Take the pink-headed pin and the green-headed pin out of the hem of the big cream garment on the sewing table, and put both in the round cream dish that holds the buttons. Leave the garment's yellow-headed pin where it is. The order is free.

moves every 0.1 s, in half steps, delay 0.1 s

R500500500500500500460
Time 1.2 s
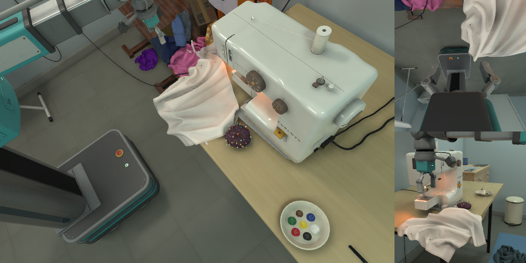C562 R440642416500600500559500419070e417594404

R510500475498498497460
R527500435494498494460
R538498408490496492460
R542498403489496490460
R542498403489496490462
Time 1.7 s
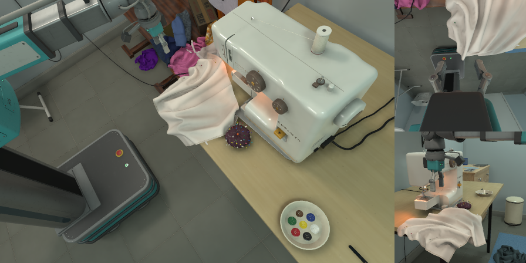C562 R446642402505600495561494421049e420594396

R544496402489496490500
R546496406488496489500
R548496409488496489500
R551494410489494490500
R556494409491494489500
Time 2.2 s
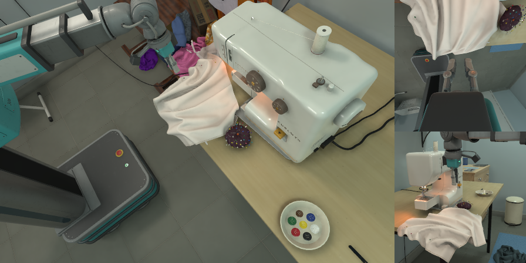C562 R458641376514598486562480424015e426594378

R557494411489496490500
R555492412489496490500
R558492413488496489500
R558490413488496489500
R559490414489496490500
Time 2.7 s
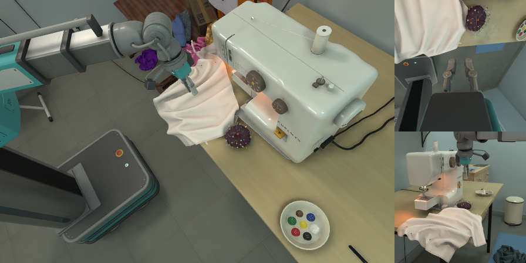C562 R473640351523595478563468429015e436594361

R560490416491496489500
R562490415491496489500
R562488415489496490500
R562488415488496489500
R561488418488496489500
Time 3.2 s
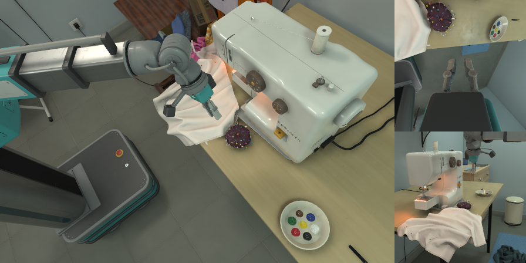C562 R489637328533590470562456435015e447594344

R561488418489496490500
R563486416489496490500
R563486416491496489500
R563486416491496489500
R563484416489496490500
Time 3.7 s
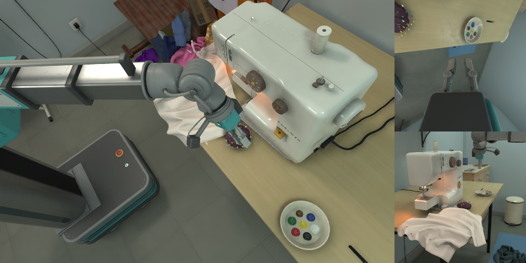C562 R506634305542583464560444443015e459594327

R561484418489496490500
R560484416489496490500
R562484415489496490500
R563482416489496490500
R561482418489494490500
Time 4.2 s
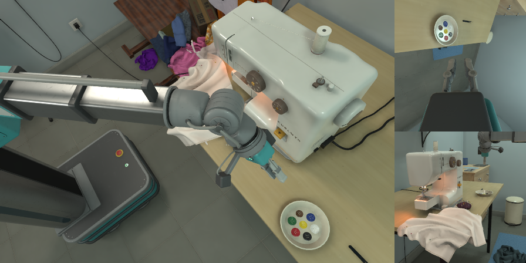C562 R523630282551575457557434451015e472594309

R545486440493496493500
R520492473
R502496496499500498500
hold
R498500501
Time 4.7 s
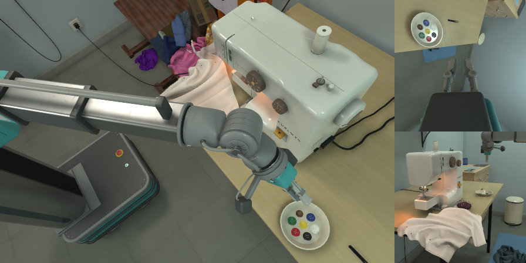C562 R530628272555571455555429455015e479593299

hold
hold
R499500503
hold
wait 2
R493500514
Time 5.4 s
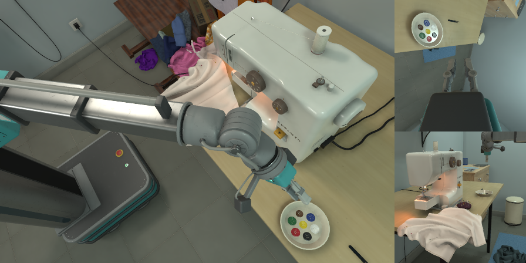C562 R530628272555571455555429455015e479594300

R485498524
R487498520
hold
hold
hold
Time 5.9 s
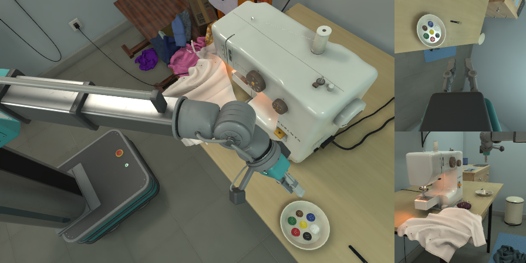C562 R528628276555571455555429455015e477594303

hold
hold
R499500498
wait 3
R502502499
R502508499e500510500
R500518500e500520500
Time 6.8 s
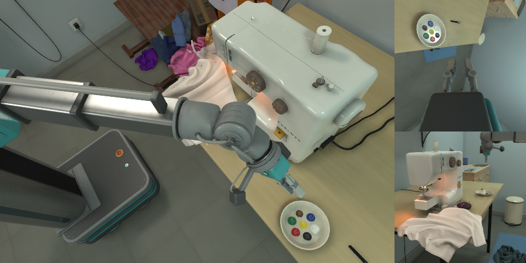C562 R528629275555571455555429455015e477594303

R500530500e498530501
R500540500e500540500
R500548500e502544499
R500556500e503544498
R500556500e503544498
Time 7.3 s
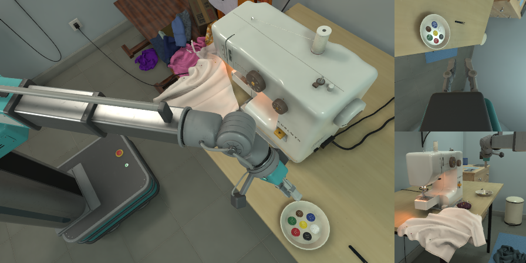C562 R528638275554571456555430455015e477602302

R500552500e502544499
R497552499e500544500
R499552498e500544500
R500550500e500544500
R500554500e502544499
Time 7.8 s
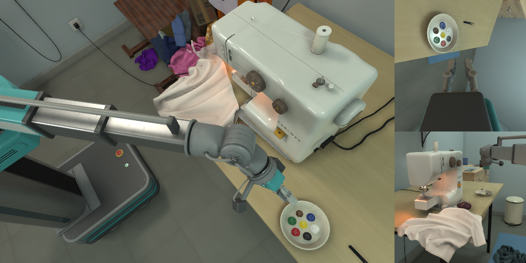C562 R528651275554572456556431454015e477615302

R500552500e502544499
R500552500e500544500
R500550500e500544500
R500552500e500544500
R500552500e500544500
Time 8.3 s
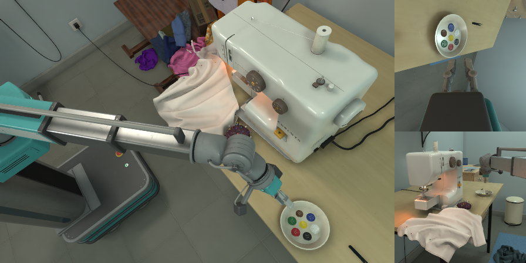C562 R528664275554572456556430454015e477627302

R500550500e500544500
R500552500e500544500
R500552500e500544500
R500552500e500544500
R500550500e498544501
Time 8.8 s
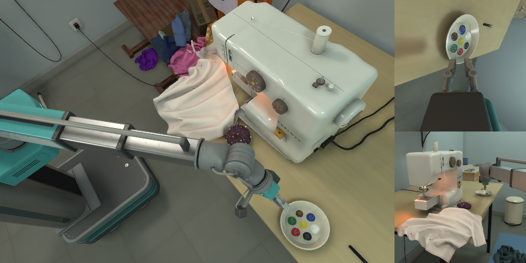C562 R528676275554572456556431454015e477640302

R500544500e497544502
R500534500e495538503
R498520501e497524502
Re498508501
R500500500
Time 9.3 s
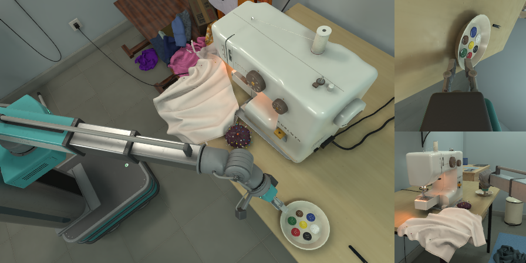C562 R528685275555571455555429455015e477650303

hold
hold
hold
R507510496504500507500
R512520492510500512500
R518524491513500516500
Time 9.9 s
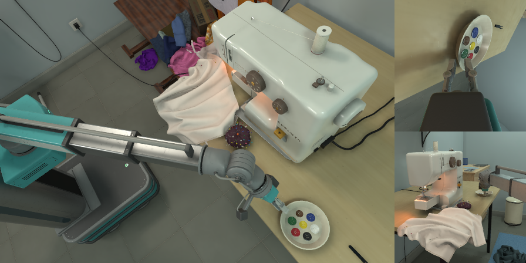C562 R529686275552574457557432453015e478650302

R515522493513500516500
R509514496
hold
hold
hold
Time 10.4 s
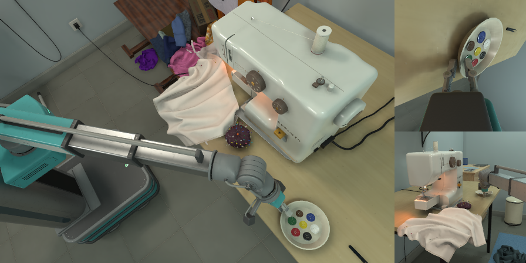C562 R531690274546581463562441449015e485651298

R503500498500500500485
hold
hold
hold
hold
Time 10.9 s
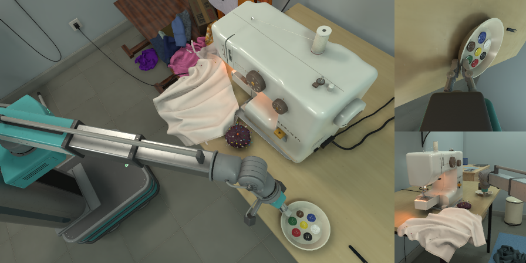C562 R532690273546581463562441449003e485651297

hold
R498498501
hold
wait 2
R500494500
R500482500e500482500
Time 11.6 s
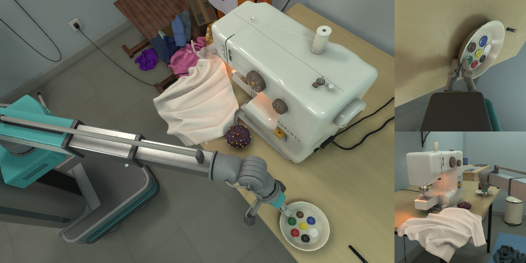C562 R532690273546581463562441449002e485651297

R500464500e500468500
R500450500e497456502
R500442500e495454503
R498442501e495456503
R498448501e497456502
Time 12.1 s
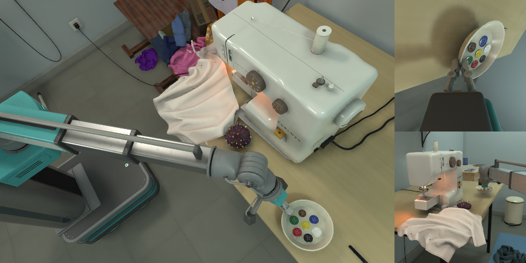C562 R532681273546580462562440449002e485642298

R500458500e503456498
R500476500e505474497
hold
hold
hold
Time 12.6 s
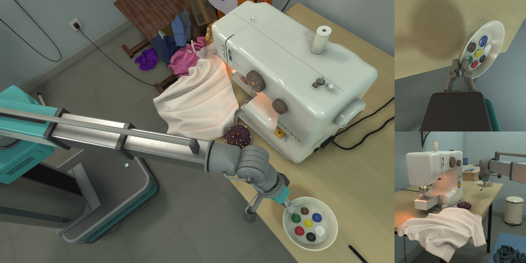C562 R532673274546581463563441449002e485633297

hold
R486498516
R473498532
R467498541
R467500541
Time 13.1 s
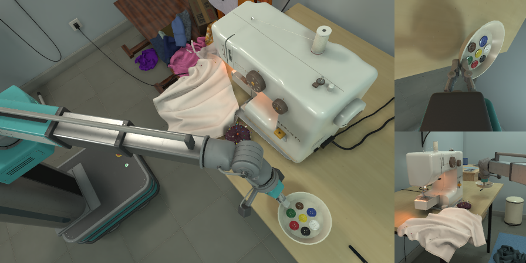C562 R528673278546581463562441449002e482633301

R457500554
R443498570
R436498577
R436500577
R437500579
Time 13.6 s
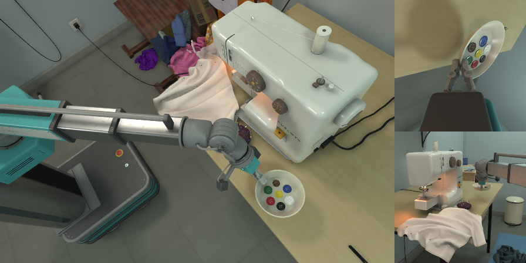C562 R514673295546581463562441449002e469633315

R439500578
R439500578
R439500578
R439500578
R439500578
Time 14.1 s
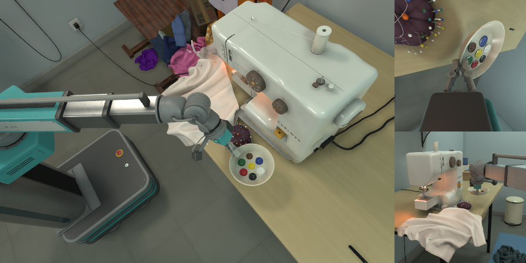C562 R497673317546581463562441449002e452633334

R440500580
R440500580
R440500580
R441500579
R441500579
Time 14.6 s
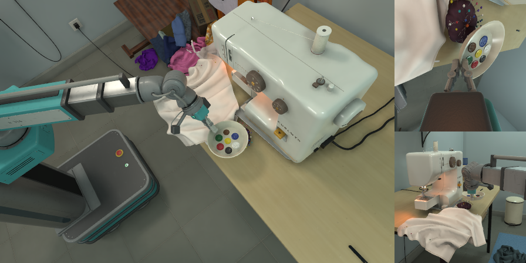C562 R481673339546581463562441449002e435633353

R442500580
R443500582
R443500582
R447500584
R451500586
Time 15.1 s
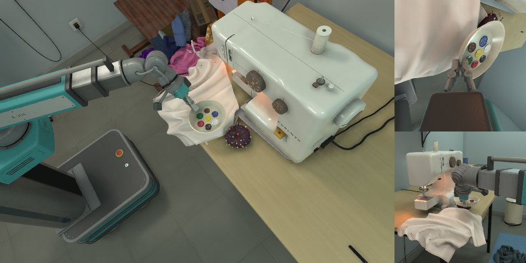C562 R466673361546581462562441449002e420633371

R456500590
R463500591
R477500593
R493500595
R505500585
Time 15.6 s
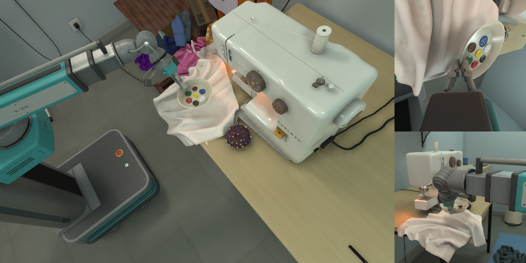C562 R456673386546581462562441449002e411633392

R510500570
R510500553
R510500537
R505500518
hold
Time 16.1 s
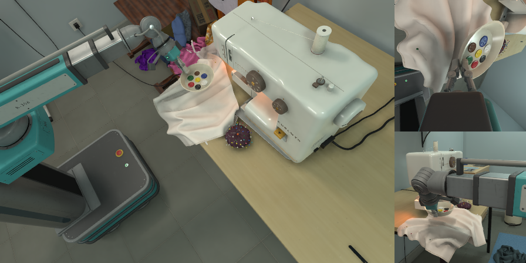C562 R459673401546581463563441449002e414633407

hold
hold
hold
R500508500e498510501
R500524500e498526501
R500542500e500538500
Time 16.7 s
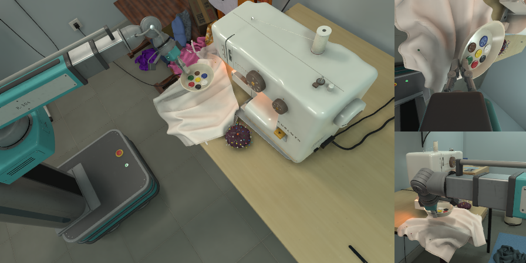C562 R458674401546581463563441449002e414634407

R500552500e502544499
R500556500e503546498
R500554500e502544499
R500548500e498544501
R500534500e495538503
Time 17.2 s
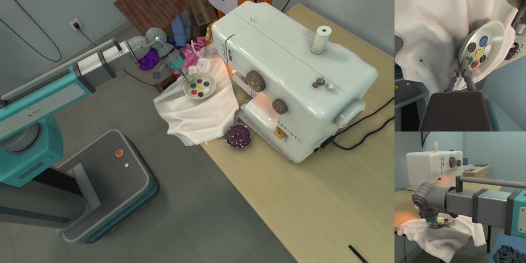C562 R459687401545582464563442448002e415646407

hold
hold
hold
hold
hold
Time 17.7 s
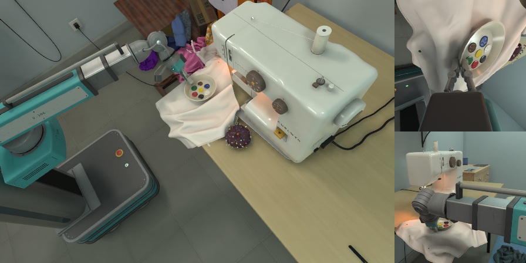C562 R459690401546581463562441449002e414651407

hold
hold
hold
R500500500500500500510
hold
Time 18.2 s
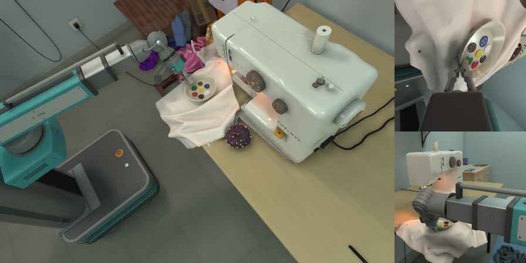C562 R459690401546581463563441449002e414651407

hold
hold
hold
hold
hold
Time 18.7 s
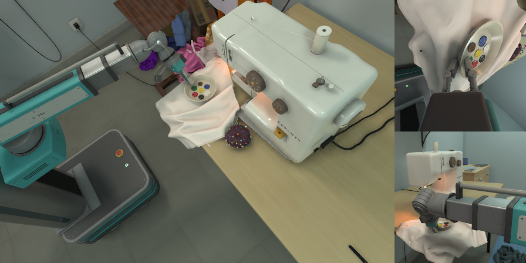C562 R459690401546581463563441449015e414651407

hold
hold
hold
hold
hold
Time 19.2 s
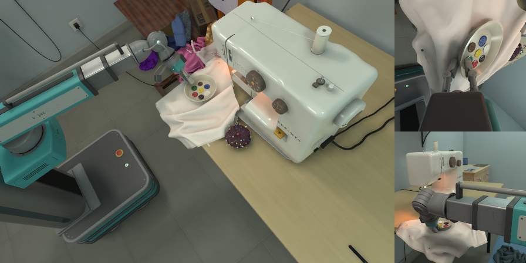C562 R459690401546581463563441449015e414651407

hold
hold
hold
hold
hold
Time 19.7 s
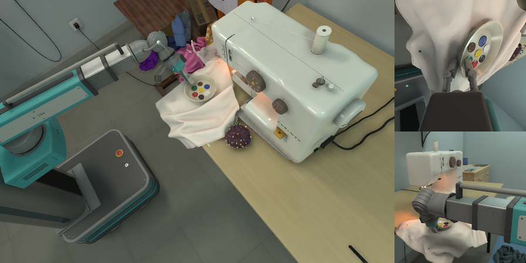C562 R459690401546581463563441449015e414651407

hold
hold
hold
hold
hold
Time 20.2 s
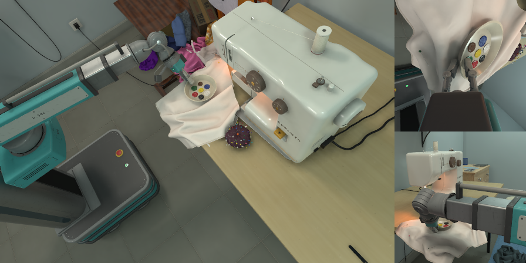C562 R459690401546581463563441449015e414651407

hold
hold
hold
hold
hold
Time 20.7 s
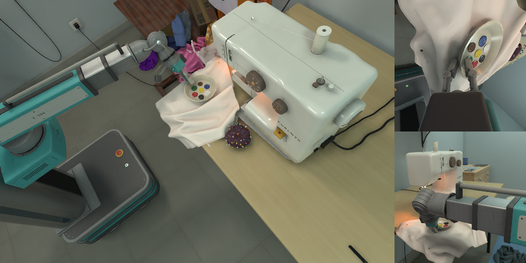C562 R459690401546581463563441449015e414651407

hold
hold
hold
hold
hold
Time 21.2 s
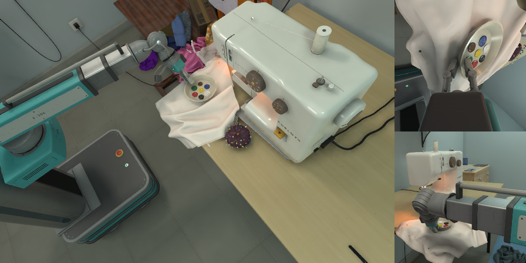C562 R459690401546581463563441449015e414651407

hold
hold
hold
hold
hold
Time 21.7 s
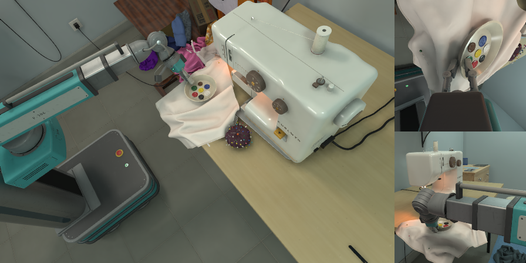C562 R459690401546581463563441449015e414651407

hold
hold
hold
hold
hold
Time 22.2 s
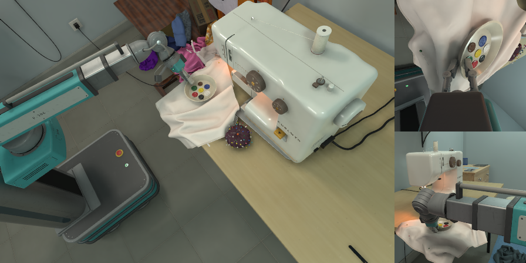C562 R459690401546581463563441449015e414651407

hold
hold
hold
hold
hold
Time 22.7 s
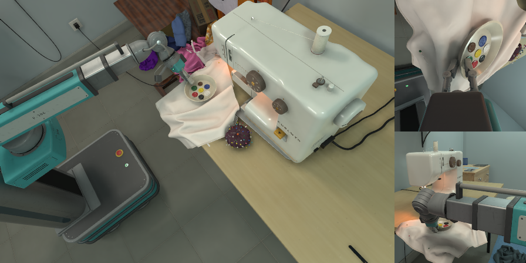C562 R459690401546581463563441449015e414651407

hold
hold
hold
hold
hold
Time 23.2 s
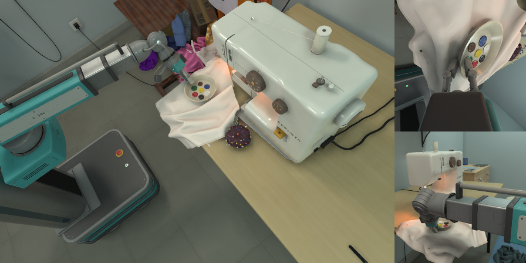C562 R459690401546581463563441449015e414651407

hold
hold
hold
hold
hold
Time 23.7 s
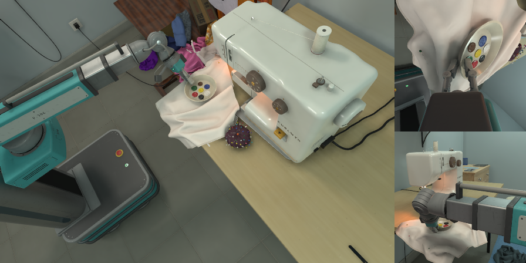C562 R459690401546581463563441449015e414651407

hold
hold
R508500487
R519500474
R528500463
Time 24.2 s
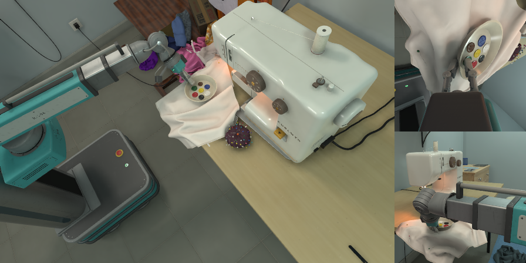C562 R460690399546581463562441449015e415651407

R532500458
R533500455
R532500458
R527500464
R520500473
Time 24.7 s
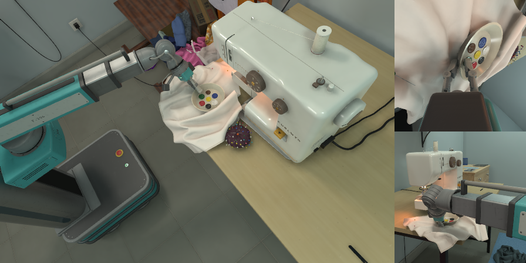C562 R467690389545581463563441449015e421651398

R512500485
R506500494
hold
hold
hold
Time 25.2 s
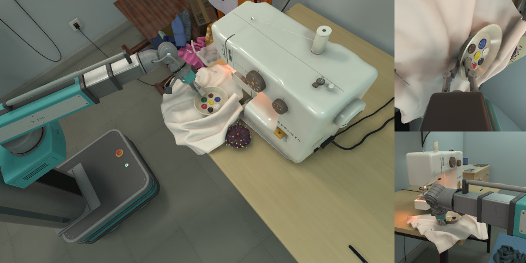C562 R469690386546581463563441449015e424651395

hold
hold
hold
hold
hold
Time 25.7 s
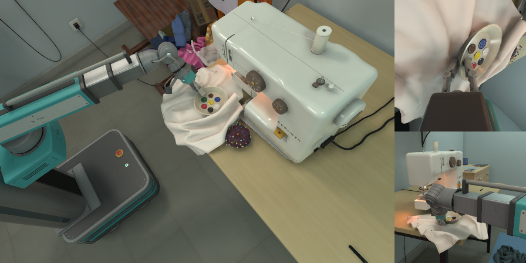C562 R469690386546581463563441449015e424651395

hold
hold
hold
hold
hold
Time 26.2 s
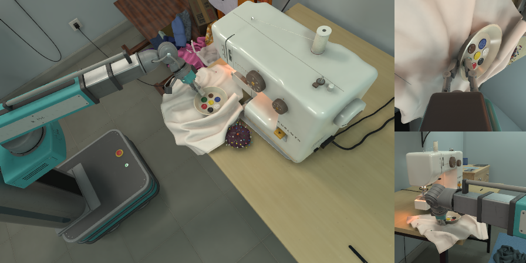C562 R469690386546581463563441449015e424651395

hold
hold
hold
hold
hold
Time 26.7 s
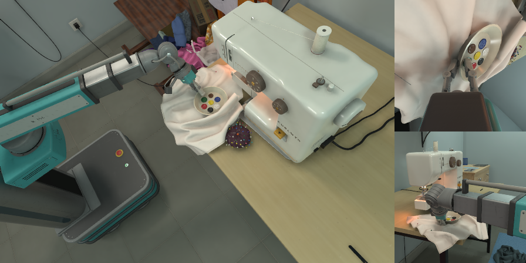C562 R469690386546581463563441449015e424651395

hold
hold
hold
hold
hold
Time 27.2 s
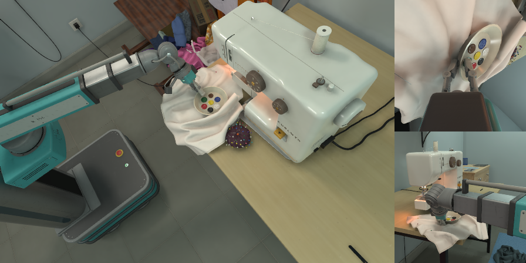C562 R469690386546581463563441449015e424651395

hold
hold
hold
hold
hold
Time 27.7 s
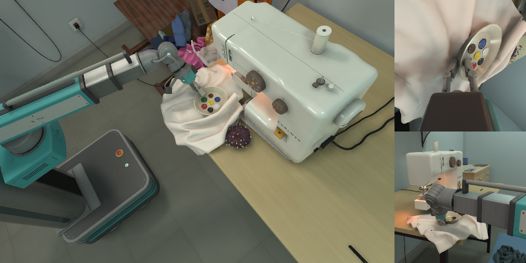C562 R469690386546581463563441449015e424651395

hold
hold
hold
hold
hold
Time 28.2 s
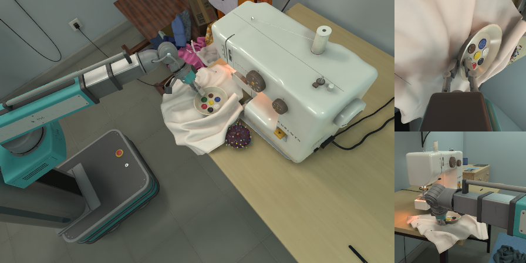C562 R469690386546581463563441449015e424651395

hold
hold
hold
hold
hold
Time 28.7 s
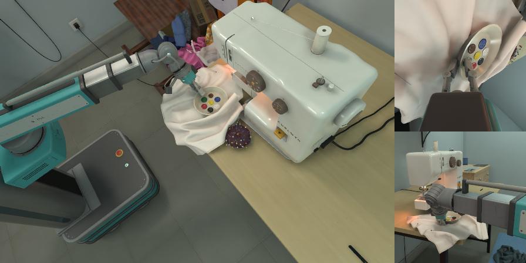C562 R469690386546581463563441449015e424651395

hold
hold
hold
hold
hold
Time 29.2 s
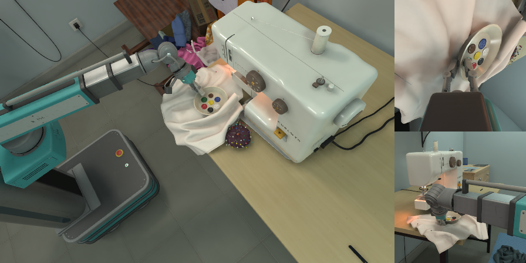C562 R469690386546581463563441449015e424651395

hold
hold
hold
hold
hold
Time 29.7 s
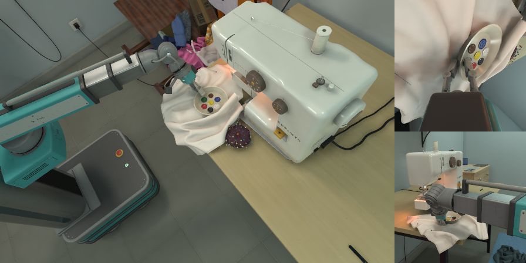C562 R469690386546581463563441449015e424651395

hold
hold
hold
hold
hold
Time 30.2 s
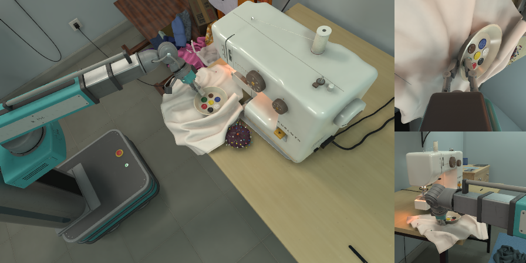C562 R469690386546581463563441449015e424651395

hold
hold
hold
hold
hold
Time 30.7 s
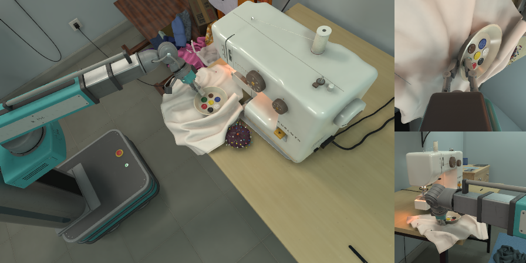C562 R469690386546581463563441449015e424651395

hold
hold
hold
hold
hold
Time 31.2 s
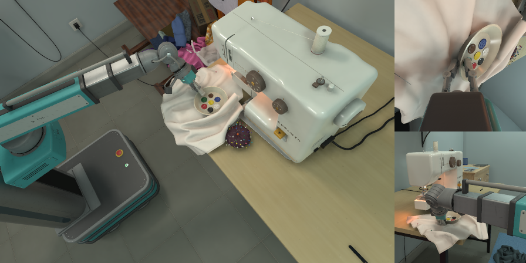C562 R469690386546581463563441449015e424651395

hold
hold
hold
hold
hold
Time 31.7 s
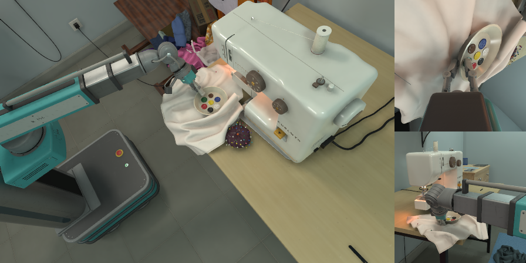C562 R469690386546581463563441449015e424651395

hold
hold
hold
hold
hold
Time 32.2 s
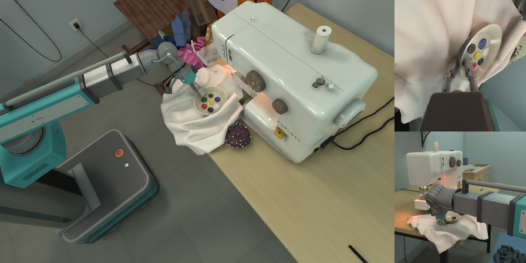C562 R469690386546581463563441449015e424651395

hold
hold
hold
hold
hold
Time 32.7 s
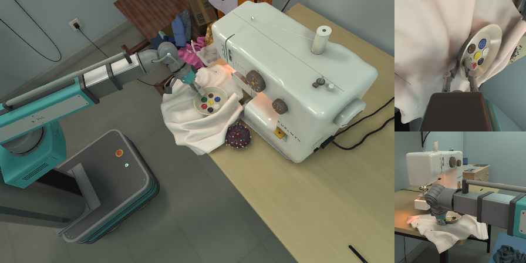C562 R469690386546581463563441449015e424651395

hold
hold
hold
hold
R491490508495500492500
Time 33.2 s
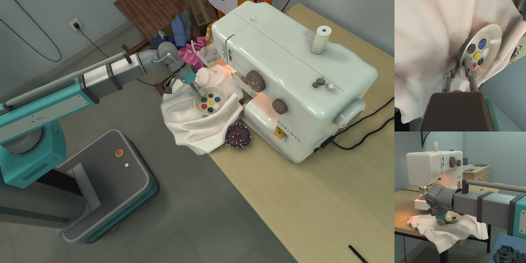C562 R469690386546581463563441449015e424651395

R481482515489500486500
R476476518486500483500
R479478516487500484500
R488486510492500491500
R498494504
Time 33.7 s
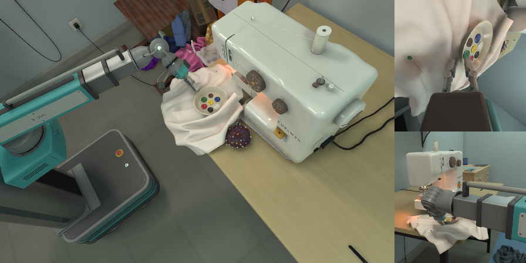C562 R465685390554571456555430455016e416651400

hold
hold
hold
hold
hold
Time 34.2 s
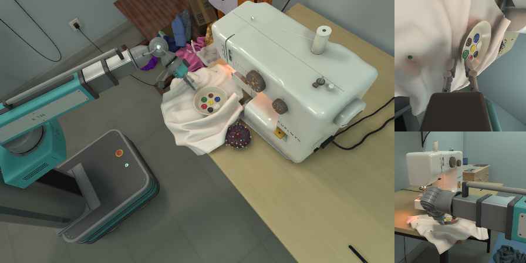C562 R465685390555571455555429455016e415651401

hold
R500492500e497494499
R500478500e497480499
R499462498e497464499
R499450498e496456500
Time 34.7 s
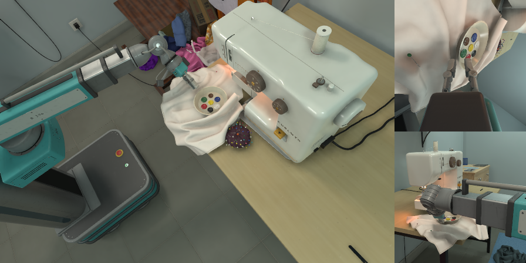C562 R465682390555571455555429455016e415649401

R500446500e496454500
R500452500e498456501
R500462500e499462498
hold
hold
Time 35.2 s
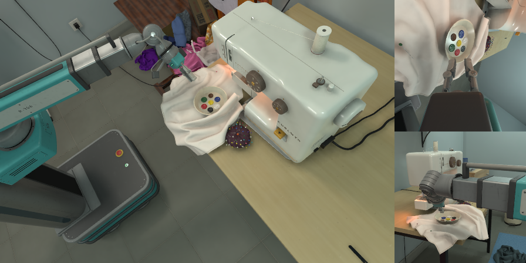C562 R465670390555571455555429455016e415637401

hold
hold
hold
hold
hold
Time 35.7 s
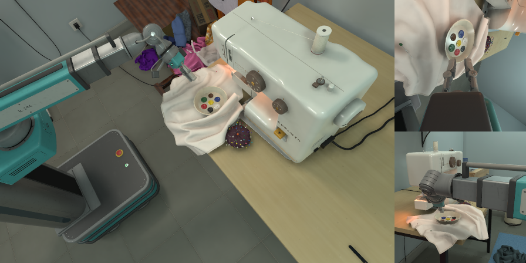C562 R465671390555571455555429455016e415636401

hold
R497516509509498511496
R494532520517496522500
R494536523520494527500
R492534524521494529500
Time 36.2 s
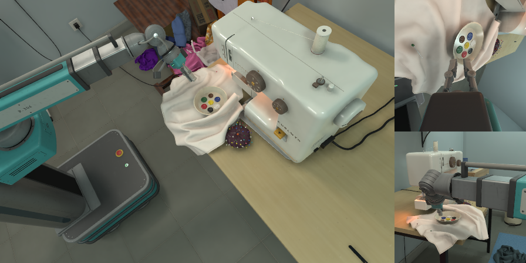C562 R464675393548579462562439451012e417636400

R492530524521496529500
R494528523521496529500
R493524522521496529500
R491520523521496529500
R492516524520496527500
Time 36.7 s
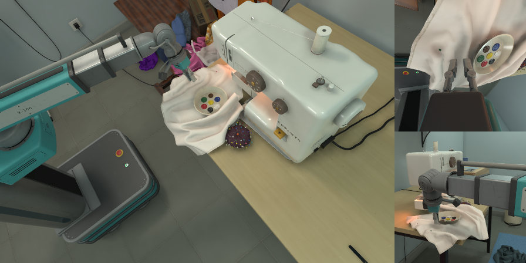C562 R462683399526595481577468445012e425636399

R494512523520496527500
R494508523521496529500
R493504522520496527500
R494502513513496516500
R499500506504498507500
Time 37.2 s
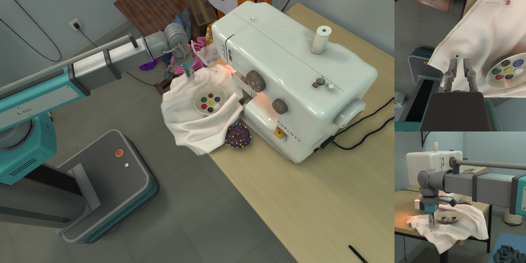C562 R460685405502600500583498445012e435636396

hold
hold
hold
hold
hold
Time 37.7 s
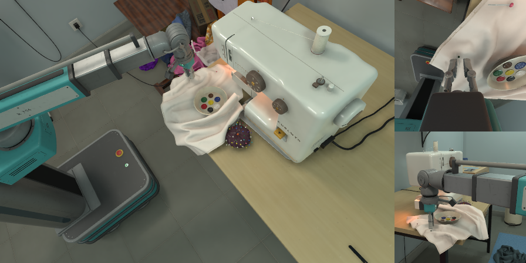C562 R460685405500600500584500445012e436636396

R500508500e497510499
R500522500e497522499
R500532500e497532499
R500526500e497526499
hold
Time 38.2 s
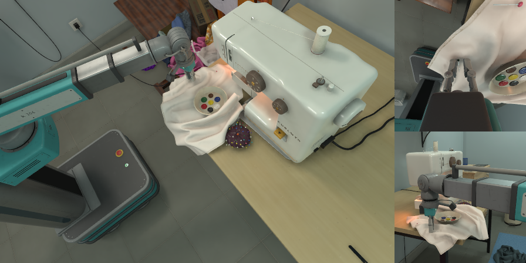C562 R460690405500600500584500445012e436640396

hold
hold
hold
hold
hold
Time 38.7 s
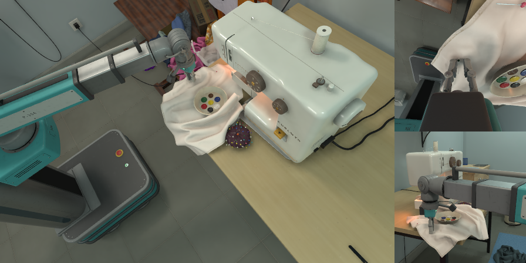C562 R460691405500600500584500445012e436642396

hold
hold
hold
hold
hold
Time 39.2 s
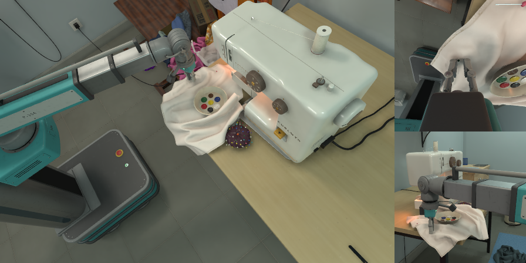C562 R460691405500600500584500445012e436642396

hold
hold
hold
hold
hold
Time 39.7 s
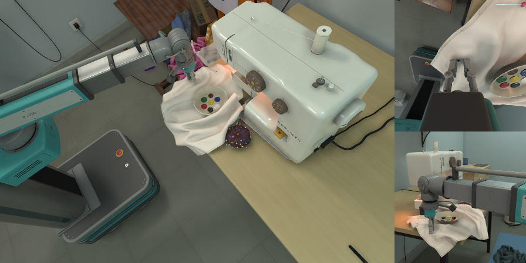C562 R460691405500600500584500445012e436642396

hold
hold
hold
hold
hold
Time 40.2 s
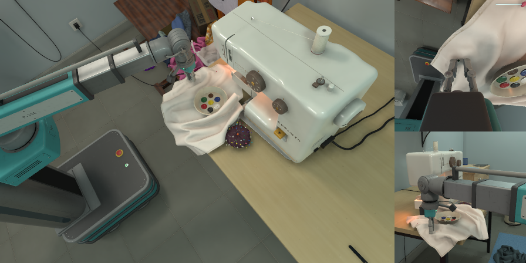C562 R460691405500600500584500445012e436642396

hold
hold
R499500503
R499500506
hold
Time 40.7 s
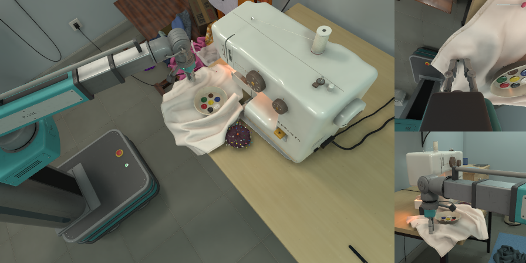C562 R460691406500600500584500445012e436642396

hold
hold
hold
hold
hold
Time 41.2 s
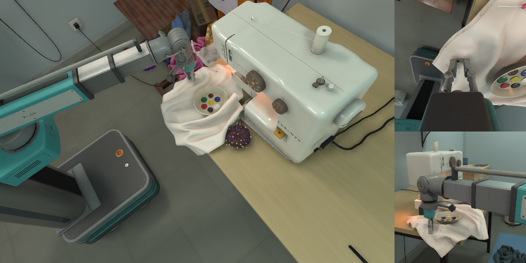C562 R460691406500600500584500445012e436642397

R500502500
R500506500
R500508500
hold
hold
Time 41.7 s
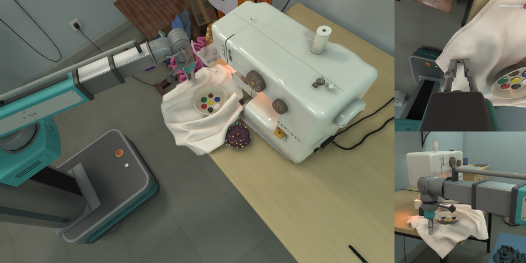C562 R460691406501600500584500445012e436643397

hold
hold
hold
hold
hold
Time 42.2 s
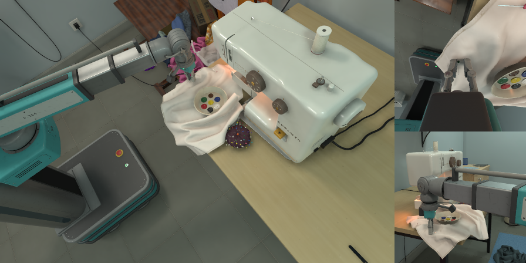C562 R460691406501600500584499445012e436643397

hold
hold
hold
hold
hold
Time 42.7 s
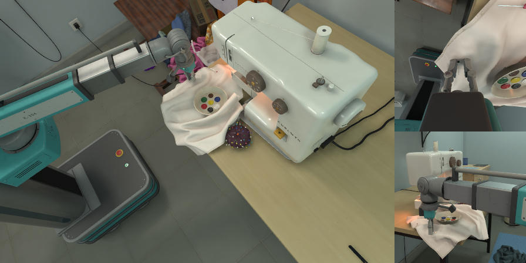C562 R460691406501600500584499445012e436643397

hold
hold
hold
hold
hold
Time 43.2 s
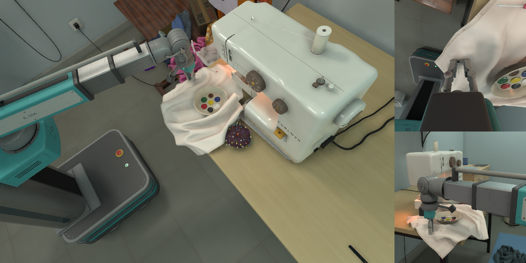C562 R460691406501600500584499445012e436643397

hold
R500504500501500502494
R500504500501500502494
R502504499499500503494
R503504501
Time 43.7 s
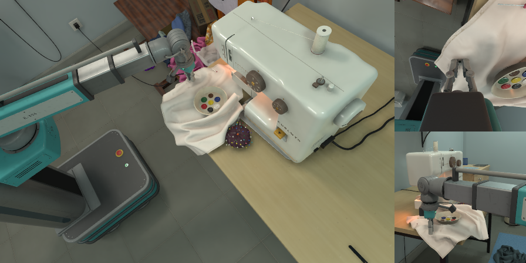C562 R459691406501600501584500445005e436643397

hold
R504504500500500500500
hold
hold
hold
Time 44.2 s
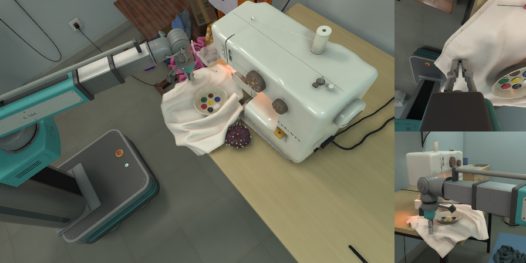C562 R459691406500600500584500445004e436643397

hold
hold
hold
hold
hold
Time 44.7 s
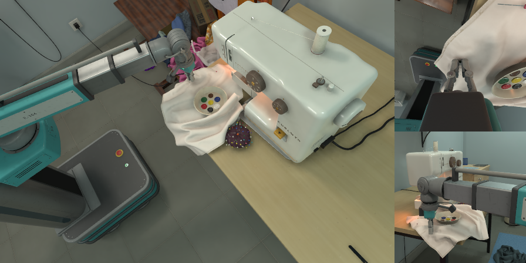C562 R459691406500600501584500445004e436643397

hold
hold
hold
hold
hold
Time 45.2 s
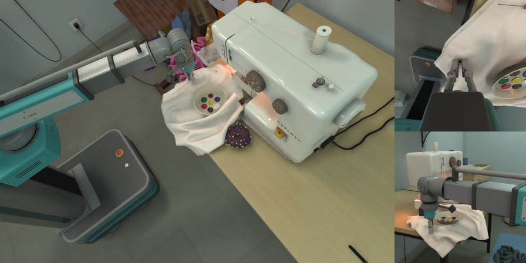C562 R459691406500600500584500445004e436643397

hold
hold
hold
hold
hold
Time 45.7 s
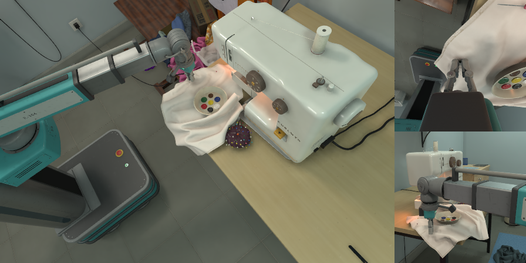C562 R459691406500600500584500445004e436643397

hold
hold
hold
hold
hold
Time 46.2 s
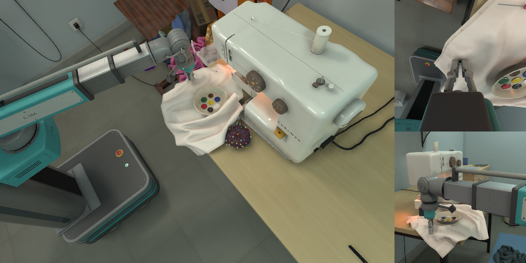C562 R459691406500600500584500445004e436643397

hold
hold
hold
hold
hold
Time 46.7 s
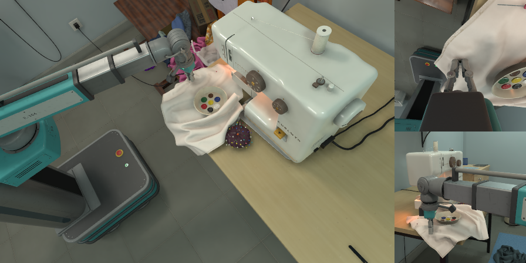C562 R459691406500600500584500445004e436643397

hold
hold
hold
hold
hold
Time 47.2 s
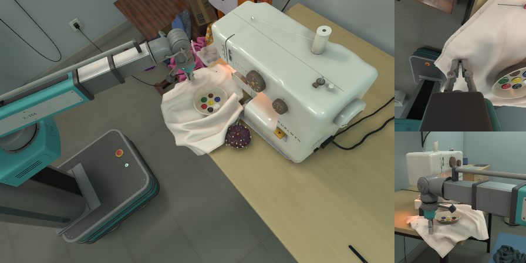C562 R459691406500600500584500445004e436643397

hold
hold
hold
hold
hold
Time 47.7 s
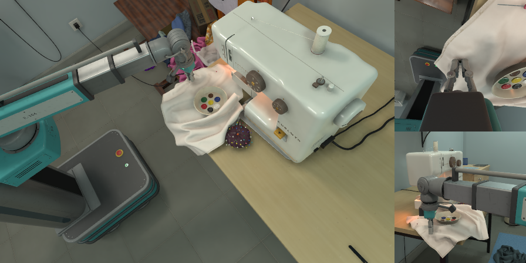C562 R459691406500600500584500445004e436643397

hold
hold
hold
hold
hold
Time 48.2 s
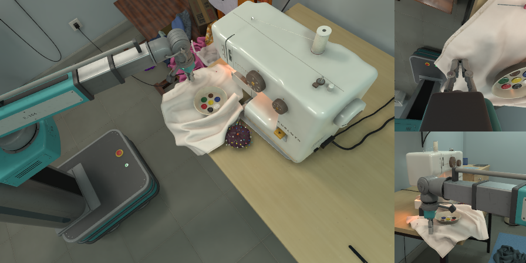C562 R459691406500600500584500445004e436643397

hold
hold
hold
hold
hold
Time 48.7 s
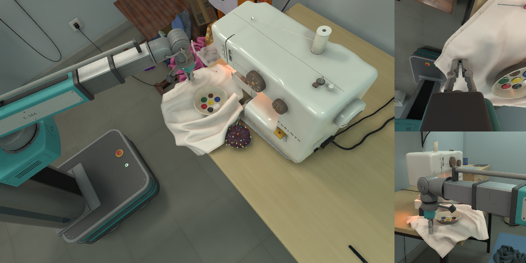C562 R459691406500600500584500445004e436643397

hold
hold
hold
hold
R504502500
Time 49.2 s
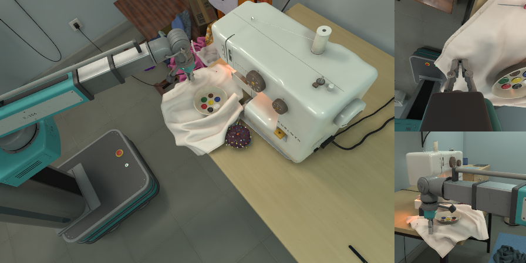C562 R459691406500600500584500445004e436643397

R504494500e499492498
R504488500e500486500
R502486499e500486500
hold
hold
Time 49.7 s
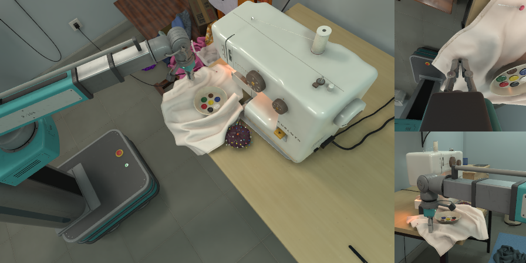C562 R460689406500600500584500445004e436641397

hold
hold
hold
hold
hold
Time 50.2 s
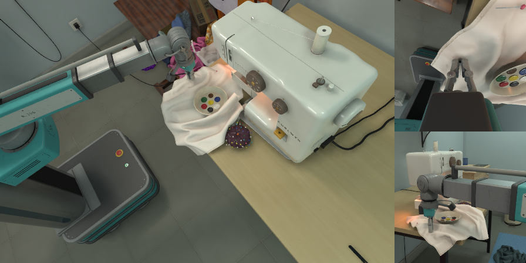C562 R460689406500600500584500445004e436641397

R477500531
R459500558
R467500545
R489500517
hold
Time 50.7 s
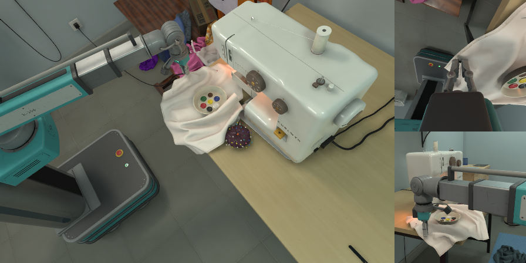C562 R454689414500600500584500445004e431641404

R500500500
hold
hold
hold
hold
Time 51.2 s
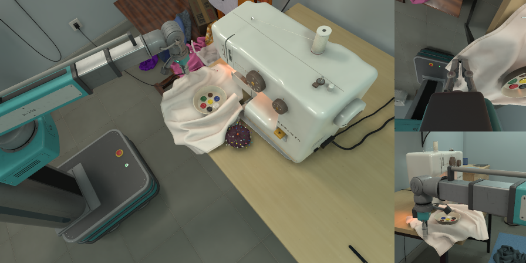C562 R454689415500600500584500445004e431641404

hold
hold
hold
hold
hold
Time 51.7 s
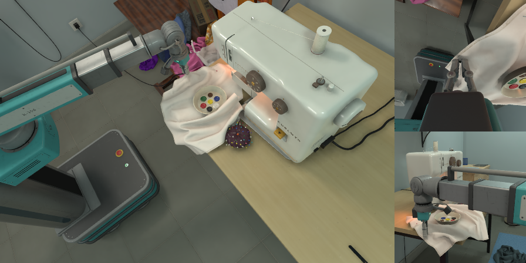C562 R454689414500600500584500445004e431641404

hold
hold
hold
hold
hold
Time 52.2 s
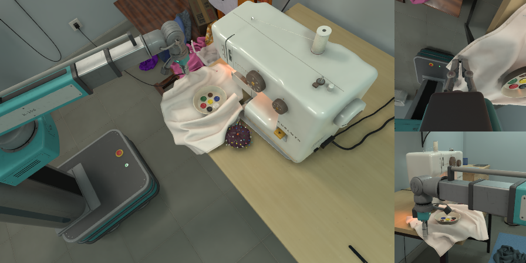C562 R454689414500600500584500445004e431641404

hold
hold
hold
hold
hold
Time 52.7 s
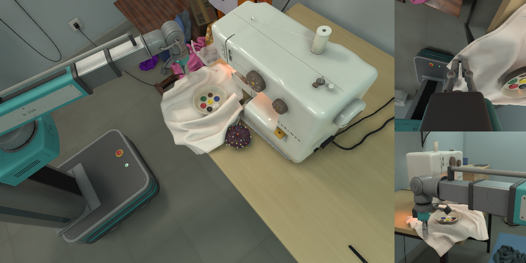C562 R454689414500600500584500445004e431641404

hold
hold
hold
hold
hold
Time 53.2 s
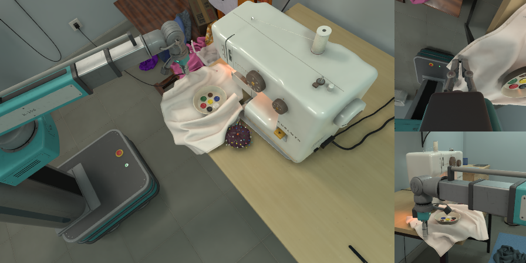C562 R454689414500600500584500445004e431641404

hold
hold
hold
hold
hold
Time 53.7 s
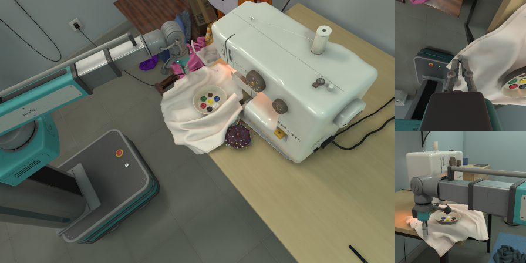C562 R454689414500600500584500445004e431641404

hold
hold
hold
hold
R500490500e500492500
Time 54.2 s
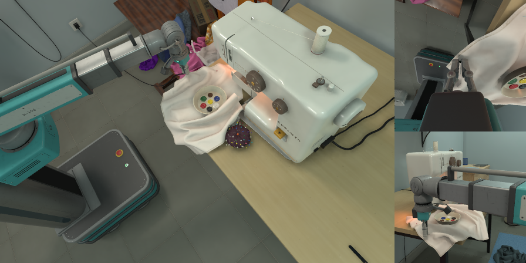C562 R454689414500600500584500445004e431641404

R500476500e500476500
R500464500e500464500
R500464500e500464500
R500474500e500474500
hold
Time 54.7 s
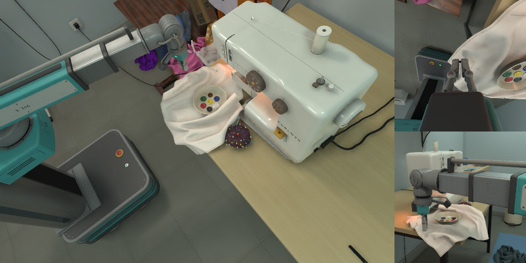C562 R454682415500600500584500445004e431634404

hold
hold
hold
hold
hold
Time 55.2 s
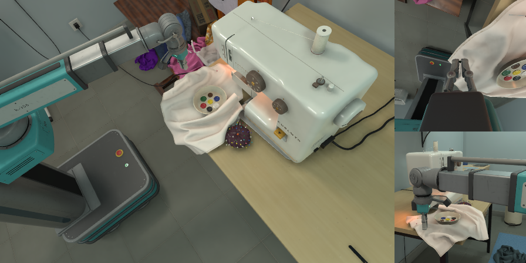C562 R454682415500600500584500445004e431633404

hold
hold
R527500464
R555500426
R566500410
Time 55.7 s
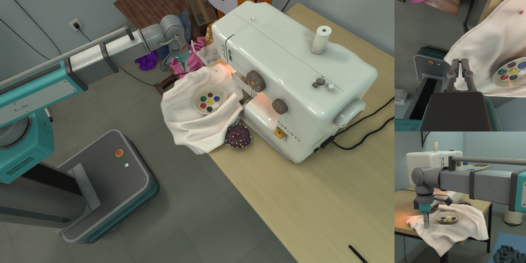C562 R458682409500600500584500445004e433633402

R562500412
R564500411
R564500411
R563500414
R559500419
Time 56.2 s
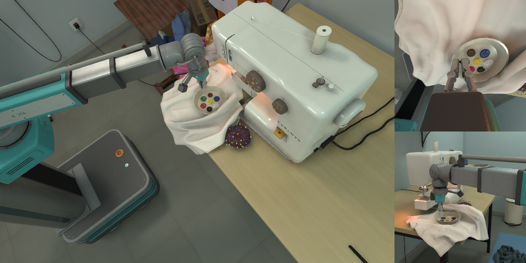C562 R475682385500600501584500445004e449633381

R537500450
R512500482
hold
hold
hold
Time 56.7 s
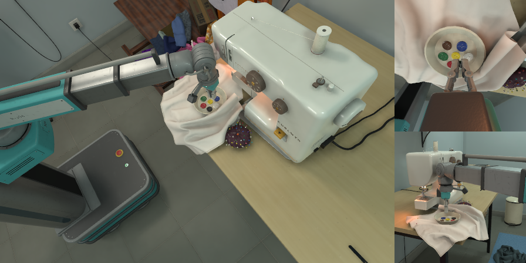C562 R482682376500600500584500445004e457633371

hold
hold
R499500503
hold
hold
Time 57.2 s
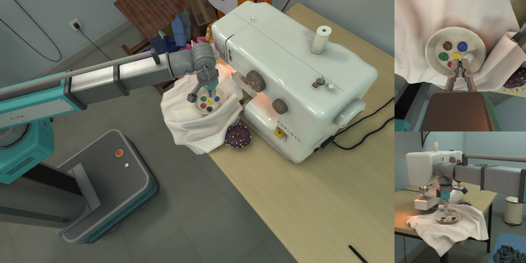C562 R482682377500600500584500445004e457633372

hold
R500504500
R500518500e499518498
R500532500e499532498
R500536500e499536498
R499528498e499528498
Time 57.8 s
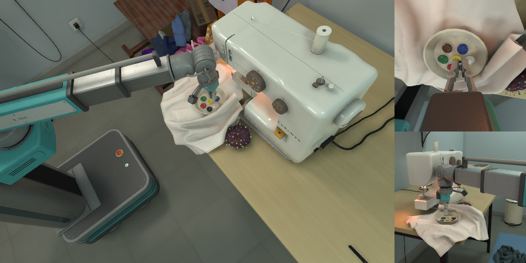C562 R482686377500600500584500445004e457637372

hold
hold
hold
hold
R500500500500500500506
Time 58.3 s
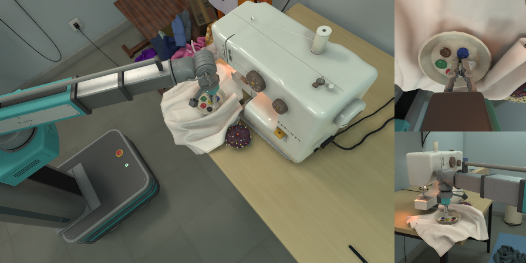C562 R481689376500600500584500445004e457640372

hold
hold
hold
hold
hold
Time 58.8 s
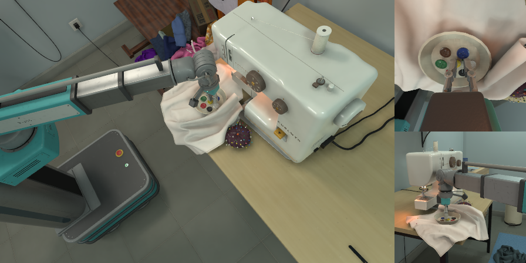C562 R481689376500600500584500445012e456640372

hold
hold
hold
hold
hold
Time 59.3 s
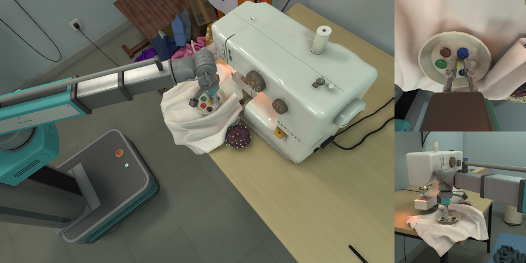C562 R481689376500600500584500445012e456640372

hold
hold
hold
R500496500
R500486500e500488500
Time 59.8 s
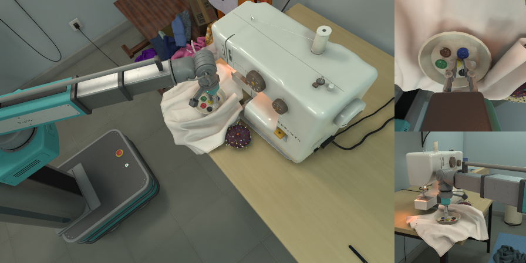C562 R481689376500600500584500445012e456640372

R500476500e500476500
R500472500e500472500
R500480500e500480500
hold
hold
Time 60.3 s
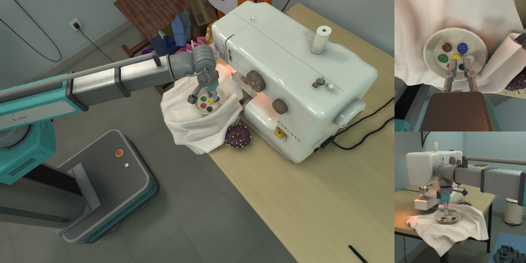C562 R482684376500600500584500445012e457635372

R499502503500502500500
R492500513500516500500
R482500524500530500500
R478500529500536500500
R478500529500538500500
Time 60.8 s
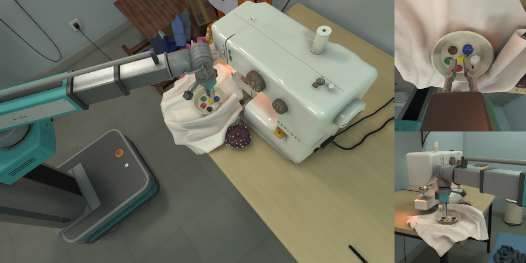C562 R479684380500600500575500434012e455635374

R479500530500538500500
R479498530500536500500
R481498529500536500500
R481500529500538500500
R481500529500538500500
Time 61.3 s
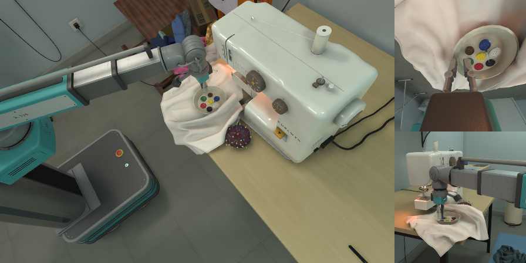C562 R474684388501600500547500412012e449635381

R484500530500536500500
R487498535500536500500
R491498534500538500500
R498500534502538499500
R506500534503536501500
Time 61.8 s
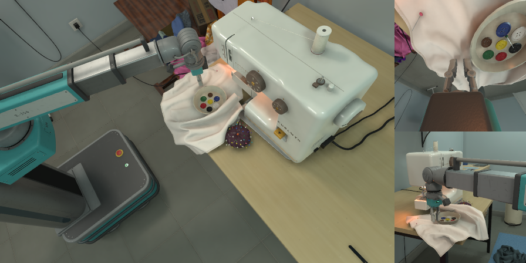C562 R470684397501600499514499401012e446635389

R513500532501536502500
R520498527500538500500
R526498526500538500500
R527500523500536500500
R530500521500536500500
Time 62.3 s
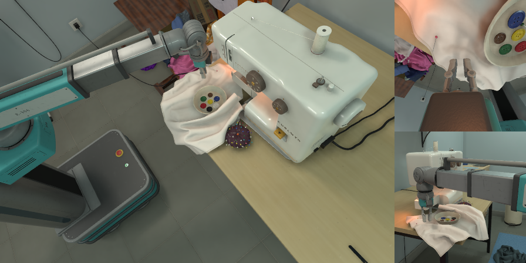C562 R475684405500600500479500402012e450635396

R531500518500536500500
R531500518500538500500
R531500518500538500500
R531498518500536500500
R528500518502534499500
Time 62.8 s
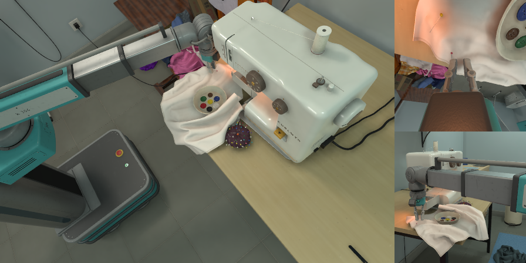C562 R483684410500600500447500415012e459635401

R517500511502522499500
hold
hold
hold
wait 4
R502504499
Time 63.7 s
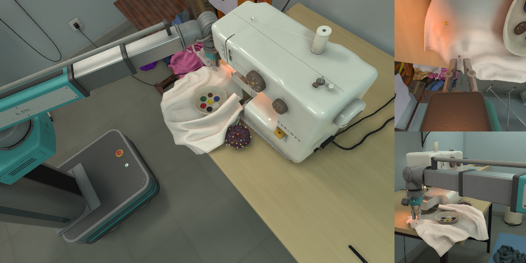C562 R486684412500600500436500423012e463635403

R502516499e502516499
R500530500e500530500
R500536500e500538500
R500530500e500532500
R500516500e500516500
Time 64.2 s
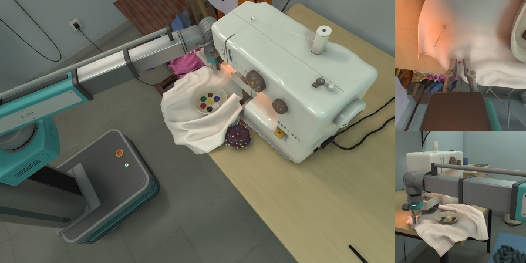C562 R487690412500600500436500423012e463641403

hold
R503502501
hold
hold
hold
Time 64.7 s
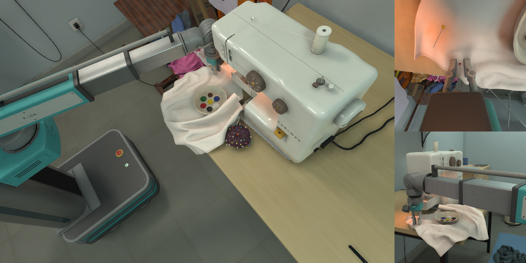C562 R487691412500600500436500423012e463642403

hold
hold
hold
hold
hold
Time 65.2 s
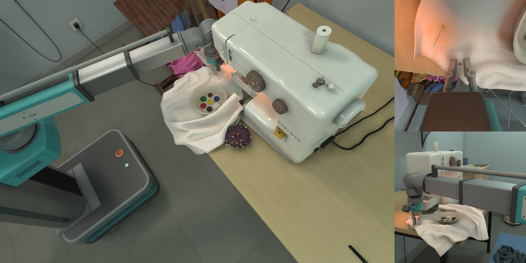C562 R487691412500600500436500423012e463642403

hold
hold
hold
hold
hold
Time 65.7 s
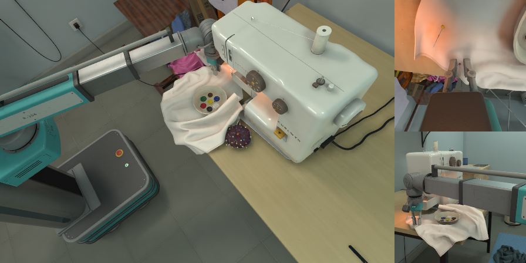C562 R487691412500600500436500423012e463642403

hold
hold
hold
hold
hold
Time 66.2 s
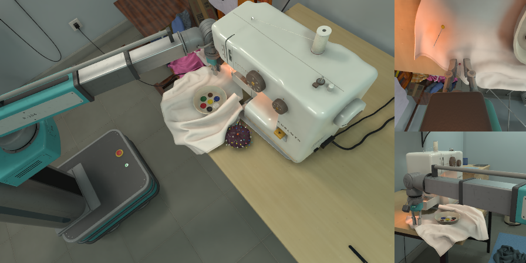C562 R487691412500600500436500423012e463642403

hold
hold
hold
hold
hold
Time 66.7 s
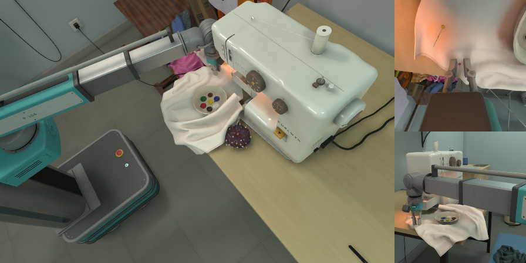C562 R487691412500600500436500423012e463642403

hold
hold
hold
hold
hold
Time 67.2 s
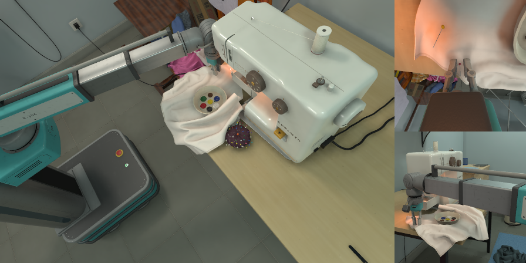C562 R487691412500600500436500423012e463642403

hold
hold
hold
hold
hold
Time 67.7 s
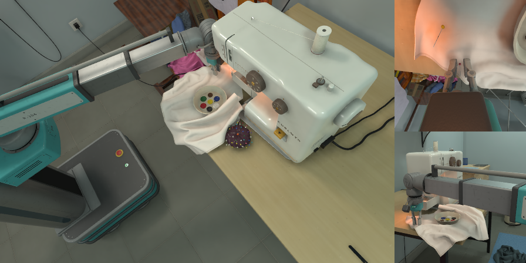C562 R487691412500600500436500423012e463642403

hold
hold
hold
hold
hold
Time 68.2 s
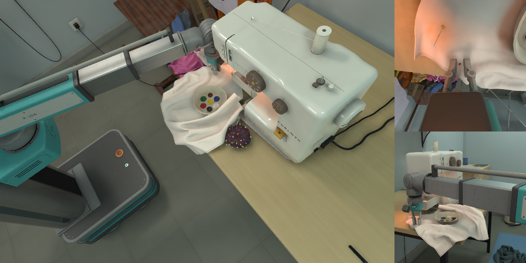C562 R487691412500600500436500423012e463642403

hold
hold
R500500500500500500494
R500500500500500500494
R503500501500500500494
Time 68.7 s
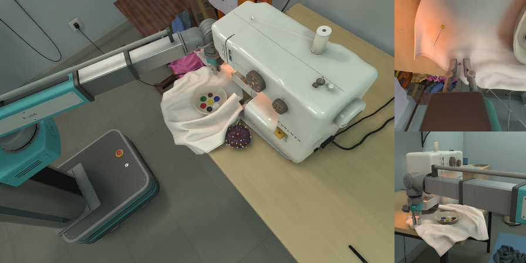C562 R486691412500600500436500423009e463642403

R503500501
hold
R500500500
hold
hold
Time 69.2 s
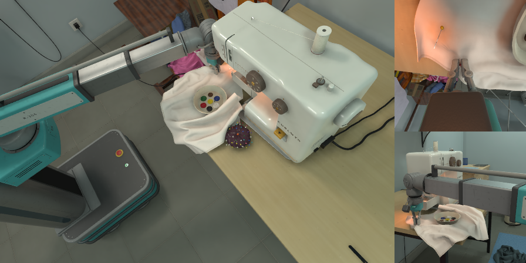C562 R487691412500600500436500423003e463642403

hold
hold
hold
hold
hold
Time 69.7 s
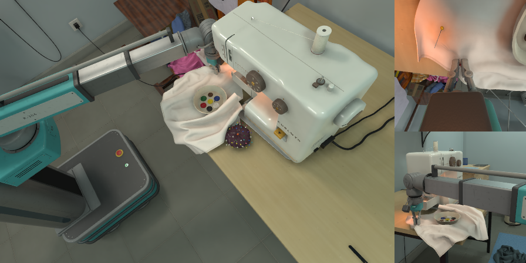C562 R487691412500600500436500423003e463642403

hold
hold
hold
hold
hold
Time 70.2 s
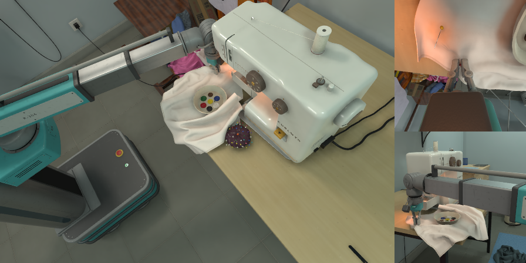C562 R487691412500600500436500423003e463642403

hold
hold
hold
hold
hold
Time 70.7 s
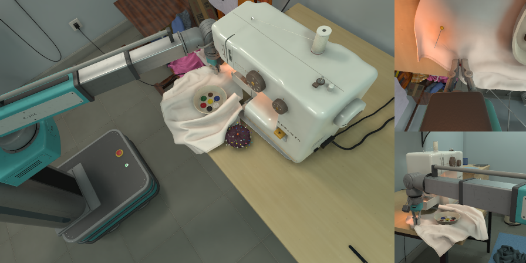C562 R487691412500600500436500423003e463642403

hold
hold
hold
hold
hold
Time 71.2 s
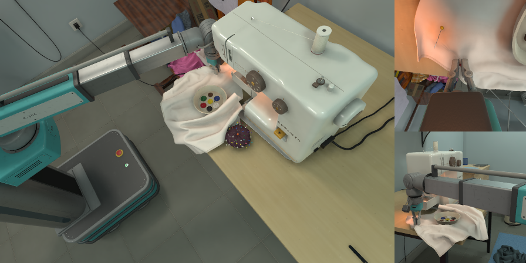C562 R487691412500600500436500423003e463642403

hold
hold
hold
hold
hold
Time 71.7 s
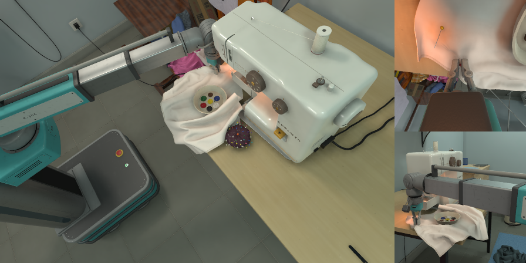C562 R487691412500600500436500423003e463642403

hold
hold
hold
hold
hold
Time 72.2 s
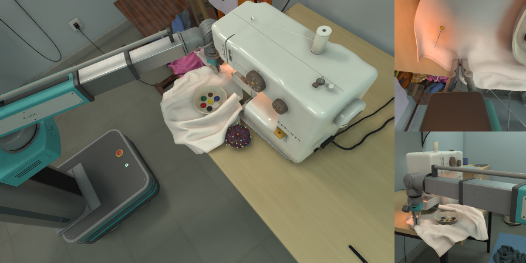C562 R487691412500600500436500423003e463642403

hold
hold
hold
hold
hold
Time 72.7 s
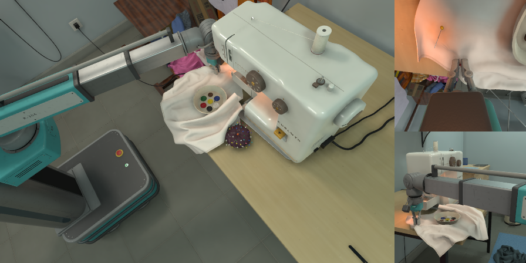C562 R487691412500600500436500423003e463642403

hold
hold
hold
hold
hold
hold
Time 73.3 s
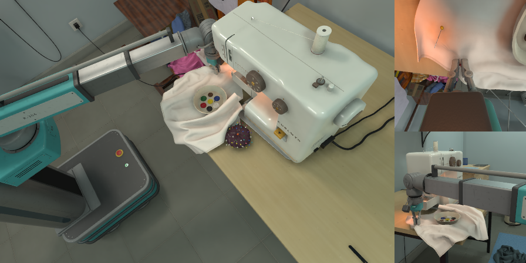C562 R487691412500600500436500423003e463642403

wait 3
R500498500
R500492500
R500486500e500486500
R500486500e500488500
hold
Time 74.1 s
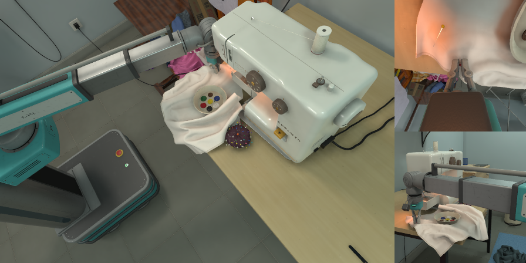C562 R487689412500600500436500423003e463641403

hold
hold
R500500500
hold
hold
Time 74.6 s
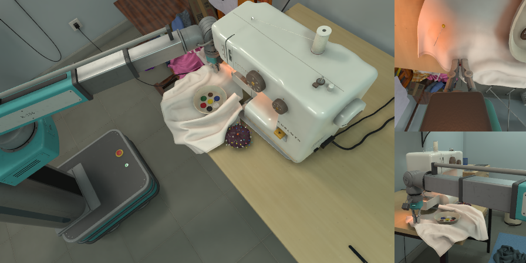C562 R487689412500600500436500423003e463640403

R508500538
R516500568
R513500556
hold
hold
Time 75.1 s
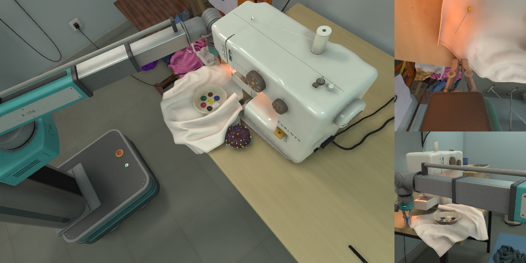C562 R489689422500600500436500423003e466640411

R500500500
hold
hold
hold
hold
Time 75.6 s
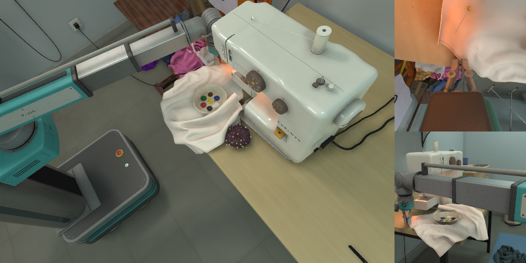C562 R489689421500600500436500423003e466640412

hold
hold
hold
hold
hold
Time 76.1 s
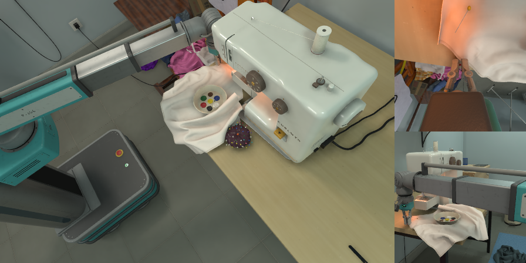C562 R489689421500600500436500423003e466640412

hold
hold
hold
hold
hold
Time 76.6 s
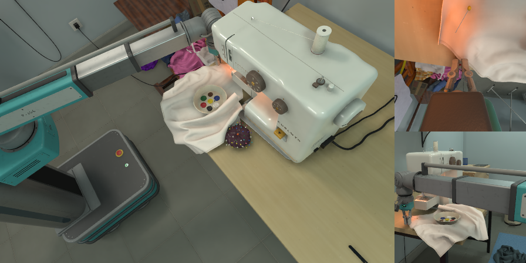C562 R489689421500600500436500423003e466640412

hold
hold
hold
hold
hold
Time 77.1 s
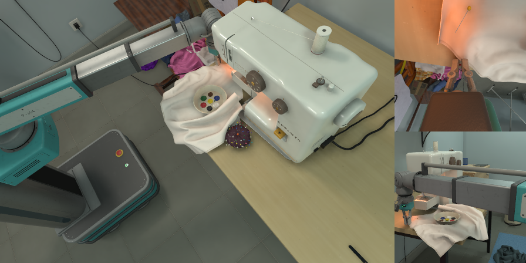C562 R489689421500600500436500423003e466640412

hold
hold
hold
hold
hold
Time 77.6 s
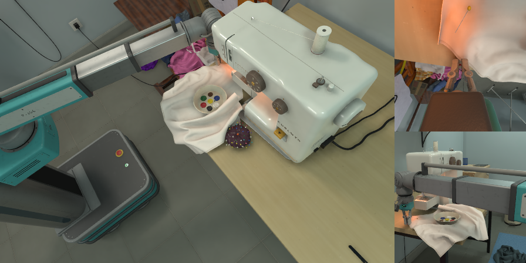C562 R489689421500600500436500423003e466640412

hold
hold
hold
hold
hold
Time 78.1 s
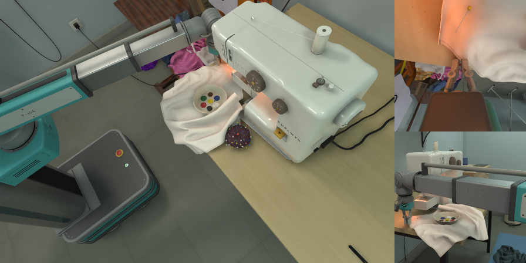C562 R489689421500600500436500423003e466640412

hold
hold
hold
R500494500e500494500
R500480500e500480500
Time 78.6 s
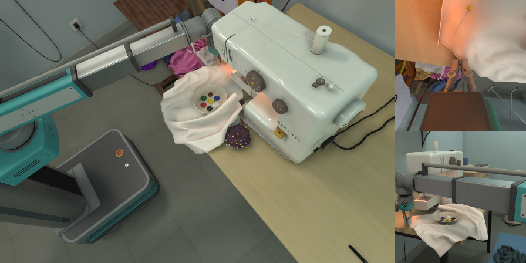C562 R489689421500600500436500423003e466640412

R500468500e500468500
R499466498e500468500
R500480500e499480498
hold
R500500500
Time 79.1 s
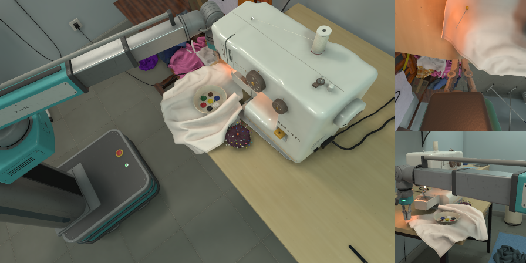C562 R489683421500600500436500423003e466634411

hold
hold
hold
hold
hold
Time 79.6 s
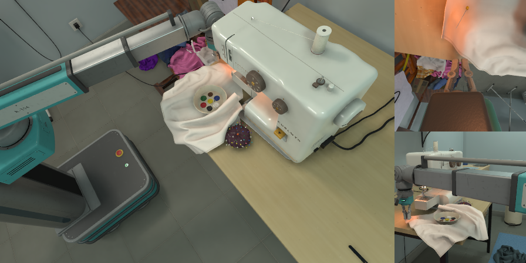C562 R489683421500600500436500423003e466634411

hold
R485500488500484500500
R469500475500468500500
R463498469500462500500
R466500470500462500500
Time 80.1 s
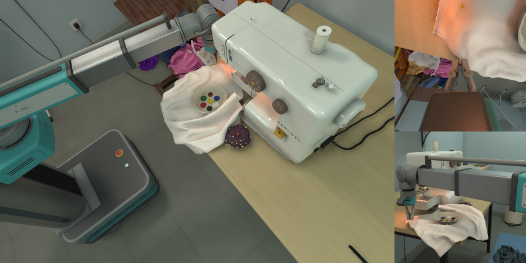C562 R485683418500600500449500414003e462634409

R466500470500462500500
R463500469500462500500
R465500468500462500500
R465500468500462500500
R468500469500462500500
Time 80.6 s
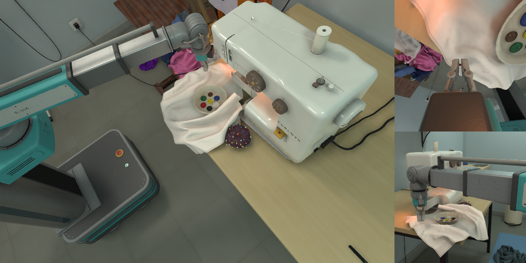C562 R475683410500600501482501402003e453634401

R471500466500462500500
R477500460500462500500
R480500458498462501500
R489500457498462501500
R495500456500462500500
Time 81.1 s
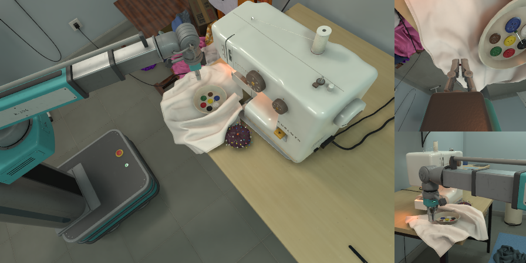C562 R468683400500600500518500402003e445634392

R507500455500462500500
R513500458500462500500
R522500460500462500500
R525500462500462500500
R528500463500462500500
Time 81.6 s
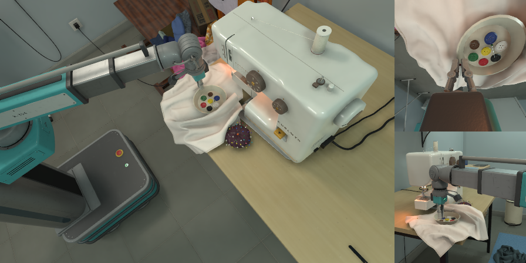C562 R472683388500600501552501414003e447634382

R528500463500462500500
R528500463499462498500
R526500466499466498500
R515500479500478500500
R505500492
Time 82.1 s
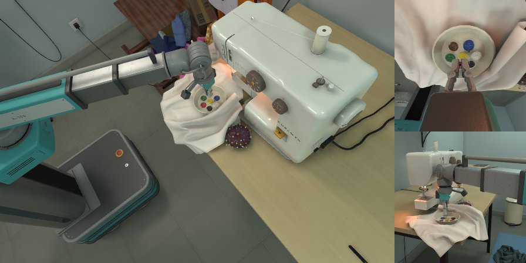C562 R479683378500600501577500436003e454634374

hold
hold
R500504500
R500516500e499518503
R500530500e501530502
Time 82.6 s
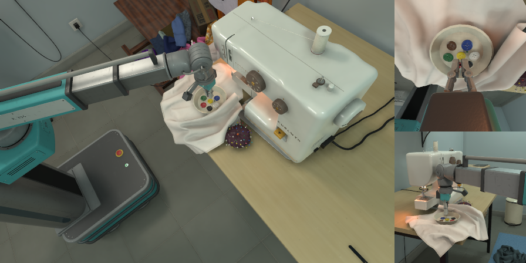C562 R479683378500600501578500437003e454634373

R500534500e501534502
R500524500e501524502
hold
hold
hold
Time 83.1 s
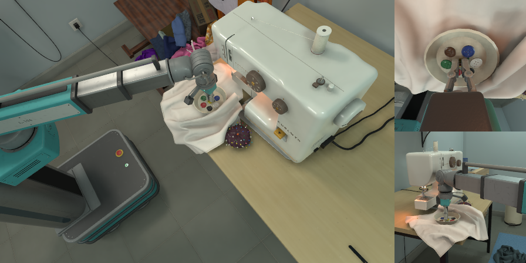C562 R479689378500600501578500437003e454641373

hold
hold
hold
R500500500500500500510
hold
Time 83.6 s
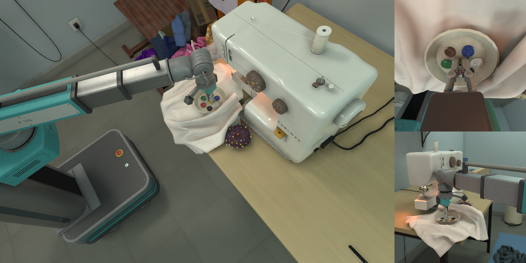C562 R479689378500600501578500437003e454640373

hold
hold
hold
hold
hold
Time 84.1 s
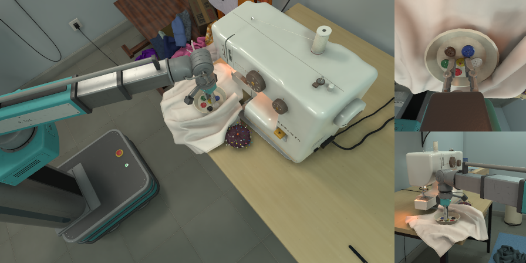C562 R479689378500600501578500437016e454640373

hold
hold
hold
hold
hold
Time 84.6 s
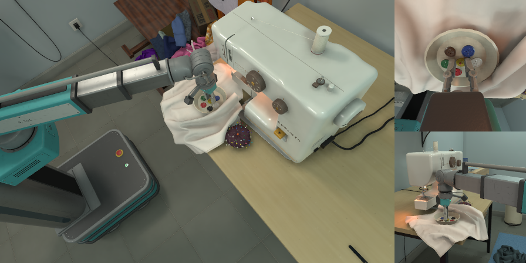C562 R479689378500600501578500437016e454640373

hold
hold
hold
hold
hold
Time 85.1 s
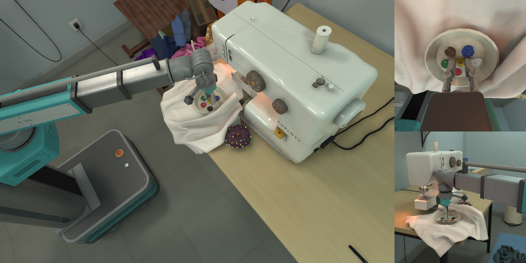C562 R479689378500600501578500437016e454640373

hold
hold
R498498501490500488500
R497496502479500475500
R493490504475500469500
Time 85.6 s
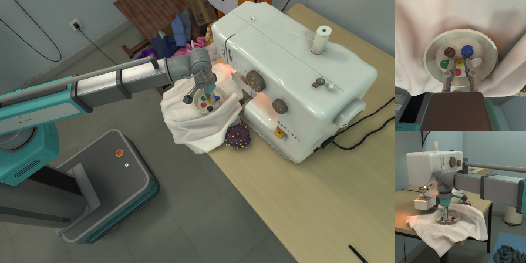C562 R479689378506600495577493437016e453640374

R492486505475500469500
R483482514476500470500
R474478522476500470500
R464474528477500472500
R459472529477500472500
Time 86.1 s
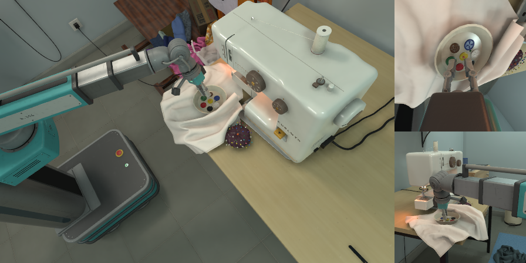C562 R474685382533591473570458443016e436640386

R459470529478500474500
R462468529479500475500
R469468525482500476500
R474470519484500479500
R485480510490500488500
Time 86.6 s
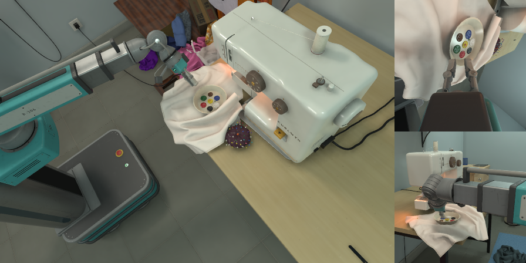C562 R464676389552574457557433453016e417640399

R496492505497500495500
hold
hold
hold
hold
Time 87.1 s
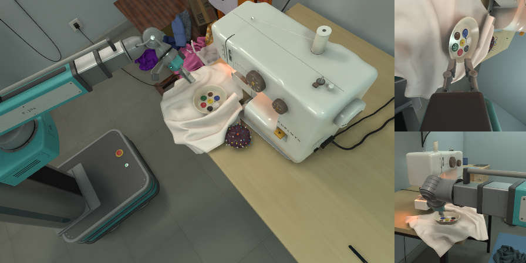C562 R463675391555571455555429455016e414640401

hold
hold
R499504498
R499518498e500518500
R500534500e500534500
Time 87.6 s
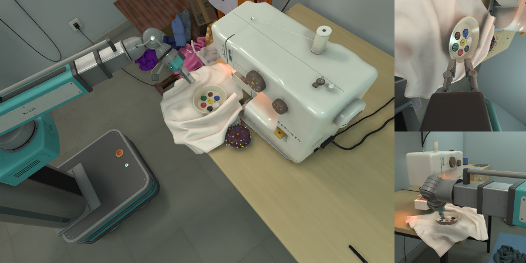C562 R463676390555571455555429455016e414641401

R501544502e503542501
R500542500e501542502
R500530500e500532500
Re500514500
R500502500
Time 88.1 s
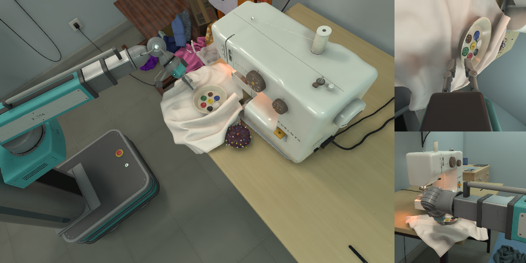C562 R463685390555571455555429455016e414650401

hold
hold
hold
hold
R502502499500500500500
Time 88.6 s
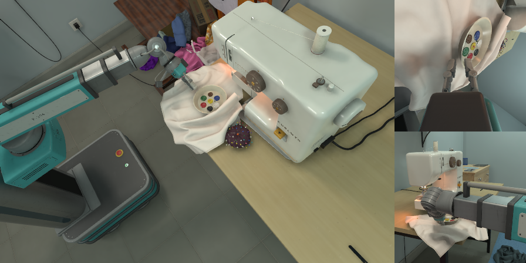C562 R463685390555571455555429455016e414650401

R507510493504500507500
R516520487511500514500
R520524483514500517500
R518522484513500516500
R511514491508500509500
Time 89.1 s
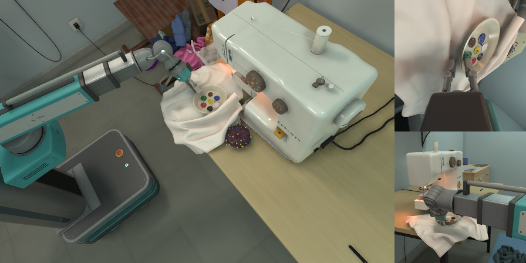C562 R466689387548579461561439450016e419650397

R505506497503500505500
hold
hold
R500498500
hold
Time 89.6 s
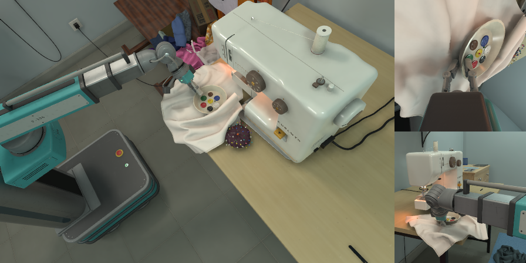C562 R467690387545581463563442449014e422651395

hold
hold
hold
hold
hold
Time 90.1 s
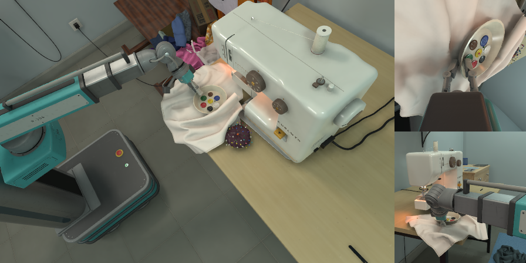C562 R467690387545581463563442449015e422650395

hold
hold
hold
hold
hold
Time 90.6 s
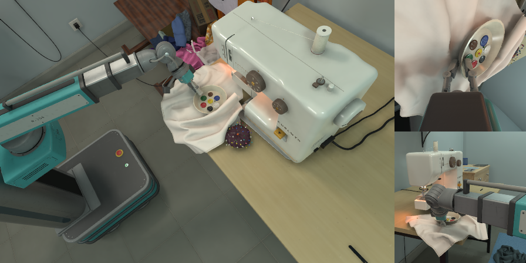C562 R467690387545581463563442449015e422650395

hold
R494500509
R486500519
R480500525
R480500527
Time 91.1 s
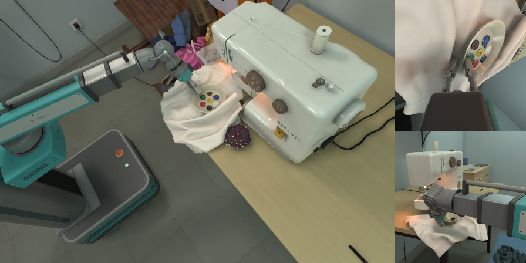C562 R465690389545581463563442449015e421650397

R479500530
R480500527
R484500523
R488500518
R492500510
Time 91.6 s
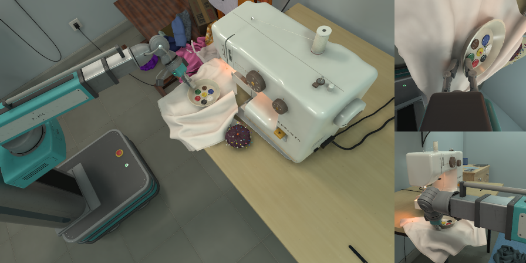C562 R460690397545581463563442449015e416650403

hold
hold
hold
hold
hold
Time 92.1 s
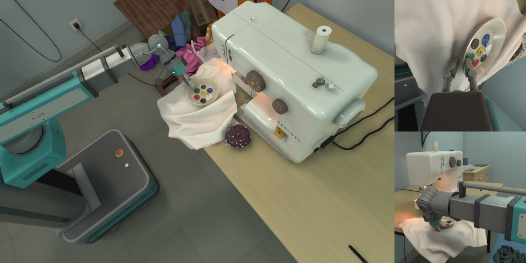C562 R459690397545581463563442449015e415650404

hold
hold
hold
hold
hold
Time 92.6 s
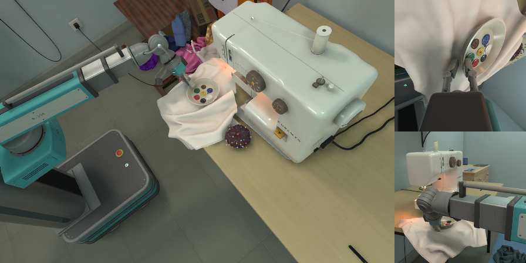C562 R459690397545581463563442449015e415650404

hold
hold
hold
hold
hold
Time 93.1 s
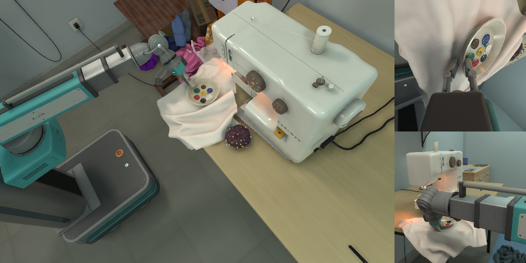C562 R459690397545581463563442449015e415650404

hold
hold
hold
hold
hold
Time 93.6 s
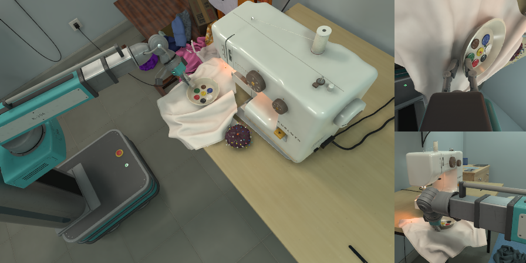C562 R459690397545581463563442449015e415650404

hold
hold
hold
hold
hold
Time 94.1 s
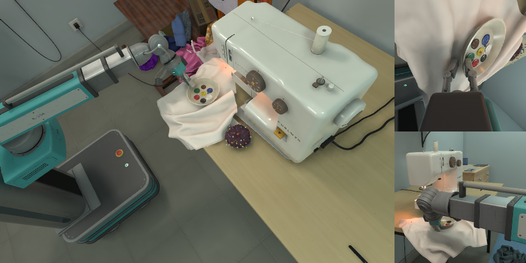C562 R459690397545581463563442449015e415650404

hold
hold
hold
hold
hold
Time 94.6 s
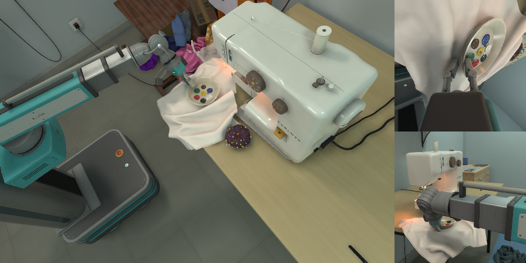C562 R459690397545581463563442449015e415650404

hold
hold
hold
hold
hold
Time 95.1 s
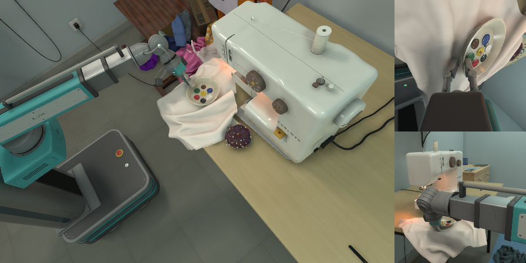C562 R459690397545581463563442449015e415650404

hold
hold
hold
hold
hold
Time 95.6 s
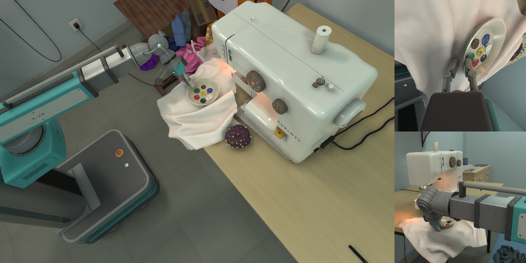C562 R459690397545581463563442449015e415650404

hold
hold
hold
hold
hold
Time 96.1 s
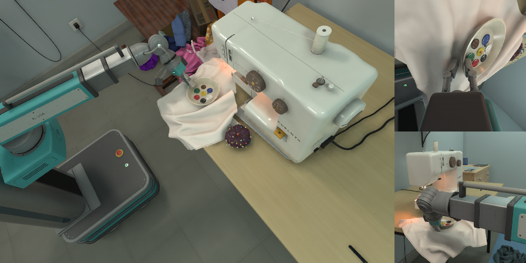C562 R459690397545581463563442449015e415650404

hold
hold
R495500508
R491500515
R488500518
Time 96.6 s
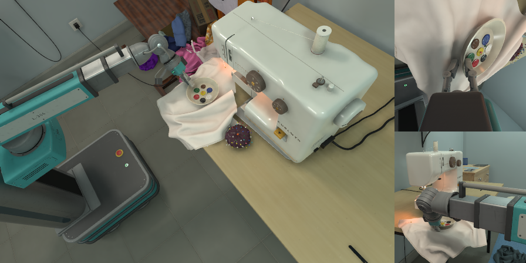C562 R459690398545581463563442449015e415650404

R490500514
R494500509
hold
hold
hold
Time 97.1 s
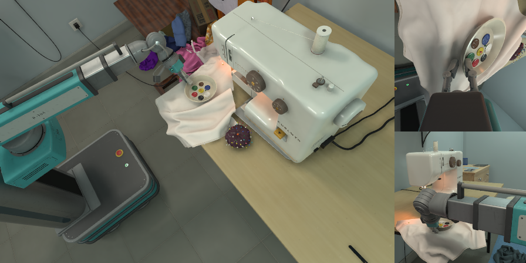C562 R457690401545581463563442449015e413650407

hold
hold
hold
hold
hold
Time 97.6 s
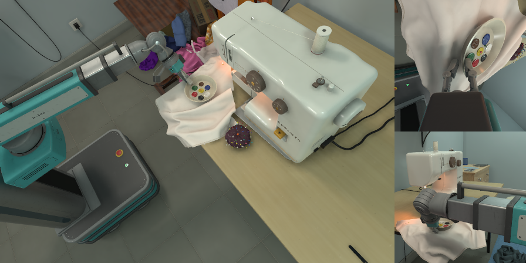C562 R457690401545581463563442449015e413650407

hold
hold
hold
hold
hold
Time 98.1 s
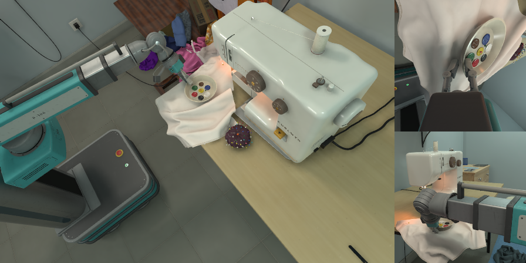C562 R457690401545581463563442449015e413650407

hold
hold
hold
hold
hold
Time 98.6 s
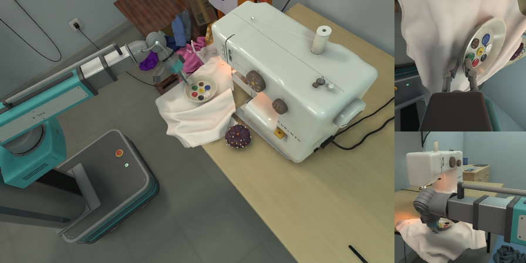C562 R457690401545581463563442449015e413650407

hold
hold
hold
hold
hold
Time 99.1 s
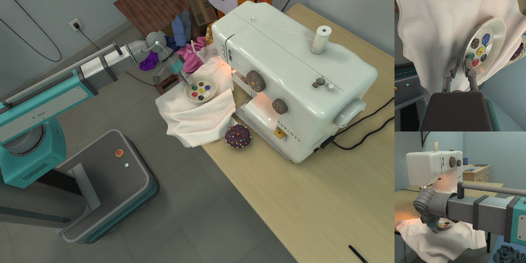C562 R457690401545581463563442449015e413650407

hold
hold
hold
hold
hold
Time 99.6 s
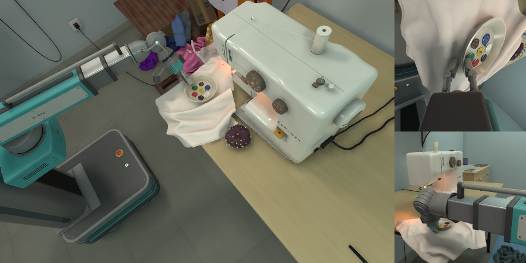C562 R457690401545581463563442449015e413650407

R500496500
R500494500
hold
hold
hold
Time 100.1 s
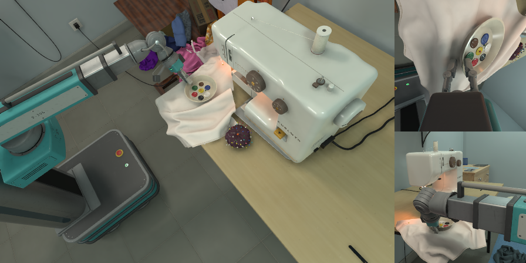C562 R457689401545581463563442449015e413650407

hold
hold
hold
hold
hold
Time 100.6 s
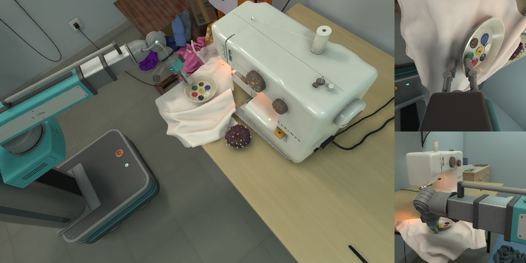C562 R457689401545581463563442449015e413650407

hold
hold
hold
hold
R500500500500500500484
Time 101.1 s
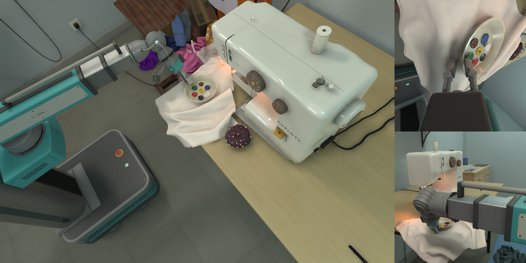C562 R457689401545581463563442449015e413650407

hold
hold
hold
hold
hold
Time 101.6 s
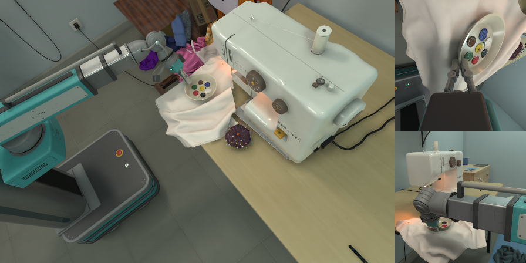C562 R457689401545581463563442449003e413650407

hold
hold
hold
hold
hold
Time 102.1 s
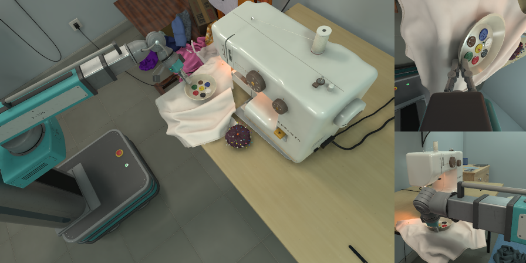C562 R457689401545581463563442449002e413650407

R500498500
R500488500e500488500
R500472500e500472500
R500456500e498460501
R500446500e497456502
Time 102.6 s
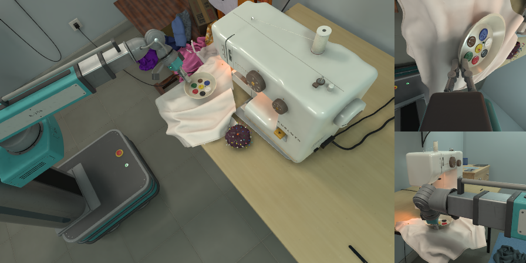C562 R457686401545581463563442449002e413647407

R499442498e495454503
R499444498e497456502
R500454500e502456499
R500470500e503468498
R500488500
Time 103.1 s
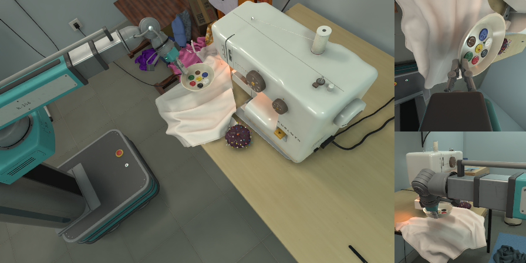C562 R457673401545581463563442449002e413634407

hold
R500500500499500498500
hold
hold
R500500500
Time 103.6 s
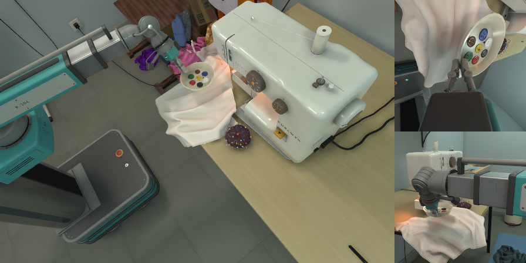C562 R457673401545581463563442449002e413633407

hold
hold
hold
hold
hold
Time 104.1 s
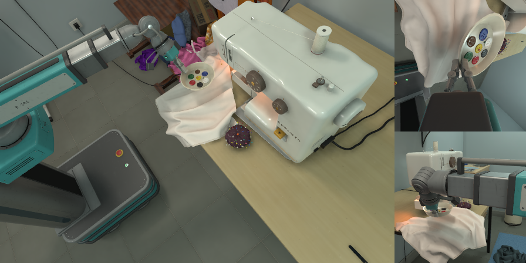C562 R457673401545581463563442449002e413633407

hold
hold
hold
hold
hold
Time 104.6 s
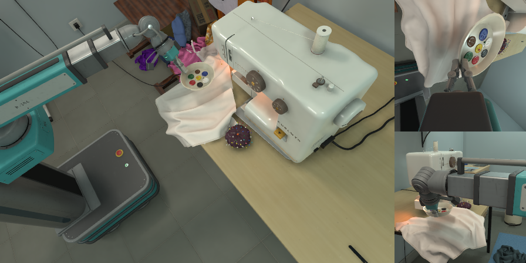C562 R457673401545581463563442449002e413633407

hold
hold
hold
hold
hold
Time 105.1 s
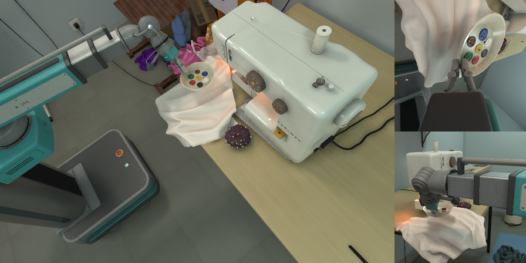C562 R457673401545581463563442449002e413633407

hold
hold
hold
hold
hold
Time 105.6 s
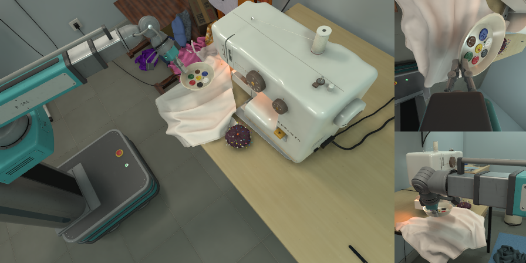C562 R457673401545581463563442449002e413633407

hold
hold
hold
hold
hold
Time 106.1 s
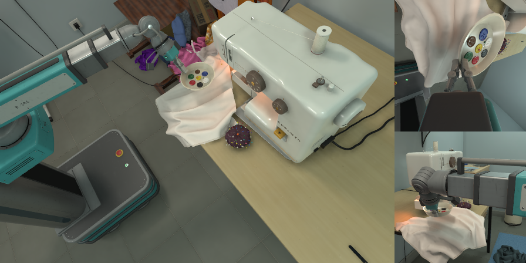C562 R457673401545581463563442449002e413633407

hold
hold
hold
hold
hold
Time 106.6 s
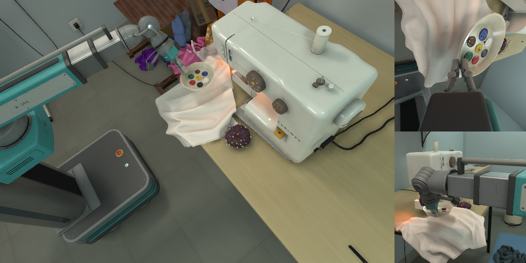C562 R457673401545581463563442449002e413633407

hold
hold
hold
hold
hold
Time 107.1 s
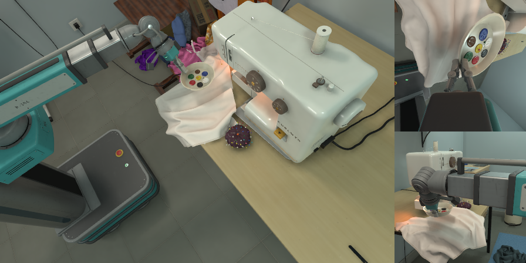C562 R457673401545581463563442449002e413633407

R496500479
R493500459
R489500450
R491500449
R495498429
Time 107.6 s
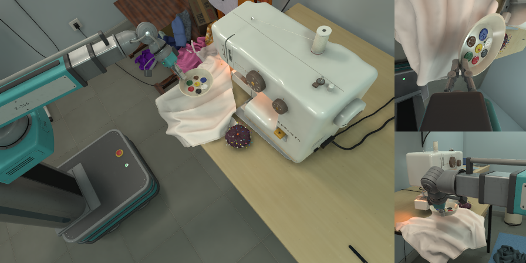C562 R455673392545581463563442449002e411633400

R502498411
R515498405
R530498407
R542498411
R548498412
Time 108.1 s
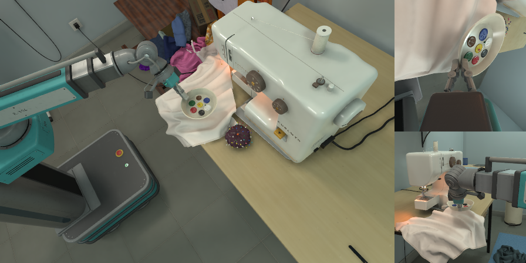C562 R459673368545581463563442449002e412633381

R553498416
R554498417
R558498420
R559498419
R560498420
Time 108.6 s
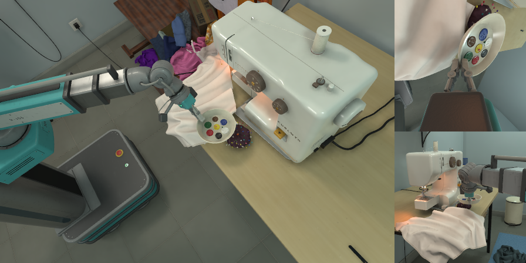C562 R474673346545581463563442449002e425633362

R559498421
R559498421
R559498421
R560498420
R560498420
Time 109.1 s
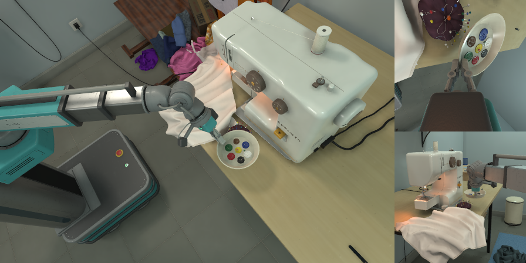C562 R490673324545581463563442449002e441633344

R560498420
R560498423
R560498423500500500500
R561500422
R561500422501500502500
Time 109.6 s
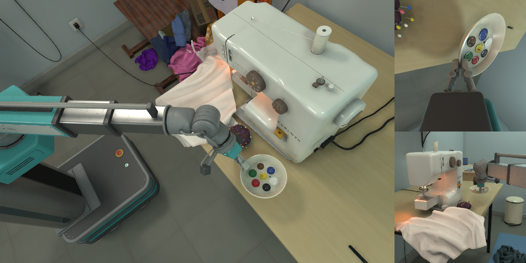C562 R506673302545581463563442449002e458633325

R561500422
R561500422
R558500424500502500500
R552500433501502502500
R543500446
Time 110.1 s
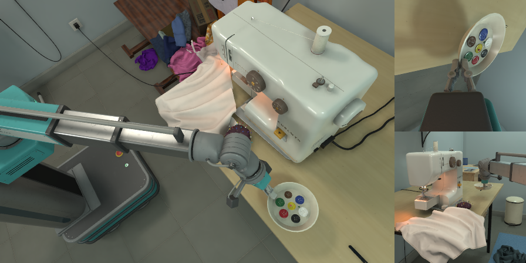C562 R523673281544582464564443448002e475633305

R532498458
R522498471502500499500
R510498486
R502498496500500500500
hold
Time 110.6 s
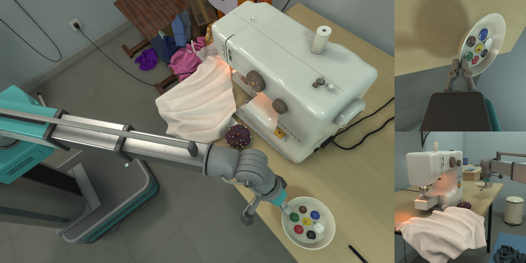C562 R529674273543583465564444447002e484633296

hold
R500500500
R500508500e502508499
R500524500e500526500
R500542500e502538499
R500552500e503544498
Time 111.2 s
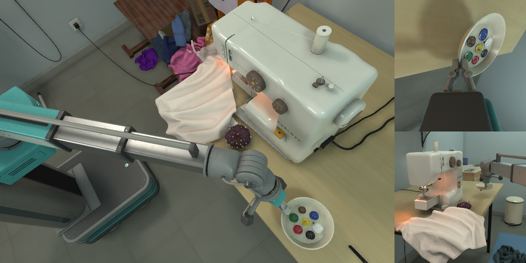C562 R529677273543583465564444447002e484635296

R500554500e503546498
R500550500e502544499
R500540500e497544502
R500522500e497526502
hold
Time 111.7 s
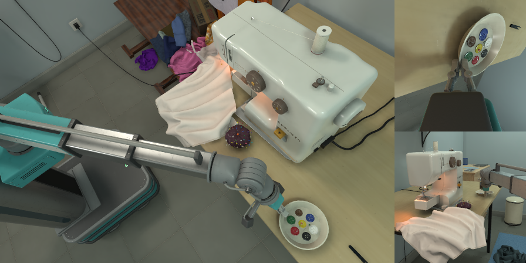C562 R530689273543583465564444447002e484648296

hold
hold
hold
R498500501500500500510
hold
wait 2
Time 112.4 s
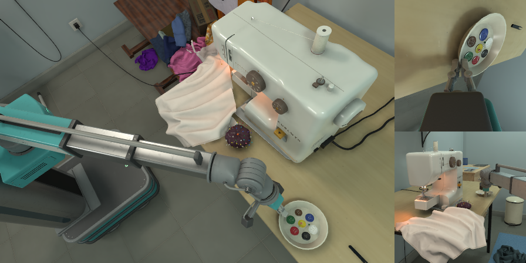C562 R529689273543583465564445447002e484649296

hold
hold
hold
hold
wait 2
R492490505493500493500
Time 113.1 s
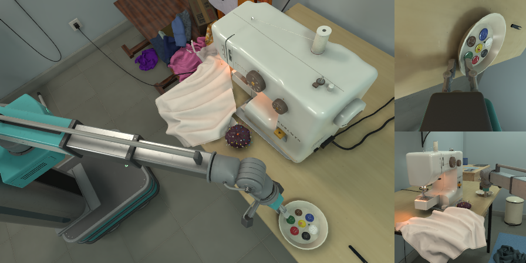C562 R529689273543583465564444447016e484649296

R483478514486500483500
R475470521484498479500
R479472519484498482500
R488482510490500488500
hold
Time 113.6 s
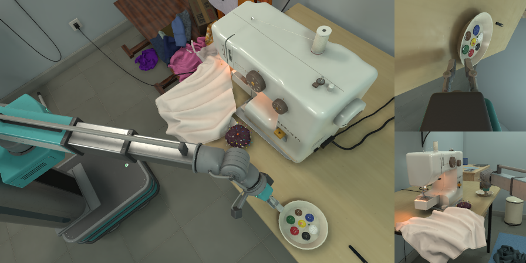C562 R525684277554572456556430455016e474649303

hold
R500500500
R500498500
R500490500e500490500
R500474500e500474500
R498456501e498462501
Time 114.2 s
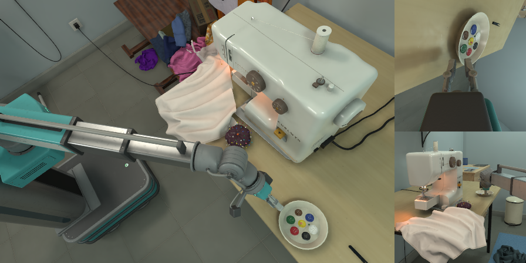C562 R525682277555571455555429455016e473648304

R500446500e497456502
R500442500e497454502
R500444500e497456502
R500452500e500456500
R500466500e505460497
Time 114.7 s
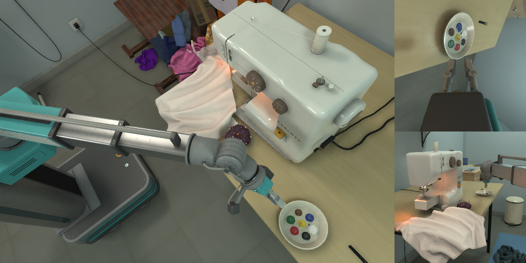C562 R525669277556569455554428456016e473636304

R499484498
hold
R500502500
hold
hold
R478500507500500500540
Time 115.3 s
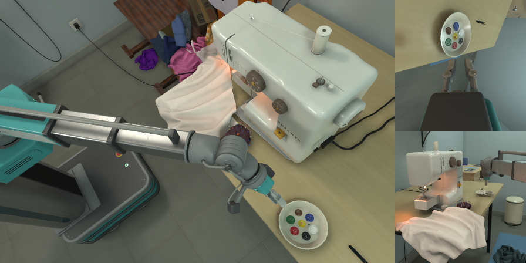C562 R525666277555571455555429455016e473631304

R454498513500500500540
R443498518500500500540
R444500517500500500540
R444500517500500500540
R448498515500500500537
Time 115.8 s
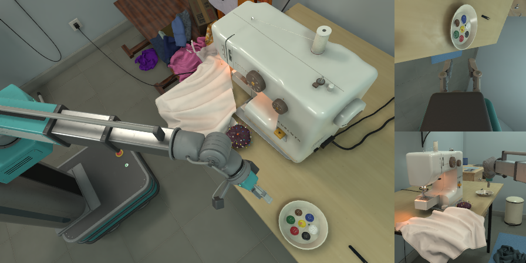C562 R514666280555571455555429455033e462631307

R469500511
R491500504
hold
hold
hold
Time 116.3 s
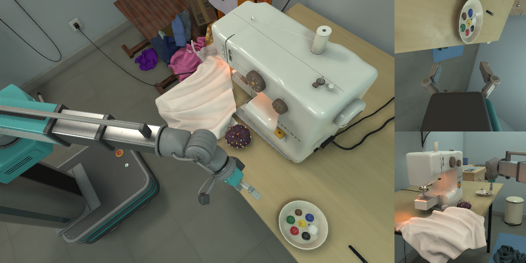C562 R507666282555571455555429455070e455631309

hold
hold
hold
hold
hold
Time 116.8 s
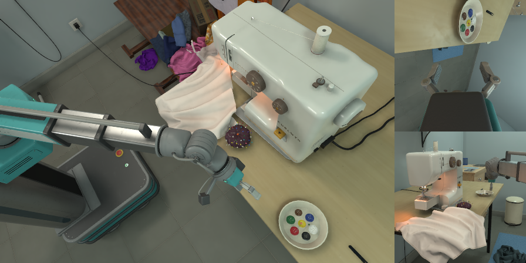C562 R507666282555571455555429455070e455631309

hold
hold
hold
hold
hold
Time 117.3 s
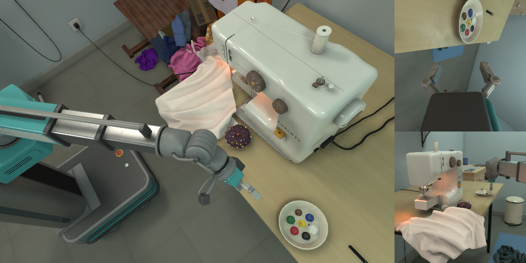C562 R507666282555571455555429455070e455631309

done
